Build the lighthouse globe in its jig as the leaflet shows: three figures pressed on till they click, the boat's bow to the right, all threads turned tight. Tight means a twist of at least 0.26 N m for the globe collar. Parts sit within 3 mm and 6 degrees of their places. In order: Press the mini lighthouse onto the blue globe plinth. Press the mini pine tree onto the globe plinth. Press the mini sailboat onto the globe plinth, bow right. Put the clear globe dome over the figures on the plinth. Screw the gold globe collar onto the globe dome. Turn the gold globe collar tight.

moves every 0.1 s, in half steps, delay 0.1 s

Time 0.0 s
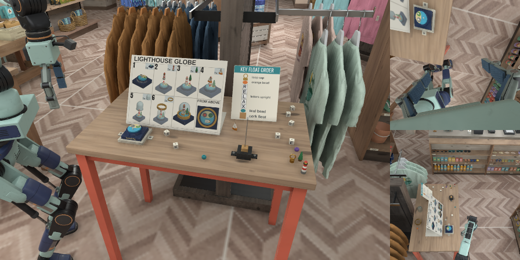C534 R392599445500600500523500403138e317520492

hold
R500496500
R500484500e500484500
R500470500e500468500
R500458500e500458500
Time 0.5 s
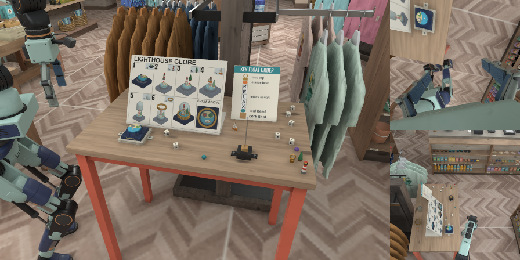C534 R392596445500600500523500403138e317519492

R500450500e500458500
R500450500e500458500
R500458500e500460500
R500458500e500460500
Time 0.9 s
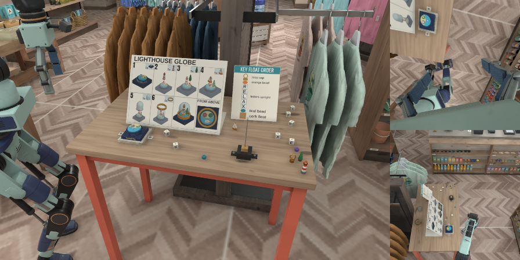C534 R391586445500600500523500403138e317510493

R500460500e500460500
R500462500e500460500
R500462500e500460500
R500462500e500460500
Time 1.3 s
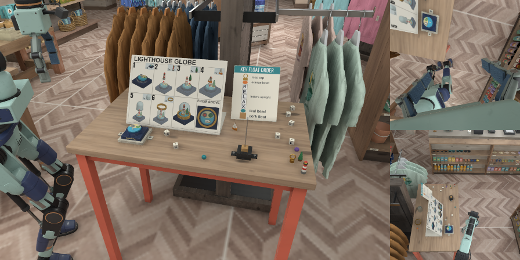C534 R391577445500600500523500403138e317501493

R500462500e500460500
R500466500e500460500
R500480500e501468499
hold
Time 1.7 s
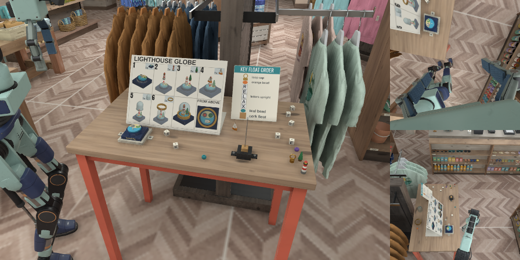C534 R391569445500600500523500403138e317492493

hold
hold
hold
R500498500
hold
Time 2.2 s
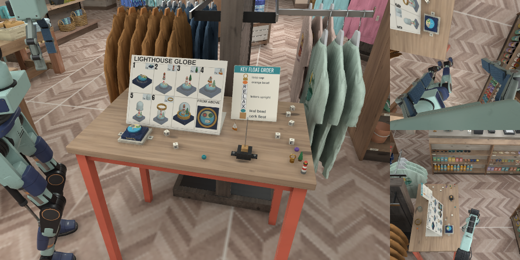C534 R391569445500600500523500403138e317490492

B500498501
B499495503
B498491505
B497488507
B497486509
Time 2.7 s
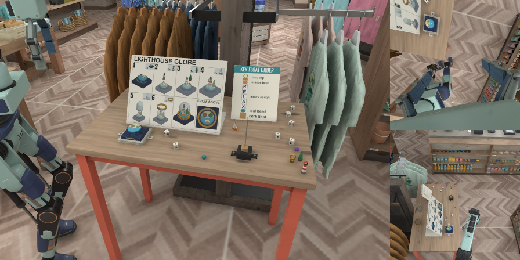C534 R392569444500600500524500403138e317490491

B496483511
B496480512
B495478513
B495475515
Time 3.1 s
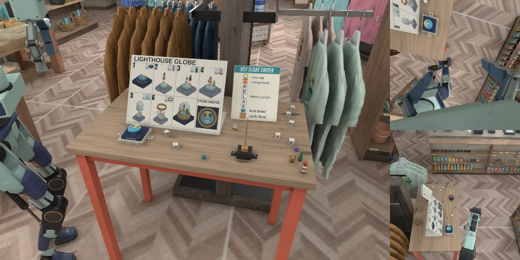C534 R394569440500600500527500404138e318490484

B494473517
B494471518
B494469519
B493467520
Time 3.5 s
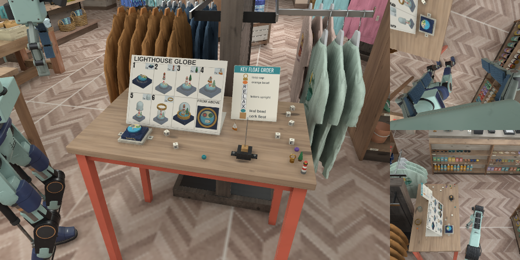C534 R397569433500600500532500405138e319490473

B493466521
B493464522
B492463523
B492462523
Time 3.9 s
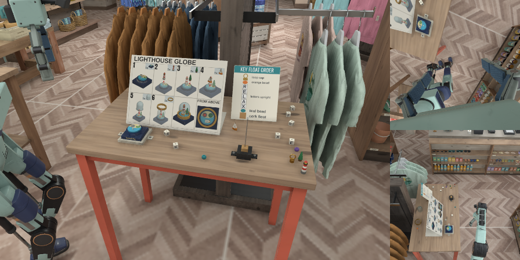C534 R403569424500600500538500408138e323490456

B492462523
B492461524
B492460525
B492460524
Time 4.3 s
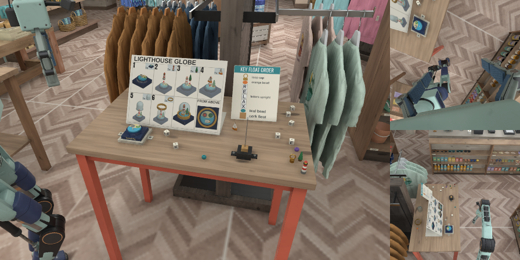C534 R408569416500600500544500410138e325490445

B492461524
B492461524
B492462523
B493463522
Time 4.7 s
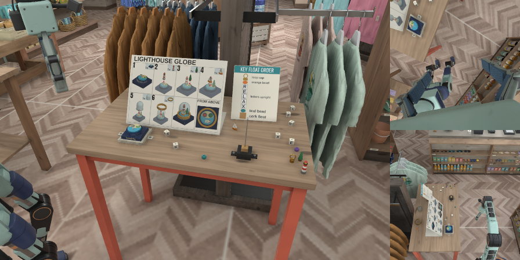C534 R415569407500600500551500414138e330490430

B493464522
B493466521
B493468520
B494470519
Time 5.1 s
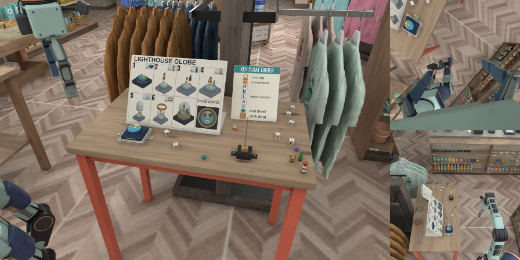C534 R422569399500600500557500418138e336490417

B494471518
B494473516
B495476515
B495478513
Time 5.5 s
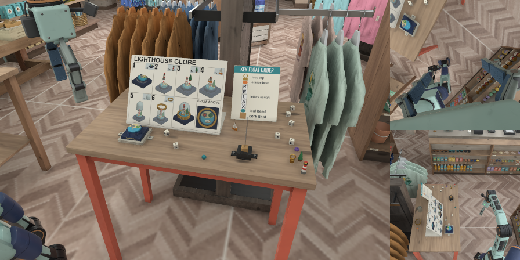C534 R429569393500600500561500421138e342490404

B496481511
B497484510
B497486509
B497489507
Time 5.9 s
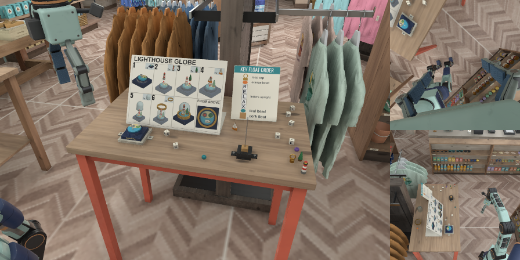C534 R432569390500600500564500423138e345490399

B498492505
B499496503
B500498501
B501498501
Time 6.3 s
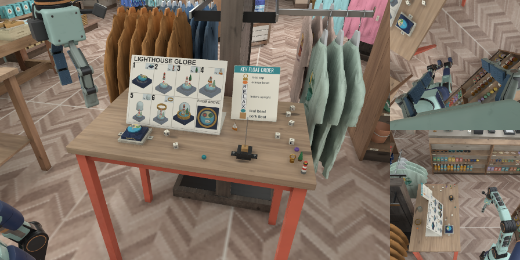C534 R434569388500600500565500424138e346490396

B503496502
B506493504
B508490506
B511487508
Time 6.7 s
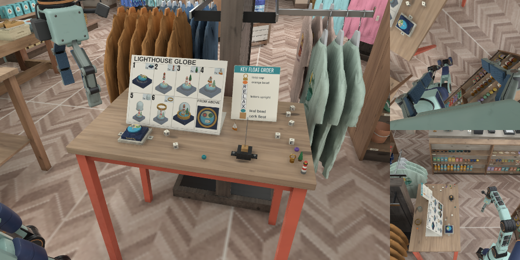C534 R436569389500600500566500424138e348490396

B513484509
B515482510
B517479512
B519477514
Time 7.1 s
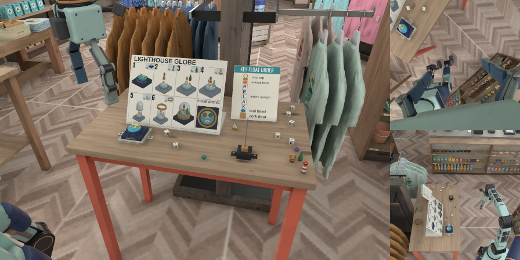C534 R445569391500600500568500426138e357490396

B521474515
B523472517
B525470518
B526469518
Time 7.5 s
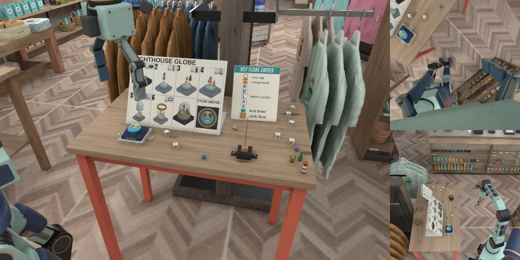C534 R461569395500600500571500430138e375490395

B527468519
B528466521
B529465521
B531463522
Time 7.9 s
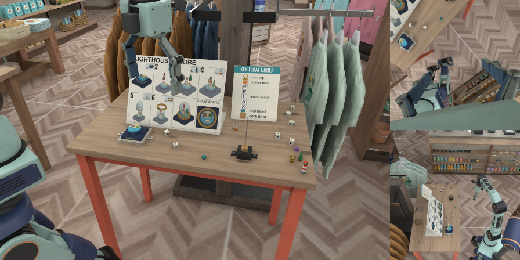C534 R477569400500600500575500434138e389490395

B531463522
B531463523
B532462523
B533461523
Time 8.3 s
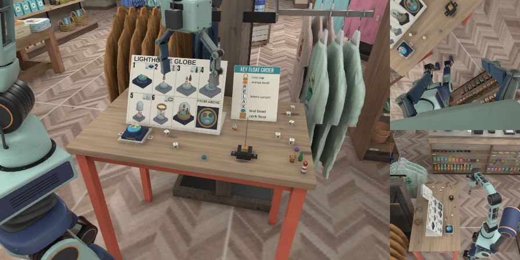C534 R497569407500600500579500439138e410490397

B532461523
B532461523
B532462523
B531463522
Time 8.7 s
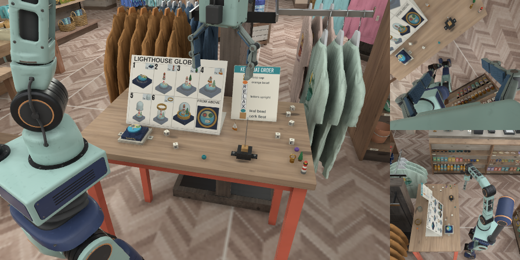C534 R518569416500600500584500445138e431490400

B530464521
B529466521
B529466520
B527467519
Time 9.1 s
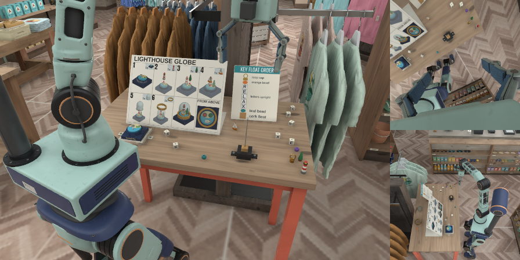C534 R536569426500600500587500451138e451490404

B526469519
B524471518
B522473516
B520475514
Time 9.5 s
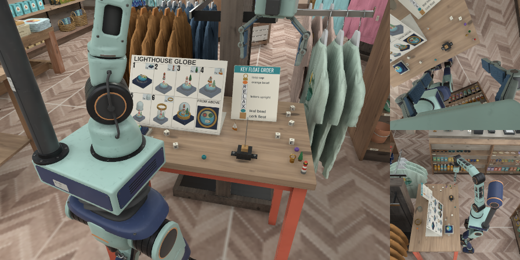C534 R552569436500600500590500456138e468490409

B519478513
B517480512
B514483511
B512485509
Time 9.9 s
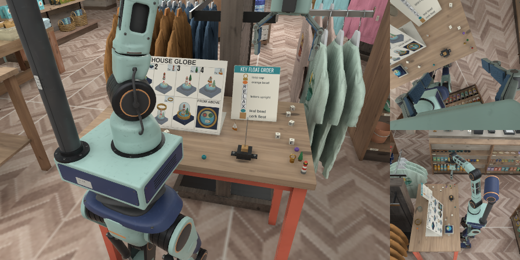C534 R563569444500600500591500459138e480490413

B510488507
B508490505
B505493504
hold
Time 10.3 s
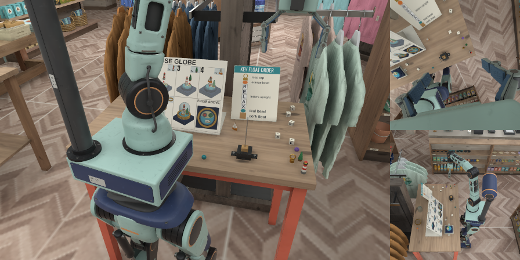C534 R569569448500600500592500462138e487490416

hold
hold
hold
hold
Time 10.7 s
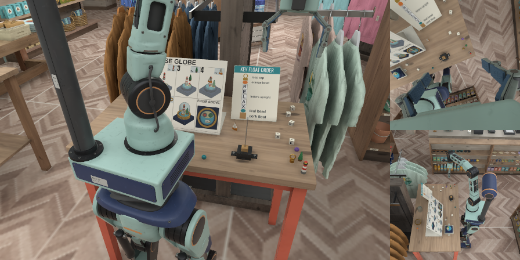C534 R569569449500600500592500462138e488490416

R506520494500494500460
R511542486500490500460
R520566477500484500460
R526582472500478500460
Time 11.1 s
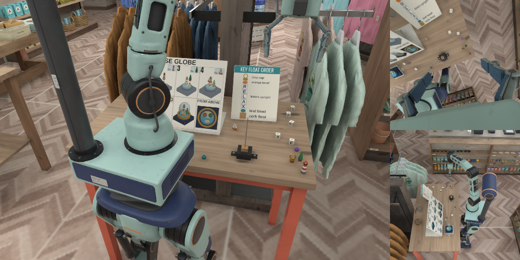C534 R571575447500600500594500467125e490491416

R528594466500476500460
R530602465500474500460
R530606465501474499460
R530604465500474497466
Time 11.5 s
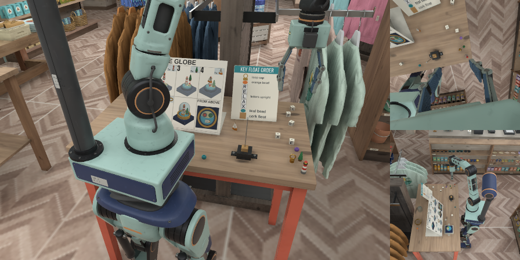C534 R576593440499600500599501483076e497493417

R530604465499472499500
R530602465499472499500
R530606465501472499500
R530602465501474499500
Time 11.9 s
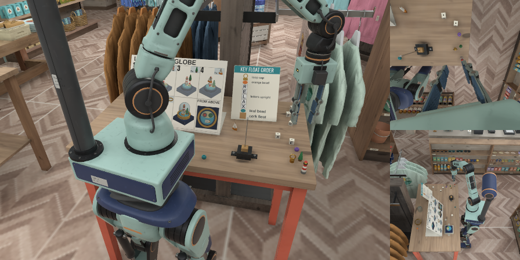C534 R584620431499600500600501507042e514502417

R526594469500478497500
R520582477500482497500
R510562487
R504540496
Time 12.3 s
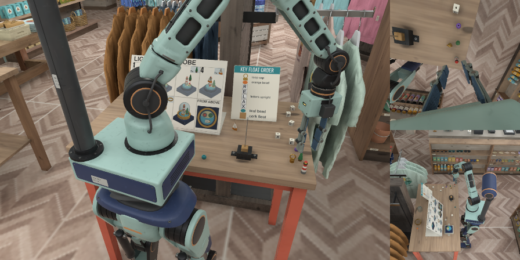C534 R588638426499600500598501521042e524508416

R500518500499498499500
R500506500
hold
hold
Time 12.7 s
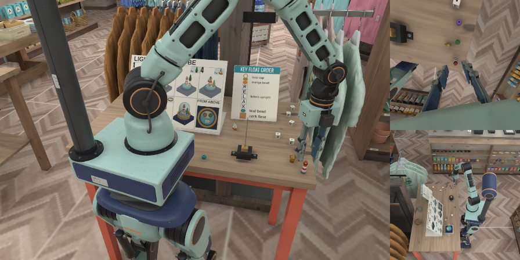C534 R589643425500600500597500523042e527511416

hold
R501516501
R503534500500500500486
R503542500
R503542500
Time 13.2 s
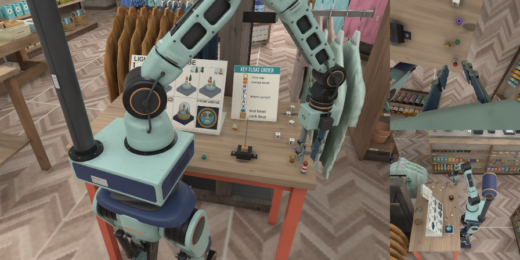C534 R589647425500600500597500523039e529513417

R500538500
R500530500
R500516500
hold
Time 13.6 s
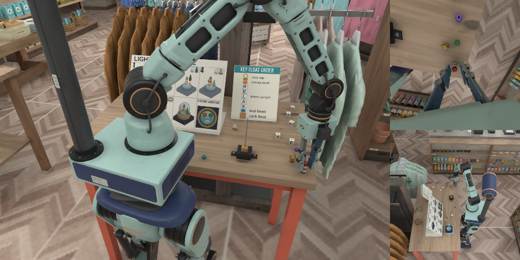C534 R589655425500600500597500523028e533518417

hold
R500500500501500499472
hold
hold
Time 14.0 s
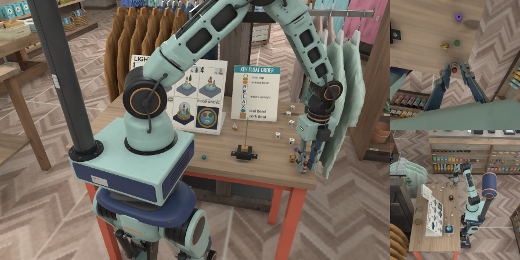C534 R590656425500600500597500523025e534518417

hold
hold
hold
hold
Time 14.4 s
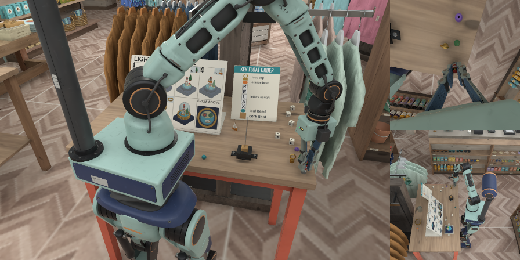C534 R589656425501600500597499523012e534518417

hold
R499476501
R494452506
R480436525499498501500
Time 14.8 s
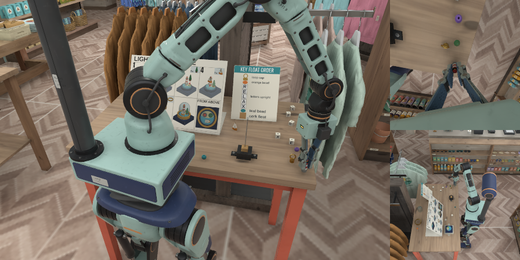C534 R589651426501600500597499523012e531515417

R465434549500496503500
R446444571499494501500
R430458583500492500500
R421468590500490500500
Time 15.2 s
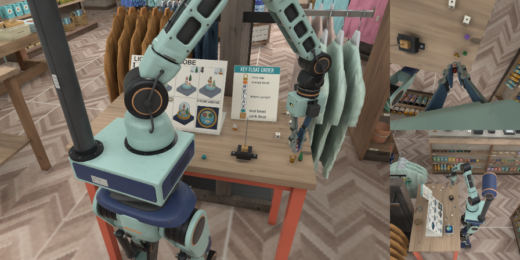C534 R580639437501600500596500526012e522507420

R421474590500490503500
R419476589500490503500
R415474587501490501500
R411472578501490501500
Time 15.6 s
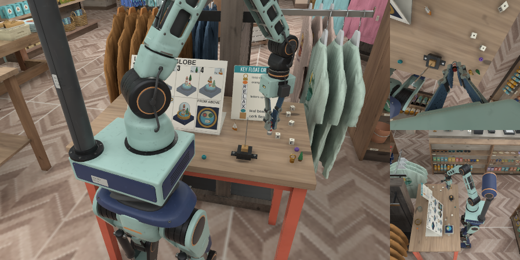C534 R562633457501600500594500534012e509501427

R402474572501490501500
R398474568501488501500
R398474565500488503500
R397474563499490501500
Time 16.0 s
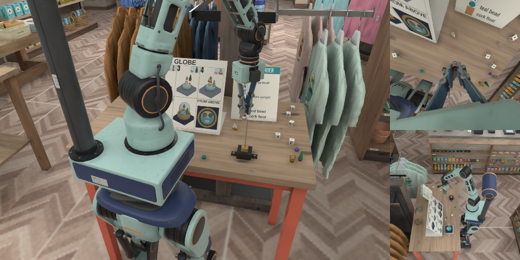C534 R540627473501600500591499542012e497495429

R395476559499490501500
R392478553501490501500
R388482546501488501500
R384492536501488501500
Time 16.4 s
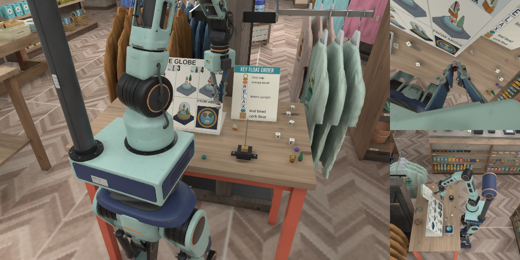C534 R517622486501600500588499548012e486492430

R381500531500490503500
R381510522500490503500
R377516515500488503500
R378520505501490501500
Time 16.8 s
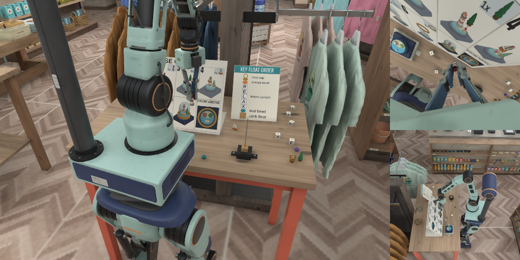C534 R490623492501600500583500556012e478491430

R378520500501490501500
R378520491500490503500
R377520487500490503500
R377520487501490501500
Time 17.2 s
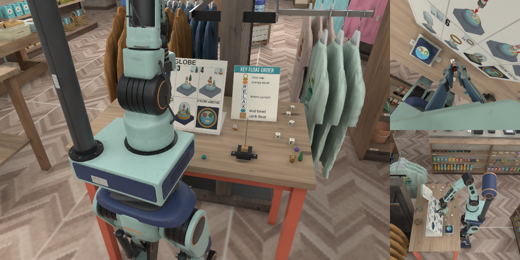C534 R460628491500600500578499563012e471491434

R380522487499490501500
R395524488499492501500
R415526491500494503500
R446532494
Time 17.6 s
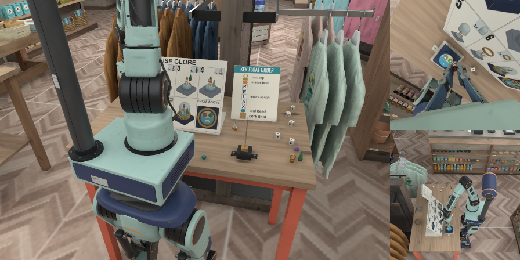C534 R439632489501600500574499567012e466493439

R475536497501498501500
R492532500
R499522499
R501514499
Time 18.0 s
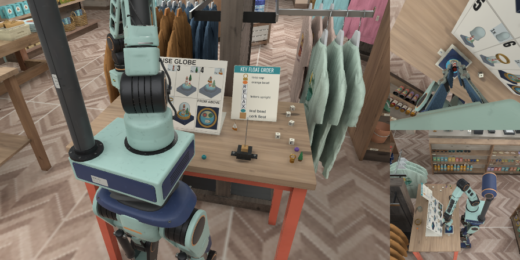C534 R433639488500600500573500568012e462496446

R501508501
hold
hold
R500500500
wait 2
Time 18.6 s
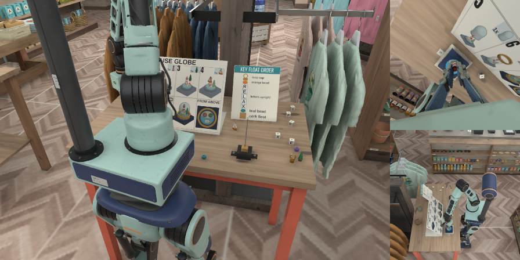C534 R434641488500600500573500568012e462497448

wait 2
R497500497
R496500496
R494500494
R496500496
R497500497
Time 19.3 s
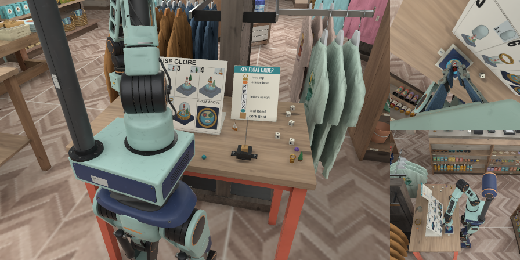C534 R433641487500600500573500568012e461497448

R499500499
R499502499
hold
R501504501
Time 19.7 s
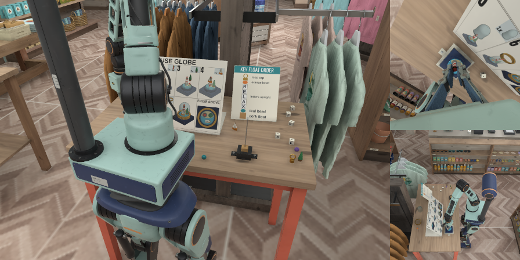C534 R432641487500600500573500568012e461497448

R501504501
hold
R499502501
R499504499
hold
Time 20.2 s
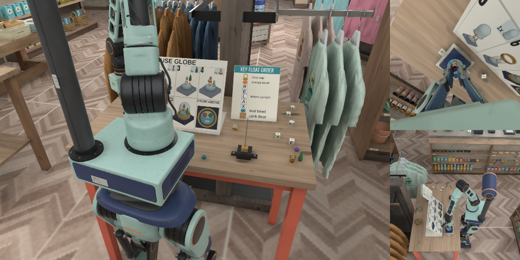C534 R432641487500600500573500568012e461497448

R500506500
R500506500
R500506500
R500504500
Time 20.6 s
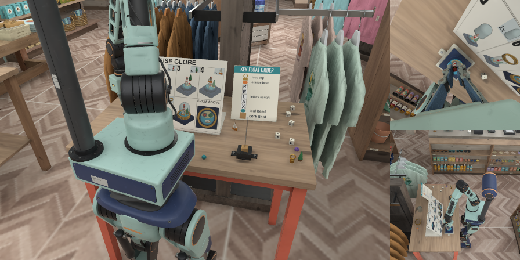C534 R432643487500600500573500568012e461498449

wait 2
R500510500
R500516500
R500520500
R500522500
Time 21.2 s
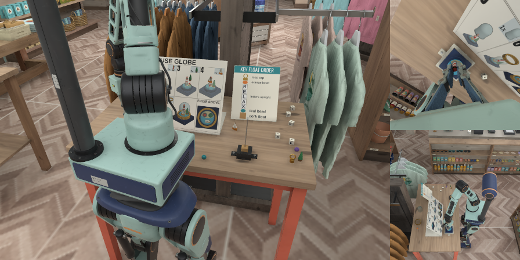C534 R432643487500600501573500568012e460498450

R500524500
hold
hold
R500514500
R500502500
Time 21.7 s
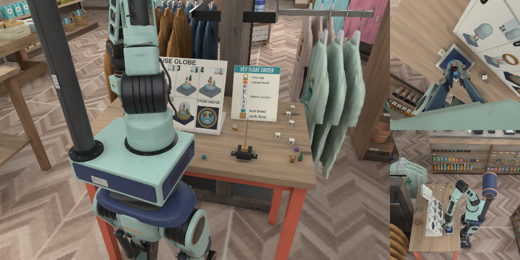C534 R432643487500600501573499568012e460498450

R500498500
R500494500
hold
hold
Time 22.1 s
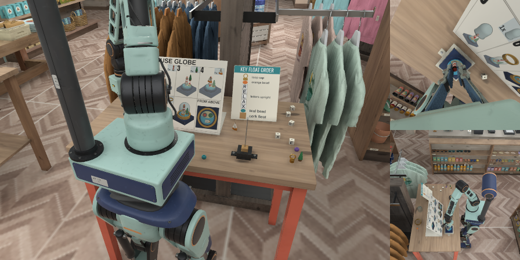C534 R432643487500600500573500568012e461498449

hold
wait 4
R500502500
R500504500500500500515
hold
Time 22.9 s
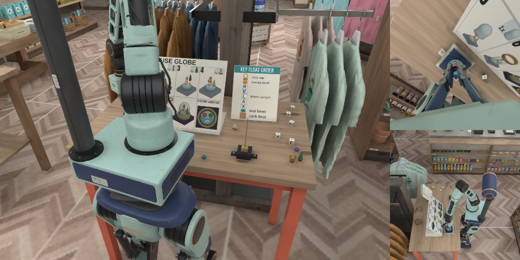C534 R432643487500600500573500568012e460498449

hold
hold
hold
hold
R500478500
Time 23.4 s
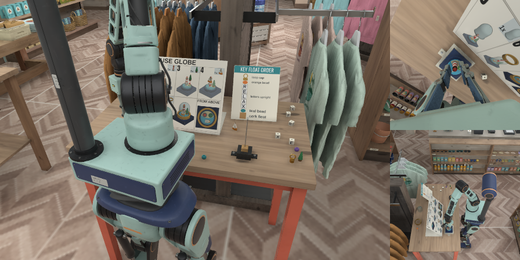C534 R432643487500600500573500568027e460498449

R503452500
R518436501499498501500
R538432504499494501515
R571446509499492499500
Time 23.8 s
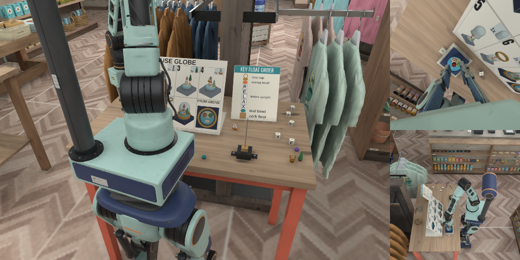C534 R434634487500600500573500568027e464494441

R600464510499488499500
R616478512499488501500
R620480513500488500500
R620480510499486499500
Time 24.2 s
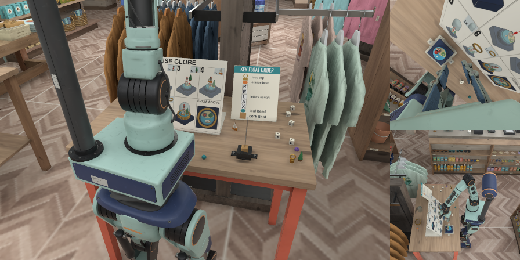C534 R454625489499600500567500574042e469490431

R622480509499486499500
R620480505500486497500
R620480496500484497500
R620482490500484497500
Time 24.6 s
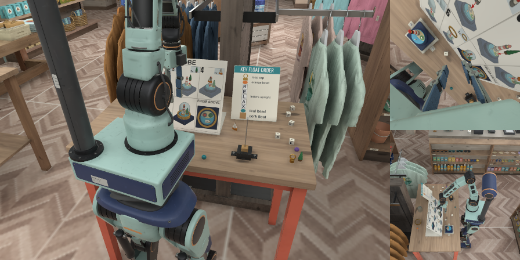C534 R481620491499600500559501581042e474490427

R622484489500486497500
R622488483500486497500
R619494475499484499500
R619504466499484499500
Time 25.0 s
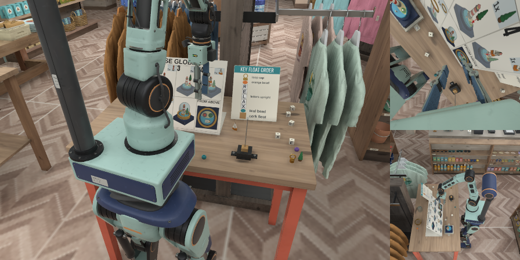C534 R507616488499600500550500587042e480490426

R619514464501486499500
R612524459501486499500
R606530454500486497500
R608536449500486497500
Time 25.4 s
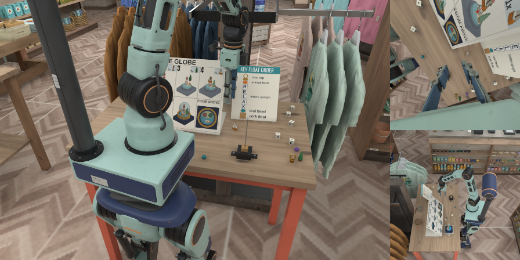C534 R533619480499600500539500592042e490493427

R605538447500486497500
R601536442499486499500
R598536439499486499500
R595538434500486497500
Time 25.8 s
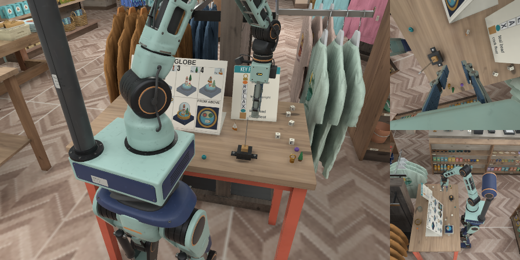C534 R556627468499600500529500596042e504498428

R594538430500486497500
R591536430501488499500
R589536431501488499500
R581538437500488497500
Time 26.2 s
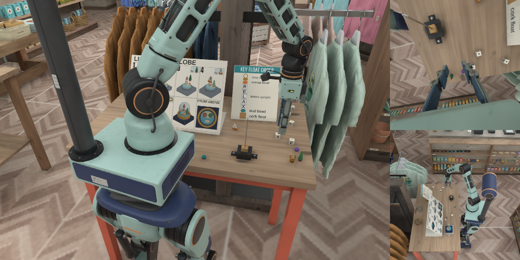C534 R577635453499600500519500598042e519506423

R567538448499490499500
R538538470
R514536489500498497500
R503520500
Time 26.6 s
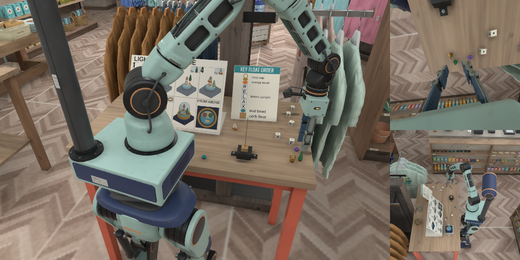C534 R591645441499600500512500599042e531515418

R499506501
hold
R500500500
hold
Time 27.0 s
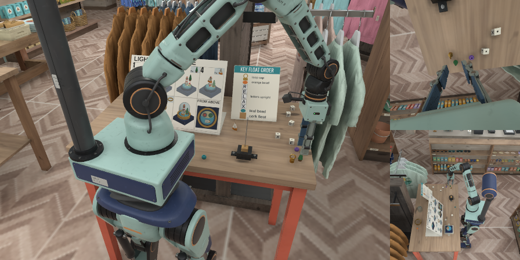C534 R591647441500600500512500599042e531516419

hold
R503514503
R504530504500500500488
R506540503
R501542501
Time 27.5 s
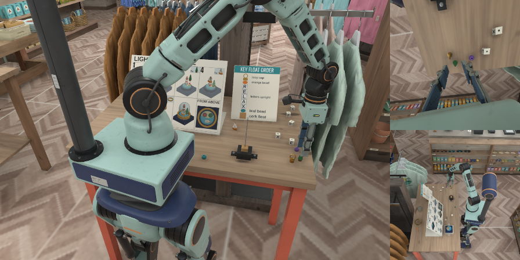C534 R591650441500600500512500599041e533518419

R500536500
R500528500
R500520500
R500514500
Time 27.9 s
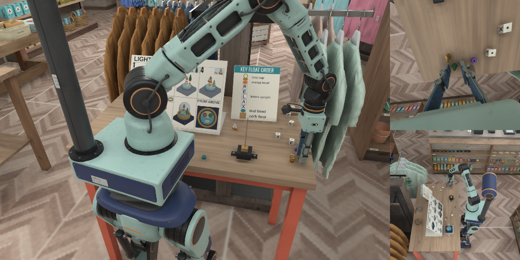C534 R592658441500600500512500599030e537522420

hold
hold
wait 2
R500498500
R500494500500500500490
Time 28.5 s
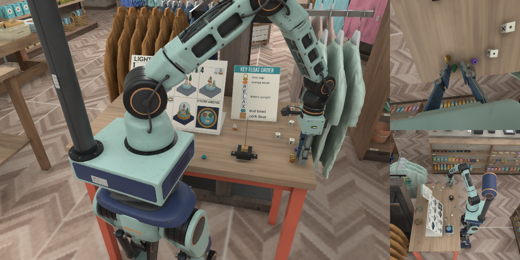C534 R592659442500600500512500599030e537523420

R500494500500500500470
hold
hold
hold
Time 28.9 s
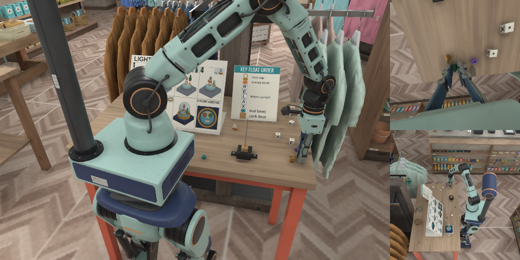C534 R592659441500600500512500599016e537523420

hold
hold
hold
R500476500
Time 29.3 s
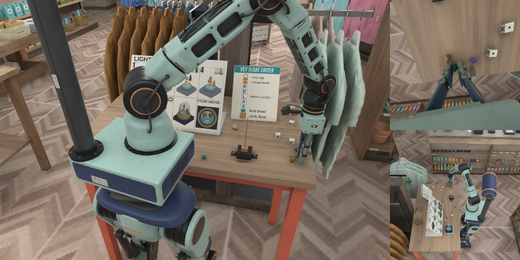C534 R592659441500600500512500599014e537523420

R499450501
R487430507
R472426517
R445444535499502501500
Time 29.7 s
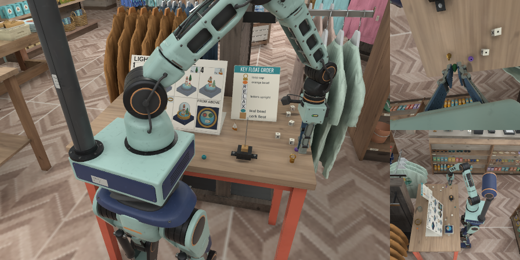C534 R590647443501600500512500599014e532517419

R416468552499504501500
R402482561
R398486562499504501500
R395490559
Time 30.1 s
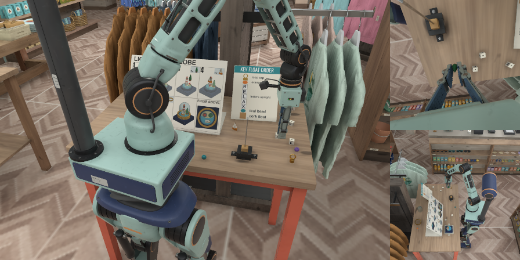C534 R572640454501600500514500599014e520507423

R391490558501502501500
R390490553501502501500
R388490549
R384490548
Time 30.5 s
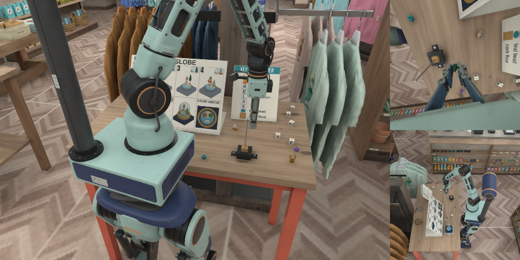C534 R547638467501600500516500599014e507500429

R385488544
R385488541
R384490539
R383490532500502503500
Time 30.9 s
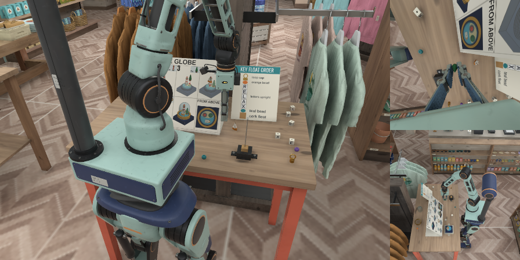C534 R522635476501600500516500599014e494495431

R378490528
R380490524501502501500
R378490522
R378488519500502503500
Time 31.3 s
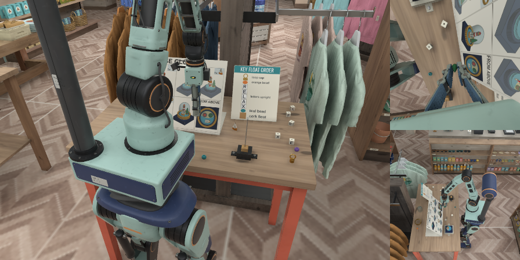C534 R492632483501600500518500598014e480492431

R378490517500502503500
R378490511500502503500
R376490505
R376488502500502503500
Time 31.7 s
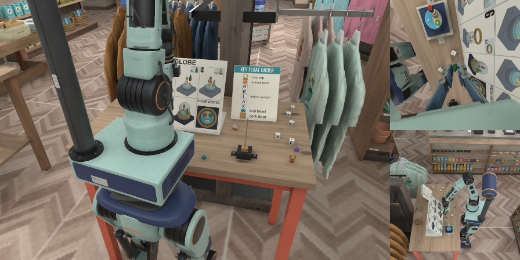C534 R468630485501600500519500598014e474491431

R381490502
R400502501500502503500
R422514501
R448528501
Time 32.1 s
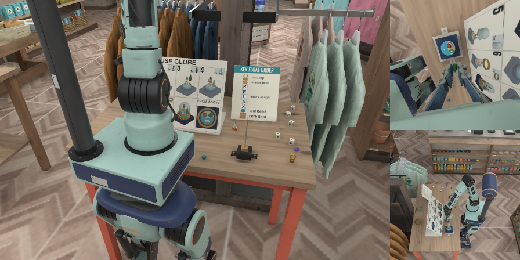C534 R444630485500600500521500598014e467491433

R473540501
R487548501
R496548501
R499536501
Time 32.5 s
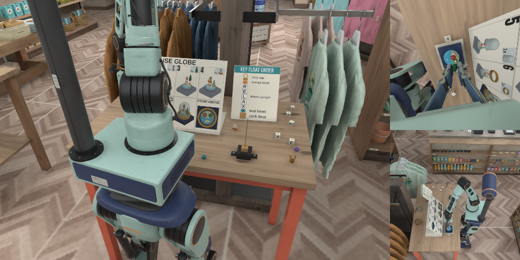C534 R438639485500600499521501598014e465495443

R500524500
R501514499
R500508500
hold
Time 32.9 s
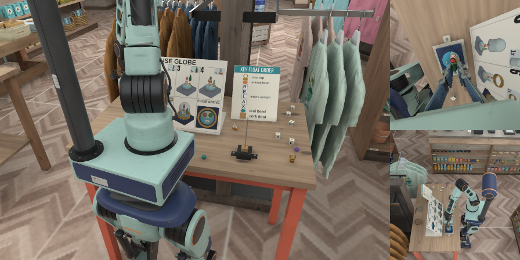C534 R438644486499600500521500598014e464498449

hold
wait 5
R501504501
R501508501
R501508501
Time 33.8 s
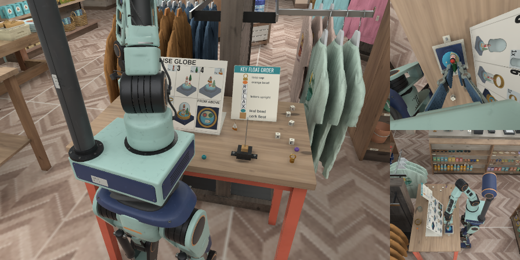C534 R438644486500600500521500598014e464498450

R501506501
R501506501
R499506501
R500504500
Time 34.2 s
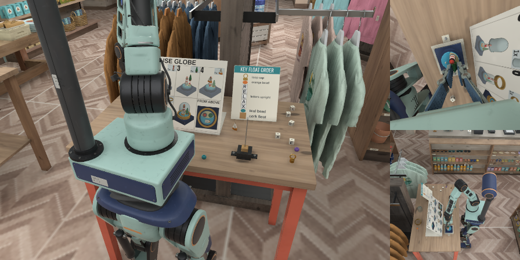C534 R439646486500600500521500598014e464499451

R500504500
hold
R499504501
R499504499
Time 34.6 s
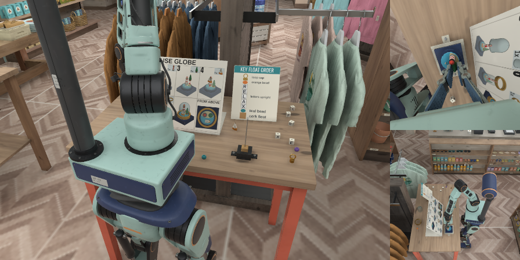C534 R439646486499600500521500598014e463499451

R500506497
R501506499
R501504501
R500504503
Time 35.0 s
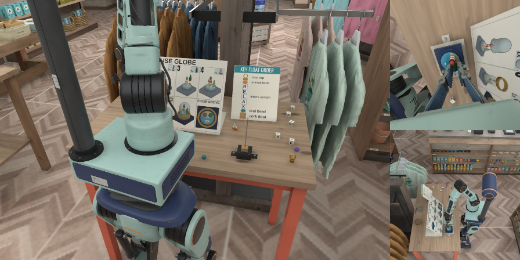C534 R439647486500600500521500598014e463499452

R500506500
hold
hold
R500510500
R500514500
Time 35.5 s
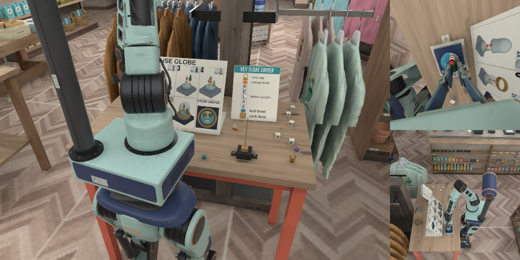C534 R439648486500600500521500598014e463500452

R500518500
R501518501
R501520501
hold
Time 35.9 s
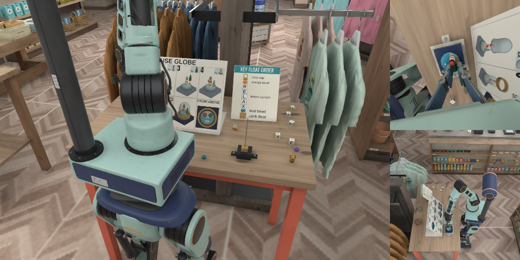C534 R439648486499600500520500598014e463500453

hold
R500512500
R500502500
R500498500
R501496501
R501494501
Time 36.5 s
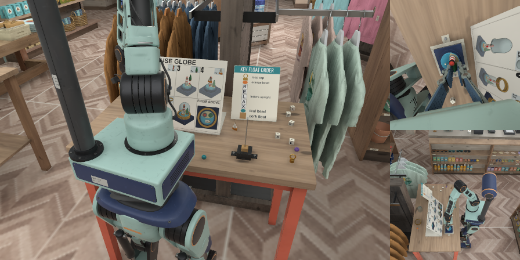C534 R439648486500600500521500598014e463500452

hold
hold
hold
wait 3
R500502500
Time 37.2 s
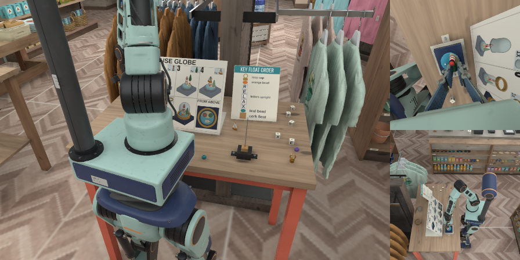C534 R439647486500600500521500598014e463499452

R500504500500500500512
hold
R500500500
hold
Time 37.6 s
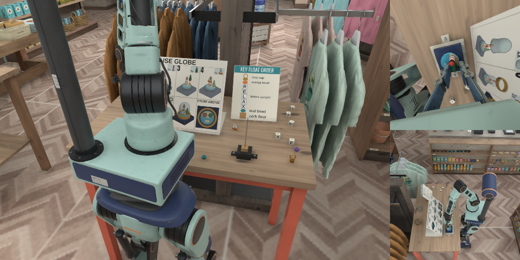C534 R439648486500600500521500598027e463500453

hold
hold
R500478500
R500454500
R506430500500504500500
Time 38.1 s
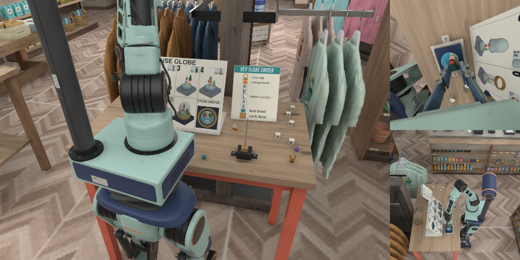C534 R439644486500600500521500598027e463499451

R516418501500512500519
R542424503500528500500
R572442504499546499500
R598458507497564500500
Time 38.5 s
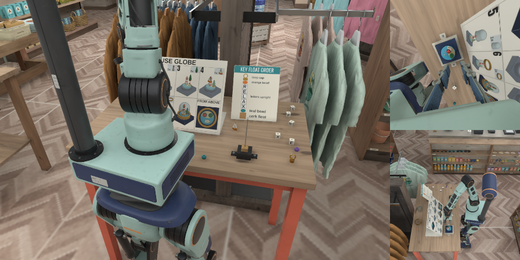C534 R445628486500600501536499593039e467492435

R610468509499572501500
R615472510500576500500
R616472509500578497500
R616472509500578497500
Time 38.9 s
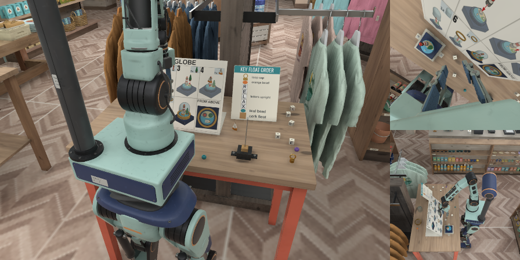C534 R469621488499600500579501561046e470489426

R615472507499576499500
R616472509499576499500
R615474510499574499500
R613474509500574497500
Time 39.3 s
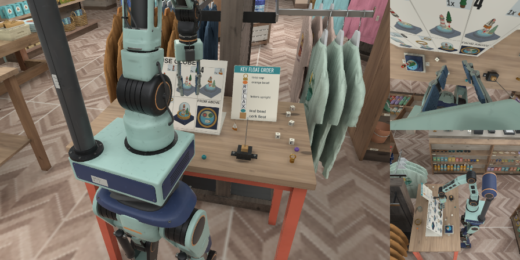C534 R495614490499600500600501507046e474489424

R616472509500576497500
R613472509499576499500
R615476510499574499500
R606492510500570497500
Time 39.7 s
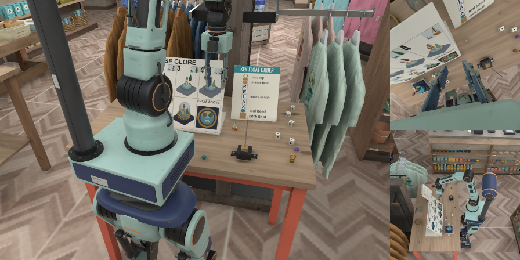C534 R520608492499600500587501451046e480491428

R589512507500560497500
R561536504500540497500
R535558504501522499500e523520540
R516574501501510499500
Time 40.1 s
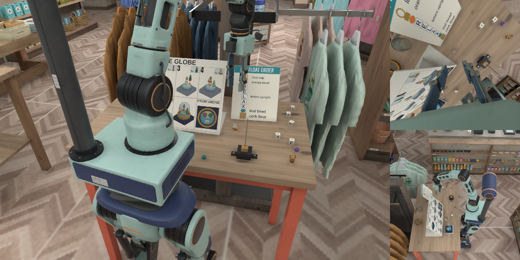C534 R537613493499600500562500421046e488495437

R503582500
R500586500
R500582500
R499582501
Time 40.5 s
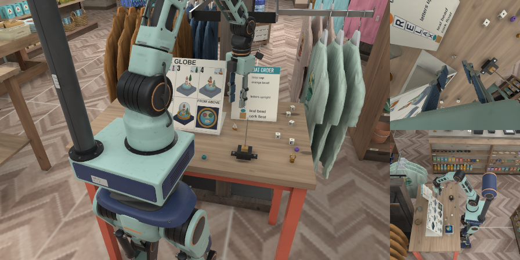C534 R539631493499600500560500420046e494500446

R497578500
R499562499
R501544499
R501522501
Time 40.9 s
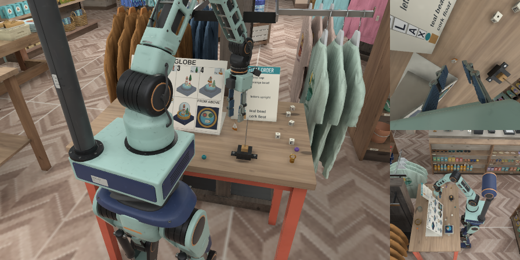C534 R538647493500600500560500420046e499507453

hold
hold
hold
hold
R499514499
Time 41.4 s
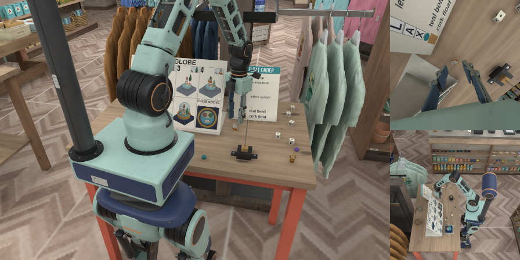C534 R539648493500600500560500420046e501509455

R497528500500500500490
R497536500
R499536501
R500532500
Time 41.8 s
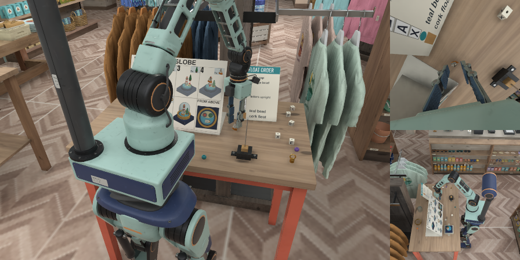C534 R538654493500600500560500420036e502511457

R500524500
R500516500
R500510500
R500506500
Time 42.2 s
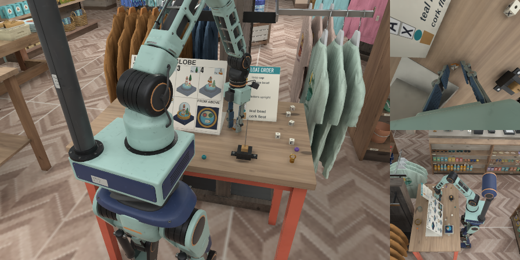C534 R538659493500600500560500420036e505515459

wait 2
R500500500
R500496500500500500490
R500496500500500500490
R500498500500500500467
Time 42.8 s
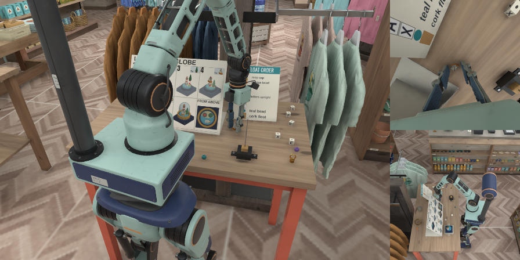C534 R538659493500600500560500420033e505515459

hold
hold
hold
hold
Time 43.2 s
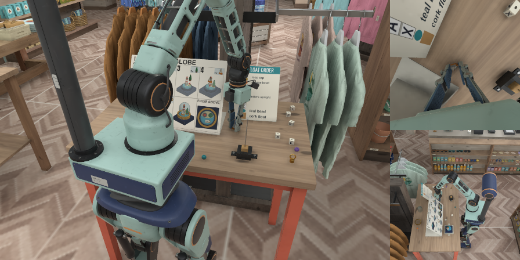C534 R538659493500600500560500420022e505515459

hold
R500478497
R499454493
R492438477500498500500
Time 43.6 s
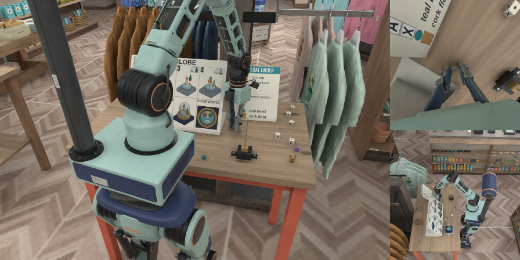C534 R538657493500600500560500420022e504513458

R482434456500494500500
R469440432500488500500
R458450415499484501500
R444462423497482500500
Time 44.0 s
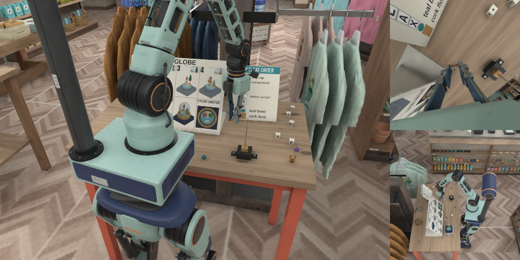C534 R534643484501600501564500423022e497502447

R429468443496482501500
R414476467496482501500
R400482484499480501500
R388488501499480501500
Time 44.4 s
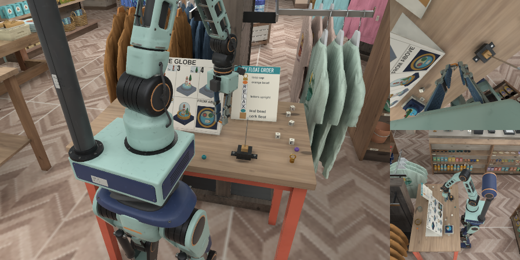C534 R519636471501600500573500432022e486493434

R381492511499480501500
R380492515500480503500
R380492515500480503500
R381492514500480503500
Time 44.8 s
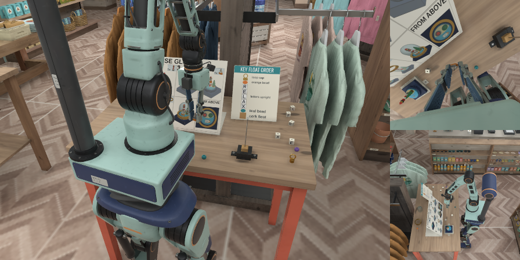C534 R494634473501600500583499444022e475490428

R380492515500480503500
R378492517500480503500
R378492517500480503500
R378492517500480503500
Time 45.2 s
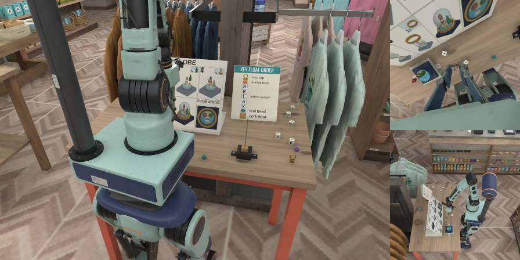C534 R468632476502600500591499458022e468489426

R383492515500480503500
R397502512500482503500
R418514511500486503500
R445528510500492503500
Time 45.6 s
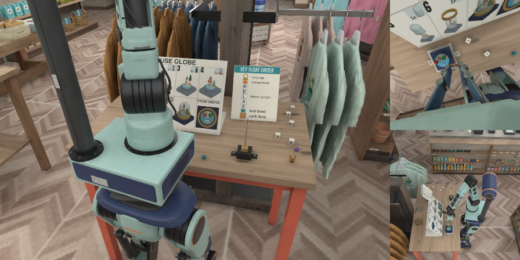C534 R443630479502600500596498471022e463490430

R469538506500496503500
R486542503
R493542501
R499532501501498501500
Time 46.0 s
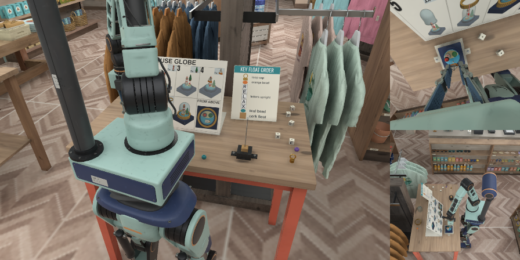C534 R435638480501600500597499475022e459494440

R500522500
R500514500
R500508500
hold
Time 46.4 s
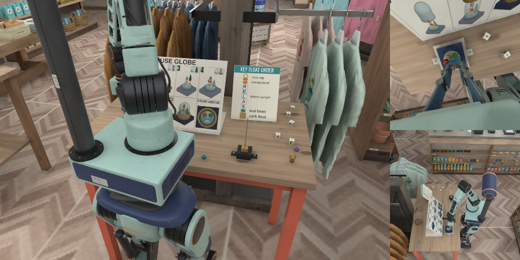C534 R435644480500600500597500476022e457496445

hold
R500500500
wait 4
R500504500
R499506499
R499506499
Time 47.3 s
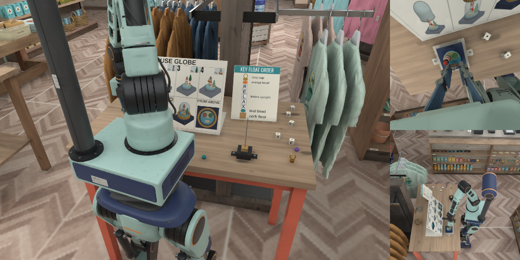C534 R435644480500600500597500476022e457496445

R500506500
R500506500
R500506500
R500504500
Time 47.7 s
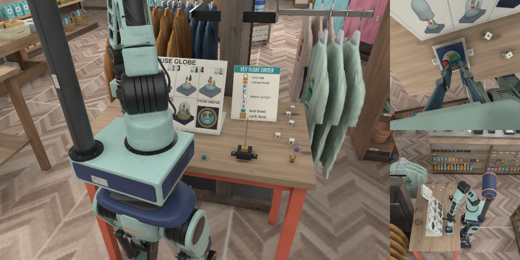C534 R434646480500600500597500476022e456497447

R501504501
hold
R499502501
R497502500
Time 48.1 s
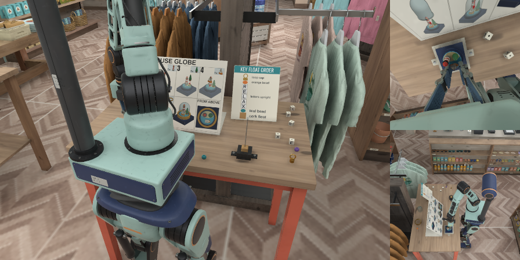C534 R434647480500600500597500476022e456498447

R499504499
R501504499
R500506500
R500506500
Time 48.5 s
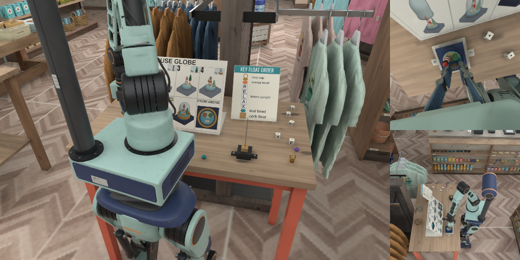C534 R434647480500600500597500476022e455498448

R500504500
hold
hold
R500510500
R500514500
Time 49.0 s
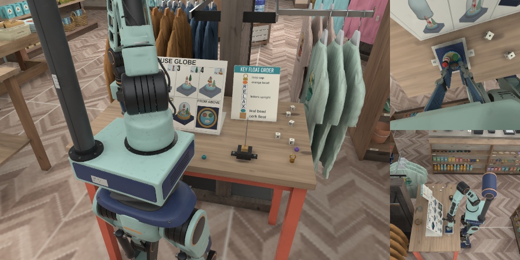C534 R434648480500600500597500476022e455498448

R500518500
R500520500
hold
R500522500
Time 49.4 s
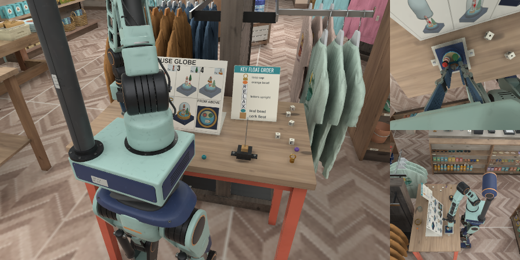C534 R434648480501600501597500476022e455498449

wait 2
R500512500
R500502500
R500498500
R500496500
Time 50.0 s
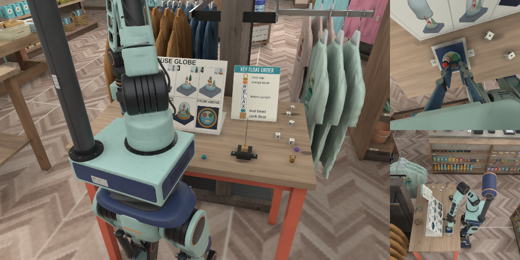C534 R434648480501600500597499476022e455498448

R500494500
hold
hold
hold
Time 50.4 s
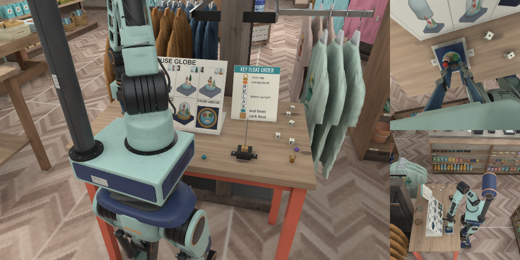C534 R434647480500600500597500476022e456498448

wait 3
R500502500
R500504500500502500512
R500504500
R500502500500500500500
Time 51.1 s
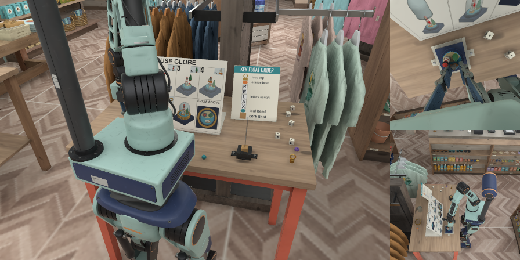C534 R434648480500600500597500475027e455498448

hold
hold
hold
R500476500
R500450500
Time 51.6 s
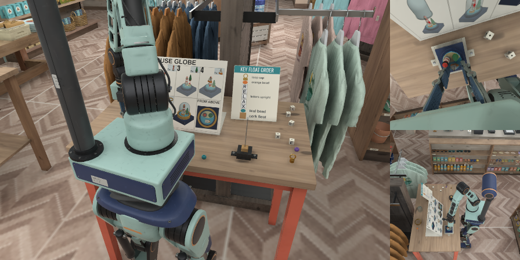C534 R434646480500600500597500476034e456497447

R503426503500498500500
R507410510500492500540
R521402527500480500540
R534406543497468500540
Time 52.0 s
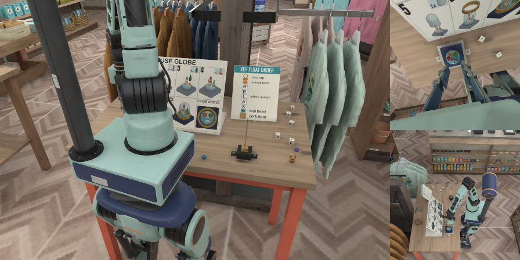C534 R436630481500600501598500480039e461492434

R544410561497458500540
R549416567499452499535
R554418568499450499500
R555418569499450499500
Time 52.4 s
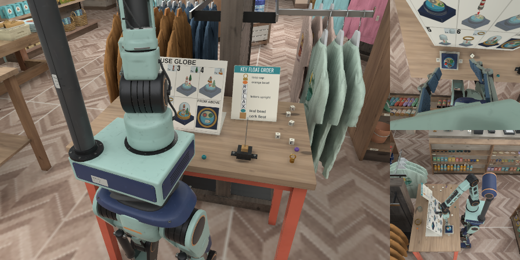C534 R445610494500600500599500513091e465489425

R556418571500450500500
R558420569500448500500
R563428569499446499500
R570438574500442497500
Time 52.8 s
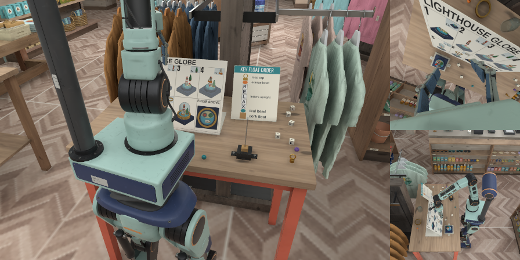C534 R458592509499600500587501550092e468489427

R579464577500438500500
R586484578500434500500
R593496579500430500500
R596500579501428499500
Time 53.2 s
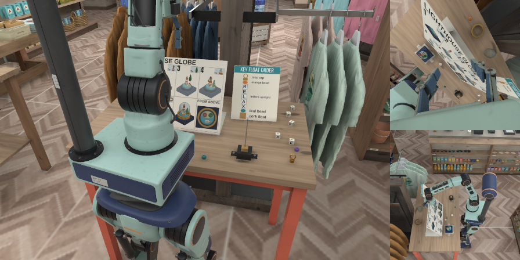C534 R475585526499600499553501585092e473493438

R596502577501430499500
R595506572501430499500
R592520567501434499500
R586536558501440499500
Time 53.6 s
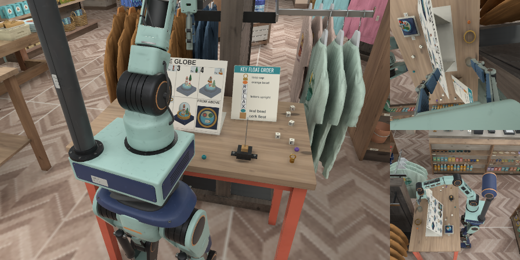C534 R496585542500600499503501600092e484502454

R569564547503452500500
R555590536503464500500
R544604527501470499500
R538610524501474499500
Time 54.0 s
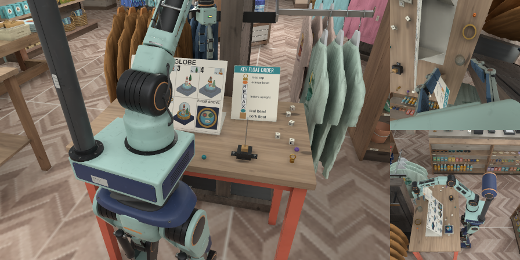C534 R511601551499600499469501595092e495514465

R538616524501474499500
R538614521501476499500
R532606518503478500500
R525592517503482500500
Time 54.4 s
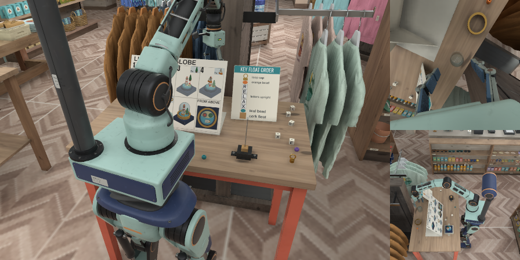C534 R519625556500600499451501587092e502527473

R514570509501490499500
R506548503501496499500
R500524500
hold
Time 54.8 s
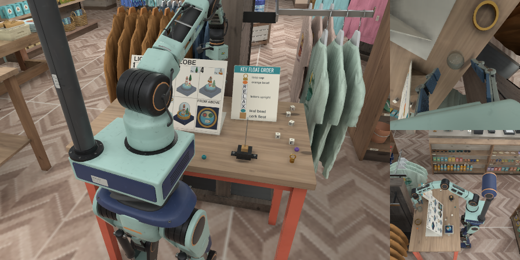C534 R522639557500600499445500584092e505536477

hold
hold
R497520503
R494542503500500500486
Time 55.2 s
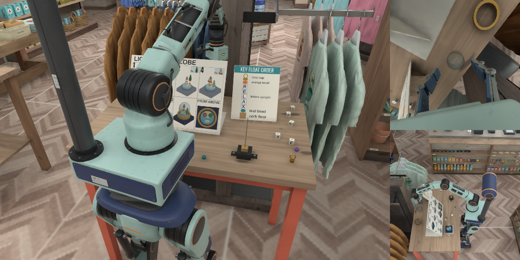C534 R522639557500600500445500584092e505536477

R496556501
R499556501
R500548500
R500538500
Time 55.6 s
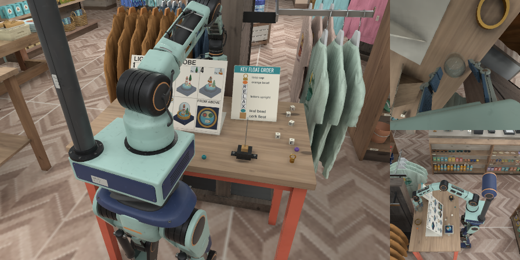C534 R521651558500600499445500584078e506542480

R500524500
hold
hold
R500498500500500500474
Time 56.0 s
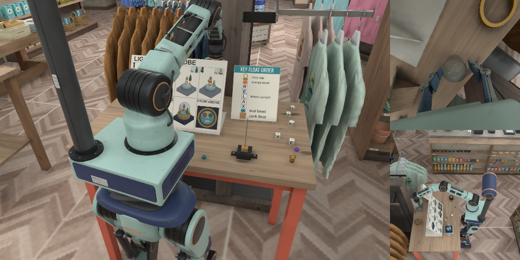C534 R521655558500600500445500584078e506545481

hold
R500500500
hold
hold
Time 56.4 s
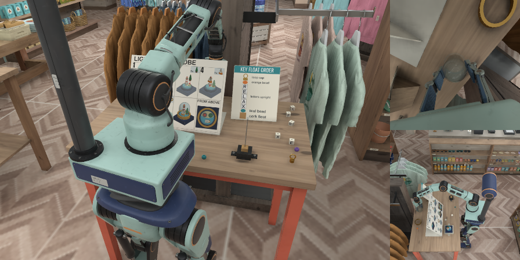C534 R521655558500600500445500584060e506545481

hold
hold
hold
R499476499
R497448497500502500500
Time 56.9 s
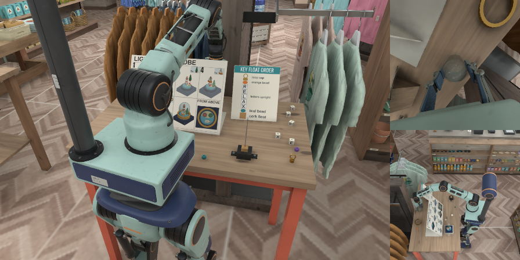C534 R521654558500600500445500584060e506543481

R490418490501504499500
R483400483500506500500
R476386479499508501490
R470382476499510501500
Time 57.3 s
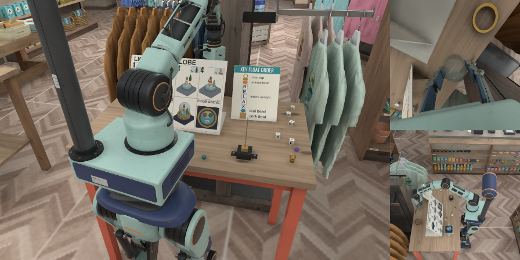C534 R518636555501600501448500586060e504533476

R469384474499510501500
R469382472497510500500
R470382473497512500500
R469384474499512501500
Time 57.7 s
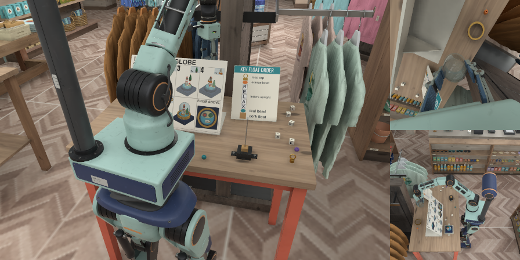C534 R512610549501600501455500589060e498517466

R465386470499510501500
R460394466499508501500
R445420453499506501500
R428446439
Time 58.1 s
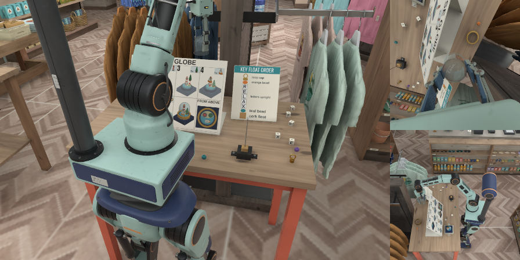C534 R503586543500600501462499592060e492506457

R415474429497498500500
R408492422497494500500
R405504419499494501500
R407510421499494501500
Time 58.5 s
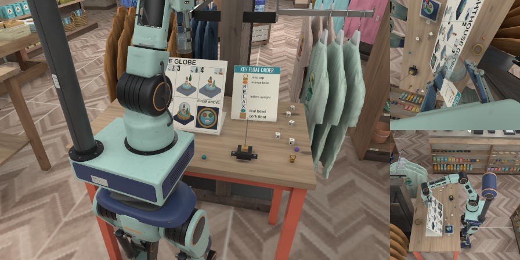C534 R484581526501600501460500592060e482496442

R414528425499492501500
R420550430499492501500
R425568436499492501500
R427578438499492501500
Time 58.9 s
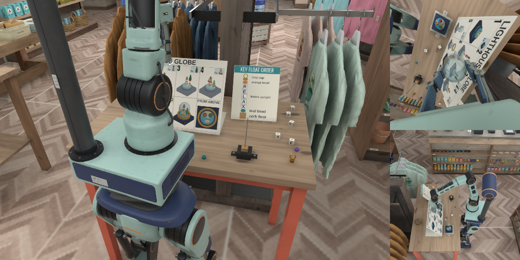C534 R466589510500600500455500589060e473490428

R428582439499492501500
R428582439500492500500
R431580439500492500500
R431580439500494500500
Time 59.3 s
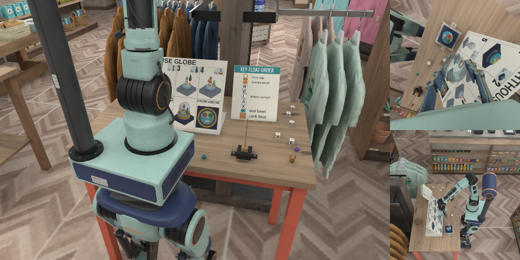C534 R450607497501600500450500586060e469489425

R439578447500494503500
R446574455500494503500
R463566469
R479560482500498500500
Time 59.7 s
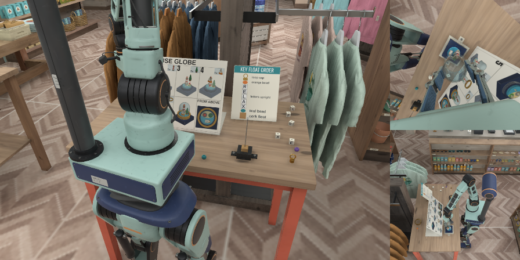C534 R437625486500600500446500584060e468491432

R490554493
R497548497
R500536500
R500524500
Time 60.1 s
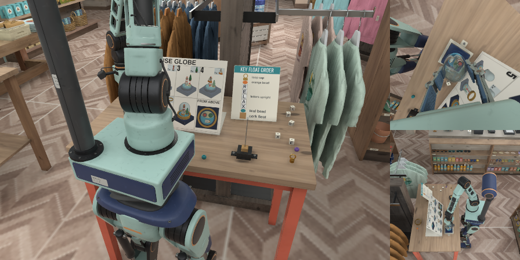C534 R435636484501600500446501584060e467495443

R500514500
R500506500
R500502500
R500502500
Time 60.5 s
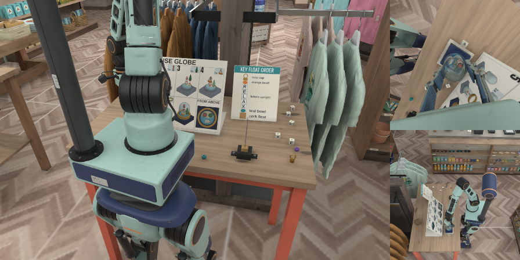C534 R435639484500600500446500584060e466496446

hold
hold
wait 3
R501510501
R503518503
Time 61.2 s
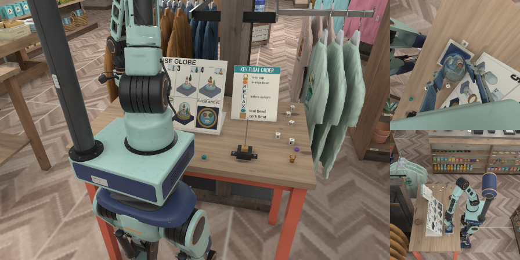C534 R435639484500600500446500584060e466496446

R501522501
R500520500
R500514500
R501506501
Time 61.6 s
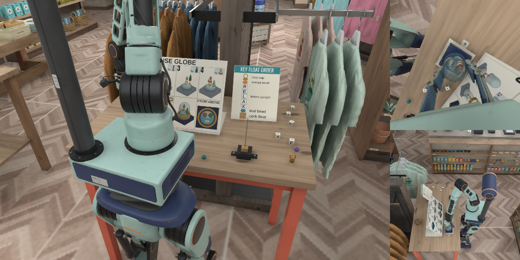C534 R435644484500600500446500584060e465498450

R500502500
R497502500
R499504499
R499504499
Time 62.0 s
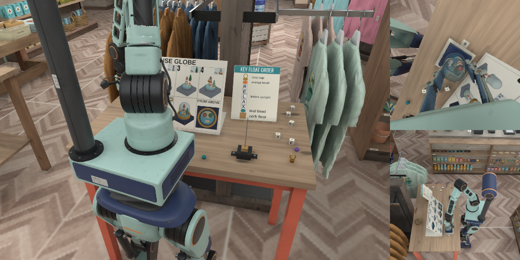C534 R435645484500600500446500584060e465499451

R501504499
R501506501
R501504501
hold
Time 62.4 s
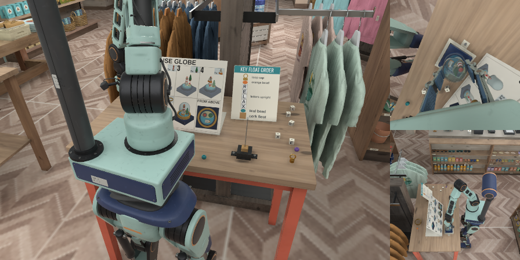C534 R435646484500600500446500584060e464499452

hold
hold
R501500501500500500516
hold
R500500500
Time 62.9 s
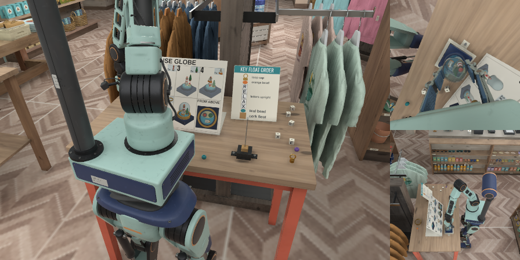C534 R435646484500600500446500584061e465499452

hold
hold
hold
R500476500
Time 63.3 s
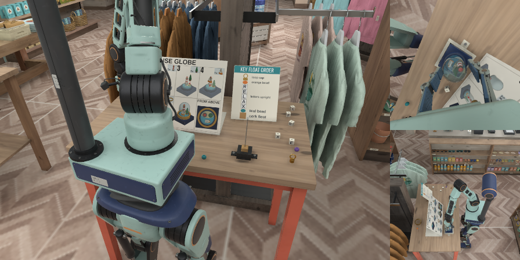C534 R435646484500600500446500584076e465499452

R500448500
R503418503
R506400509500500500528
R514396528500504500500
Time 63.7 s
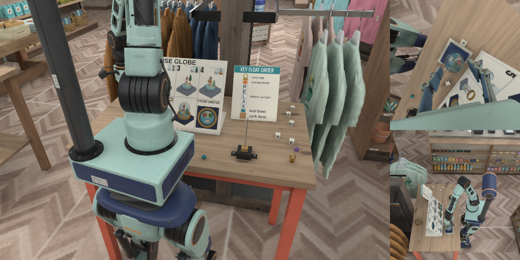C534 R435632485500600500446500584076e467495443

R524398547500508500500
R532404564497510500500
R537406574497512500500
R541408578500514500500
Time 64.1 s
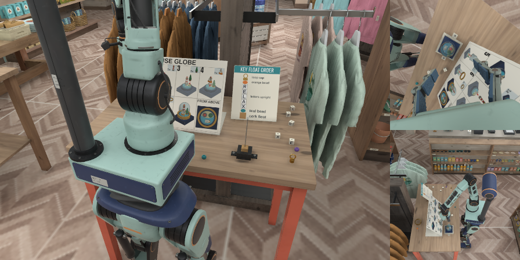C534 R441610496500600500451500587104e468490429

R544408578500514500500
R542416579500512500500
R546426586500512500500
R551450593499510499500
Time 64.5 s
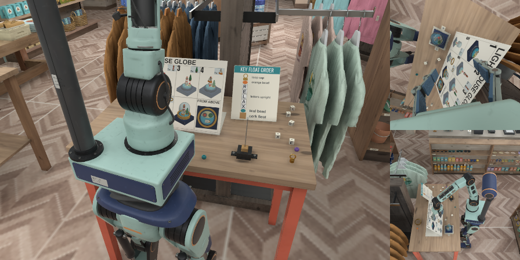C534 R450591513500600500459500591104e471491431

R555474603499506499500
R559492610500504500500
R562500613
R560508612
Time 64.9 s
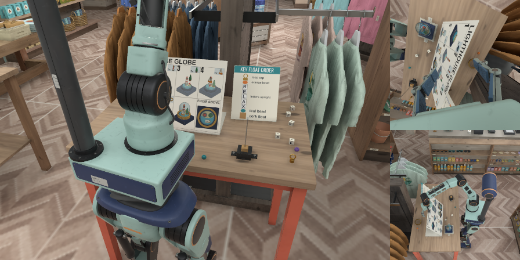C534 R463585535499600499463501593104e478498448

R555520606
R548550591503496497500
R538580569504490499500
R525604548503488500500
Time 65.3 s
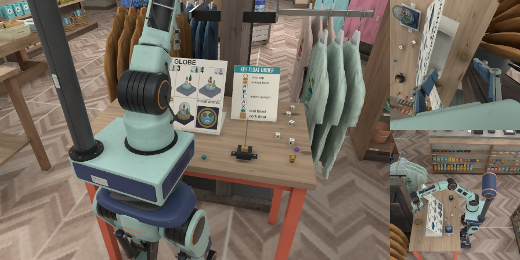C534 R474595557500600499460501592104e484516471

R520618534501488499500
R514626528501488499500
R514628528503490500500
R514624525503490500500
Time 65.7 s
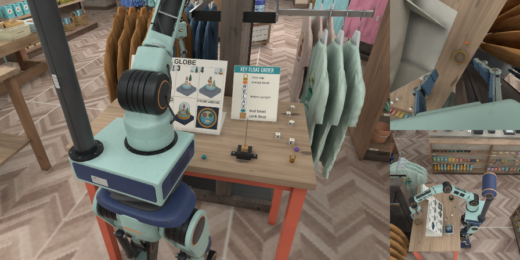C534 R478618563500600499453501588104e486525478

R514624525503488500500
R513618524503490500500
R511604520501492499500
R507576513
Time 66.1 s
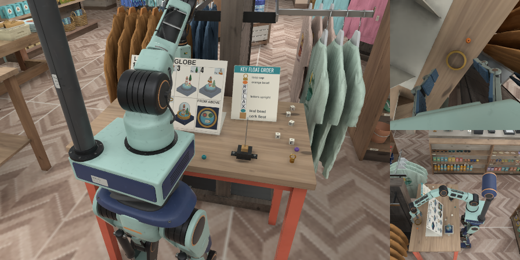C534 R481646569500600499446501584104e488543488

R501554504
R500526500
R500508500
hold
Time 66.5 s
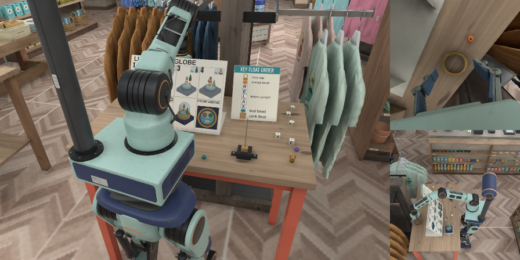C534 R481653569500600500446500584104e488547489

hold
hold
R499514499
R499528499500500500488
R499530499
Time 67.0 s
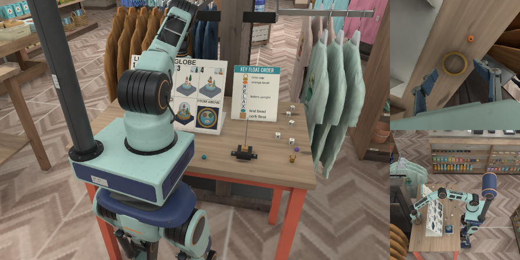C534 R481655569500600500446500584104e488548489

R500522500
R500512500
hold
hold
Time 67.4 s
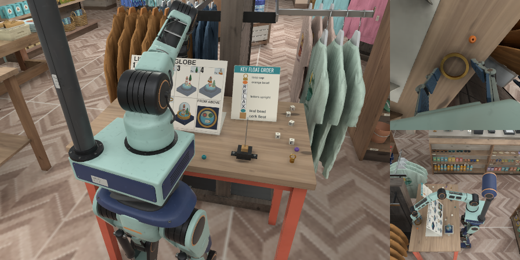C534 R481659569500600500446500584092e488551490

R500500500500500500468
hold
hold
hold
hold
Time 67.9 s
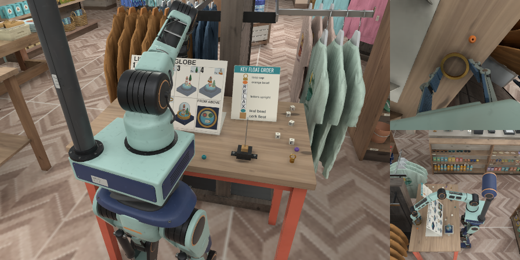C534 R481659569500600500446500584077e488551490

hold
hold
hold
R499476499
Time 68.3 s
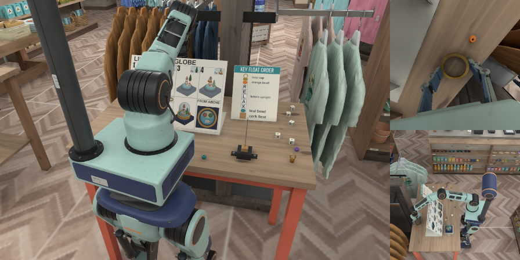C534 R481659569500600500446500584076e488551490

R499450496501498501500
R496420490501494501500
R492402483500492500500
R486388475499488499500
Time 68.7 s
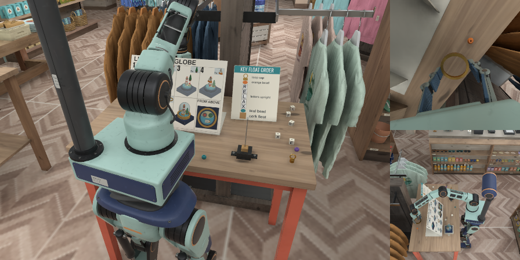C534 R480646568500600501443499582076e489543487

R483384469497486500500
R483382466497486500500
R483382466497484500500
R483384469497484500500
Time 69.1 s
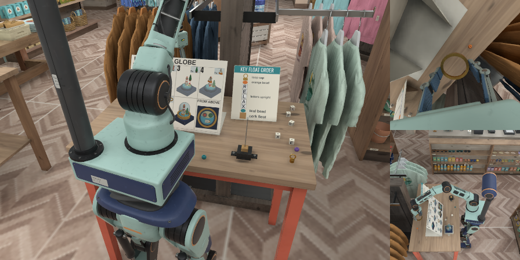C534 R476618560500600501434500575076e488523476

R483384469499486501500
R482386467499486501500
R480390463497484500500
R472414449497478500500
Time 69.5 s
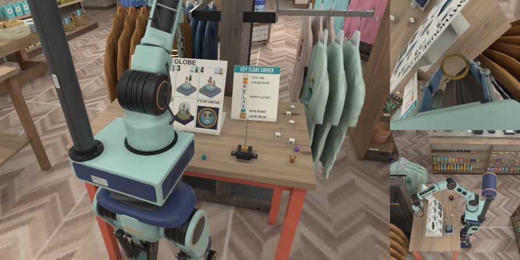C534 R473596554500600501427499568076e486514468

R463440429499472501500
R454470411500468500500
R445490399499464499500
R442504394497462500500
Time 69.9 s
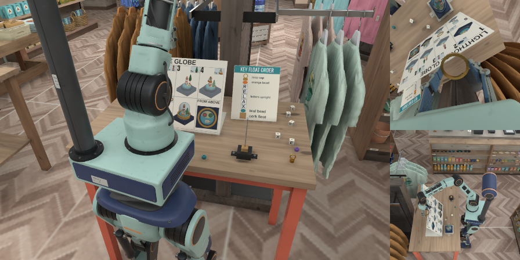C534 R464584537500600501413499550076e484502454

R445514397497462500500
R449536404499460501500
R451558411499458501500
R455576418497458500500
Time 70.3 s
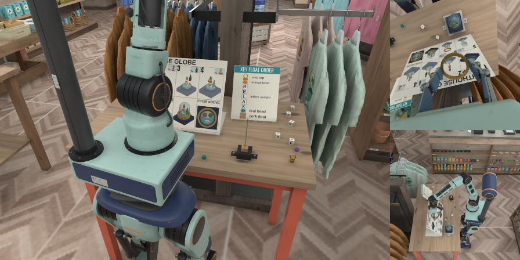C534 R452590515500600501402500522076e478493436

R459582425497458500500
R459584425499456501500
R461582424499456501500
R461582426499458501500
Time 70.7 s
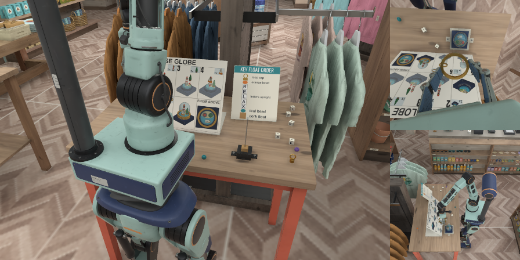C534 R442609498500600500401501489076e474491431

R465580436499462501500
R475572452500472500500
R485562470501484501500
R492552486500492503500
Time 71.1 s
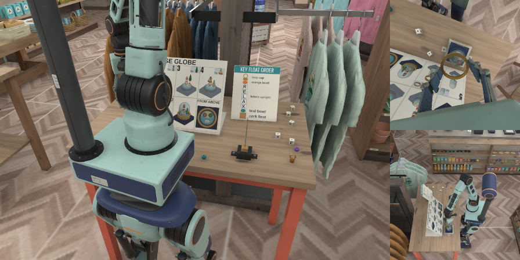C534 R435625486501600500407501464076e474492436

R497546494499496501500
R499534499
R500522500
R500512500
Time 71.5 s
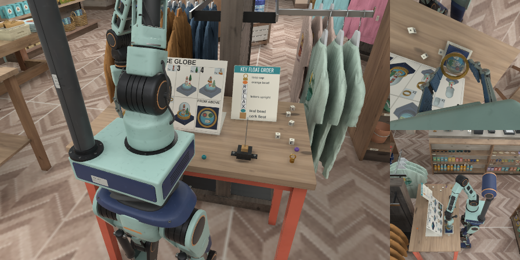C534 R435635484500600499408500462076e475496445

R500508500
hold
hold
hold
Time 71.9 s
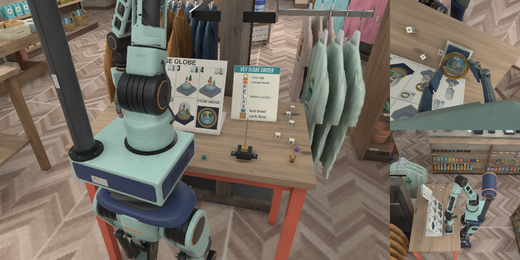C534 R435636484500600500408500462076e474497447

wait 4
R499516501
R496530501
R496538501
R499538501
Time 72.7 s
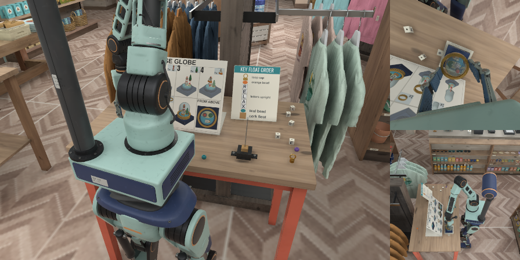C534 R434641485500600499408500462076e473500452

R500536500
R500532500
R500524500
R500516500
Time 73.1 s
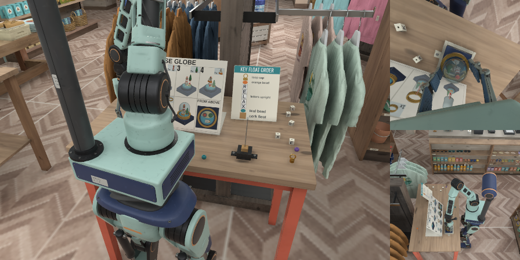C534 R434648485500600499408500462076e471503458

R500512500
R500510500
R500506500
hold
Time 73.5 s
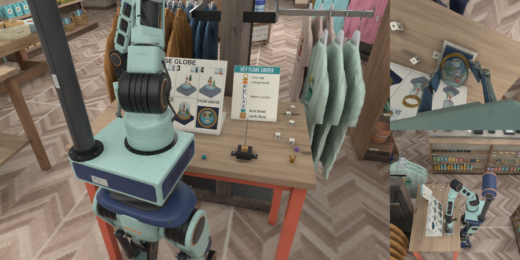C534 R434651485500600500408500462076e470504459

hold
R500504500500522500500
R500504500501550501500
R500504500501578501500
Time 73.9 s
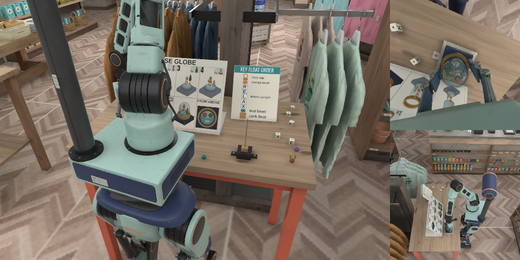C534 R434651485500600500404500473076e468503459

R500504500500598500500
R500504500500610500500e459492487
R499504499500610500500
R499504499501610501500
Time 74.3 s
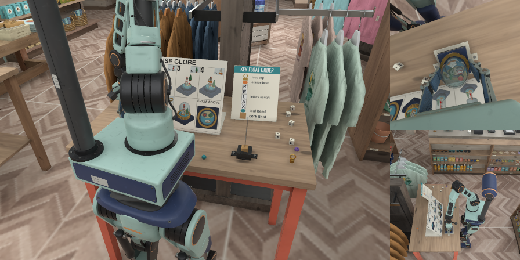C534 R435651485500600500406500535076e463502456

R499504499501610501500
R499504499501610501500
R497504500501612501500
R497504500501612501500
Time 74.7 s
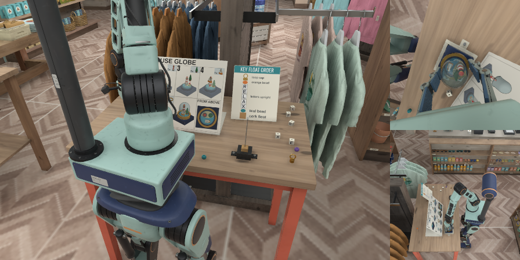C534 R435651484500600500472500596076e454501453

R497504500501610501500
R496504501501610499500
R496504501501610499500
R496502501503612500500e462502484
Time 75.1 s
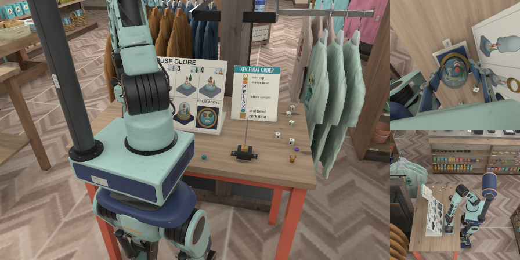C534 R435651484500600499552500585076e448501451

R496502501503610500500
R496502504503612500500
R496502504501612499500
R496502504501610499500
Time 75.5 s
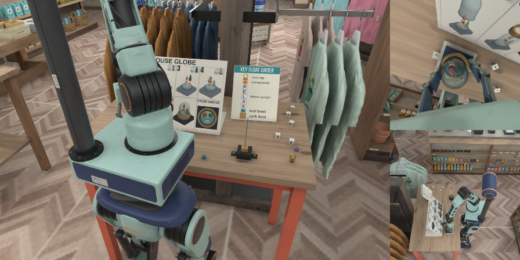C534 R434651484500600499596500529076e443501449

R496502504501610499500
R499502504501612499500e459508484
R499502504501612499500
R499502504501612499500
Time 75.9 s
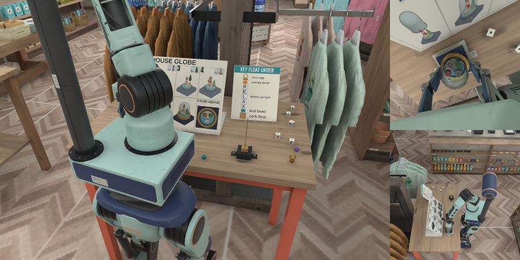C534 R434651484500600500586500449076e436502446

R499502504500610500500
R501502504500610500500
R500502503499608499500e453518481
R500502503499610499500
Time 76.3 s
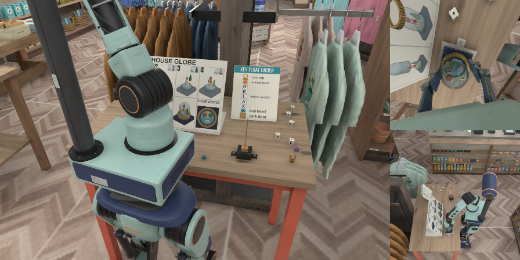C534 R434651484499600500520500402076e429504443

R501502501500610497500
R501502501500610500500
R501502501500606500500
R500502500500588500500
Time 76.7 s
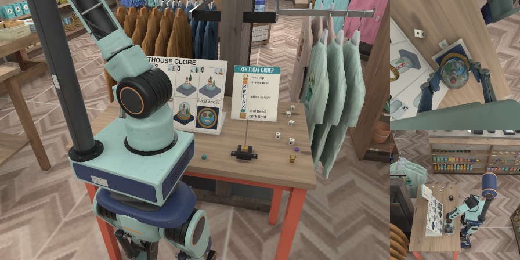C534 R434651485500600501441500419076e420507439

R500502500500562500500
R500500500499538501500
R500500500499520501500e487508499
R500502500499510501500
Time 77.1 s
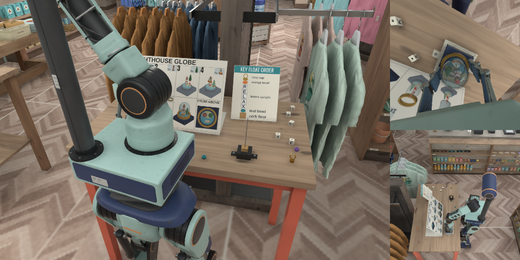C534 R434651485500600501409500458076e415510437

hold
hold
R500502500499500501515
hold
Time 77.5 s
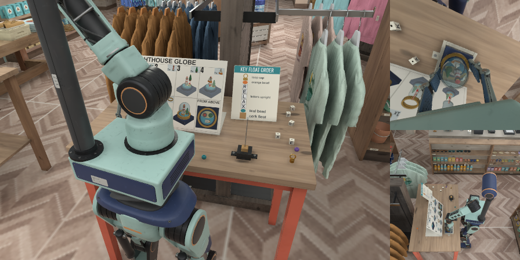C534 R434651485500600501407501462076e413511436

hold
hold
R499498499
hold
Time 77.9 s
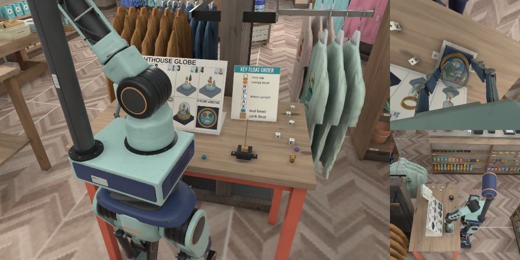C534 R434652485500600500407500462092e413511437

R500500500500486500500
R501500499500464500500
R501500499500440500500
R500500500500420500500
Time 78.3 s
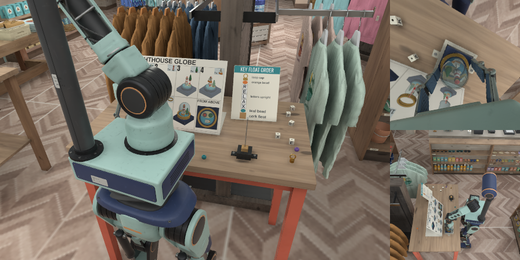C534 R434651485500600500413500451092e415510437

R499500499500408500500
R500500500500406500500
R500500500500406500500
R500500500500404500500
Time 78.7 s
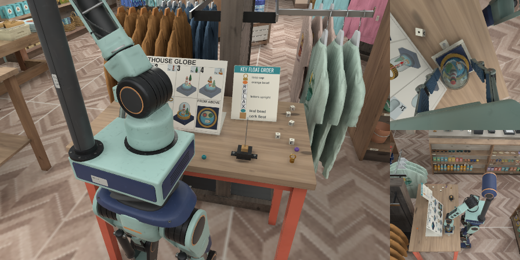C534 R434652484500600500462500408092e422506440

R500500500500402500500
R500500500500406500500
R500500500500406500500e527492510
R500500500500404500500
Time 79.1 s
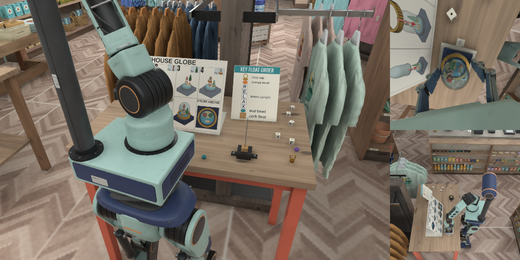C534 R434652484500600500533500406092e429504443

R500500500500406500500
R501500501500404500500
R500500500499406501500
R500500500500406500500
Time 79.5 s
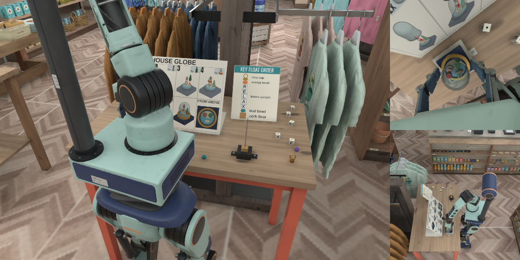C534 R434652484500600500592500461092e437502447

R500500500500406500500
R501500499500404500500
R501498501500414500500
R500498500500432500500
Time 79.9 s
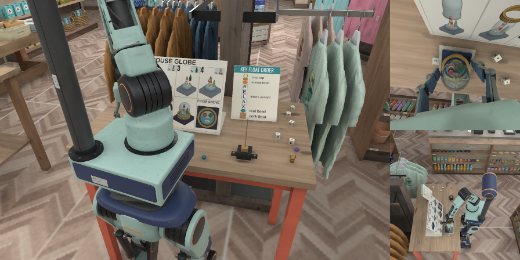C534 R434652484500600500597500524092e442501449

R500500500500452500500
R500502500500474500500
R500500500500488500468
hold
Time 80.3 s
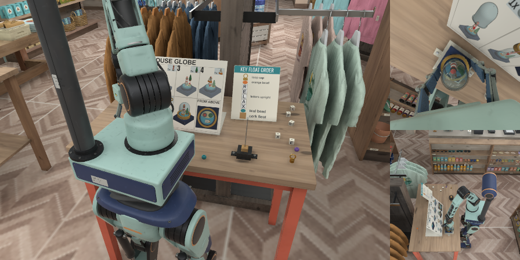C534 R434652484500600500580500559092e445501450

hold
hold
hold
hold
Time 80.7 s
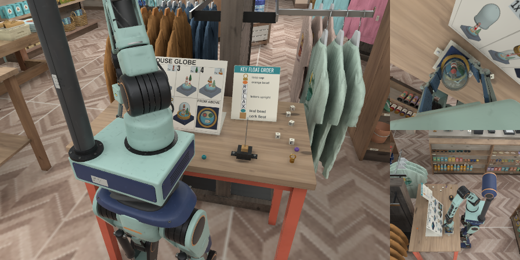C534 R434651484500600500579500561076e446501450

R500502500500512500500
R500502500500534500500
R500502500500562500500e475504491
R500502500500586500500
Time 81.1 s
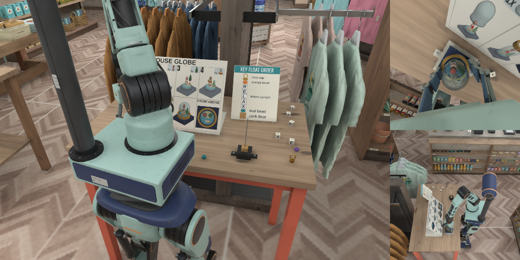C534 R434651484500600500586500551076e445501449

R500502500500598500500
R500502500500604500500
R499502499500604500500
R497502500500602500500
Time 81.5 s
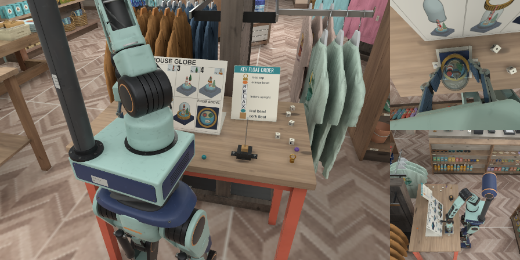C534 R434651484500600500596500473076e437502446

R497502500500604500500
R497502500500604500500
R497502500500602500500
R497502500500602500500
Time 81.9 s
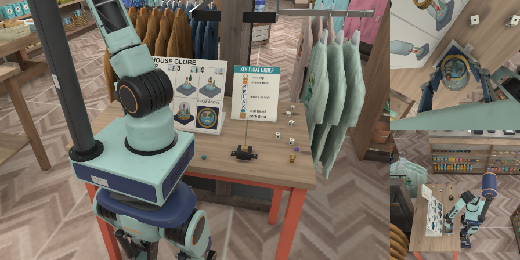C534 R435651484500600500557500418076e432503444

R497502500500602500500e460514486
R496502501500602500500
R496502501500598500500
R496502501500586500500
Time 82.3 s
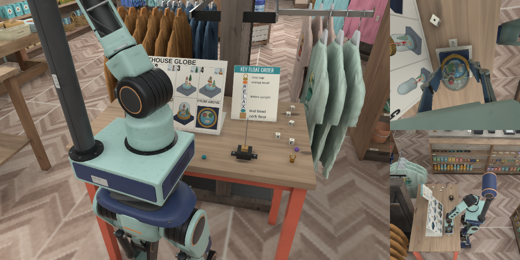C534 R435652484500600500482500402076e424506441

R496502501500574500500
R496502501500562500500
R496502501501554501500e476514490
R496502504501544501500
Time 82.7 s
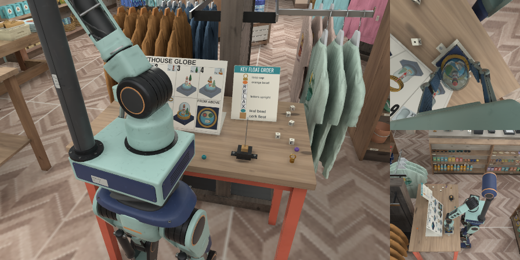C534 R435652484500600500429500430076e417509438

R496502504500534500500
R496502504500526500500
R496502504501520501500
hold
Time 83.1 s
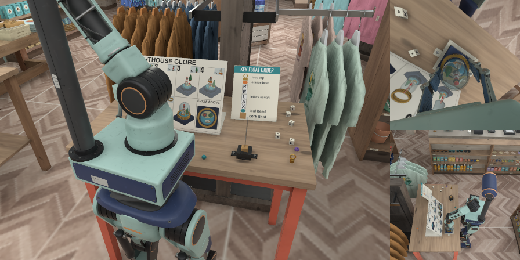C534 R434652484501600500417500445077e414510437

hold
R499502501500508500521
hold
hold
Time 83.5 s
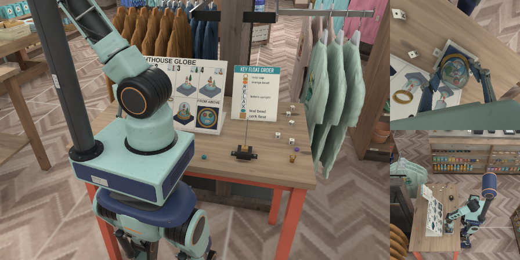C534 R434652484501600500416501446077e414510437

hold
hold
hold
hold
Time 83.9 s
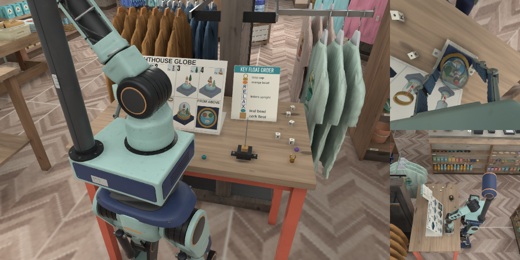C534 R434652484500600500414500449098e414511437

Re527486513
Re548476523
Re554476523
Re549480521
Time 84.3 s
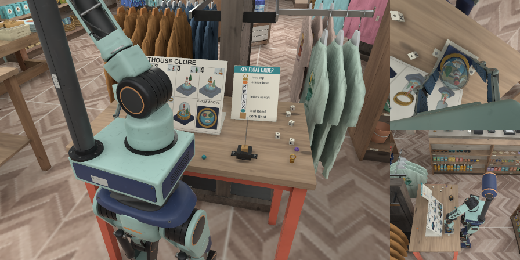C534 R434652484500600500414500449098e422507441

Re547482521
Re541486519
R500486500499498501500
R500468500499494501500
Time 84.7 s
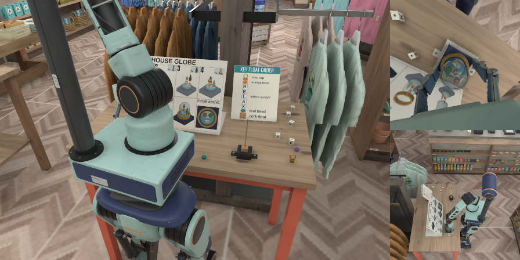C534 R434652484500600500414500449098e429504444

R499448499500488500500
R499430499500484500500
R501416499500480500500
R501406499500478500500
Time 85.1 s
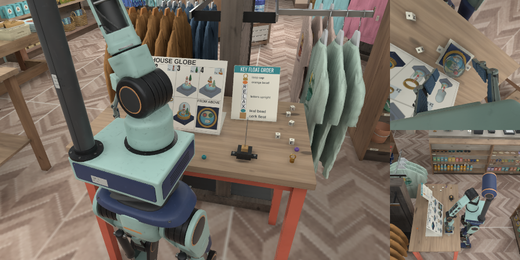C534 R434639484500600500420500441098e434498435

R500410500499478499500
R500422500499478499500
R501440501499482499500
R501458501499488499500
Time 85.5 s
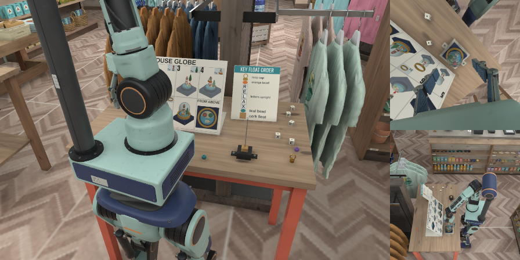C534 R434620484500600501431500428098e448490422

R500478500499494499500
hold
hold
hold
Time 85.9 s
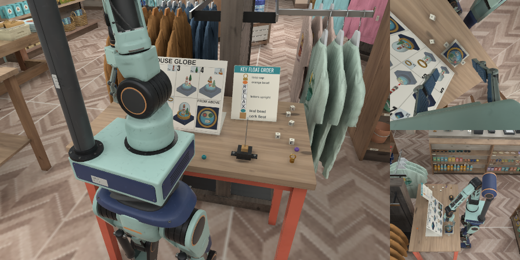C534 R434616484500600500433500425098e453489419

hold
hold
hold
hold
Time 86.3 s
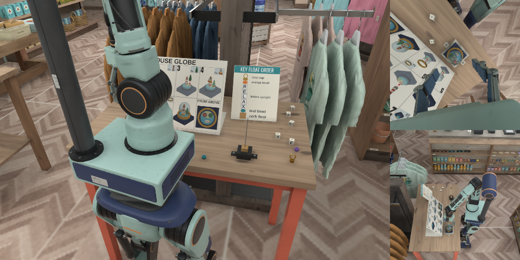C534 R434616484500600500433500425098e453489420

hold
hold
hold
hold
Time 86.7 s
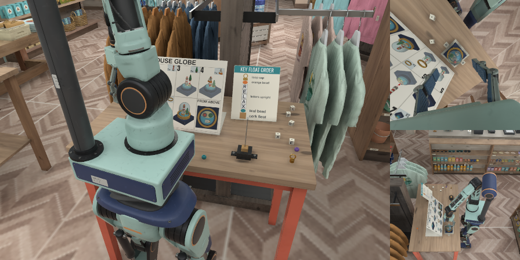C534 R434616484500600500433500425098e453489420

done
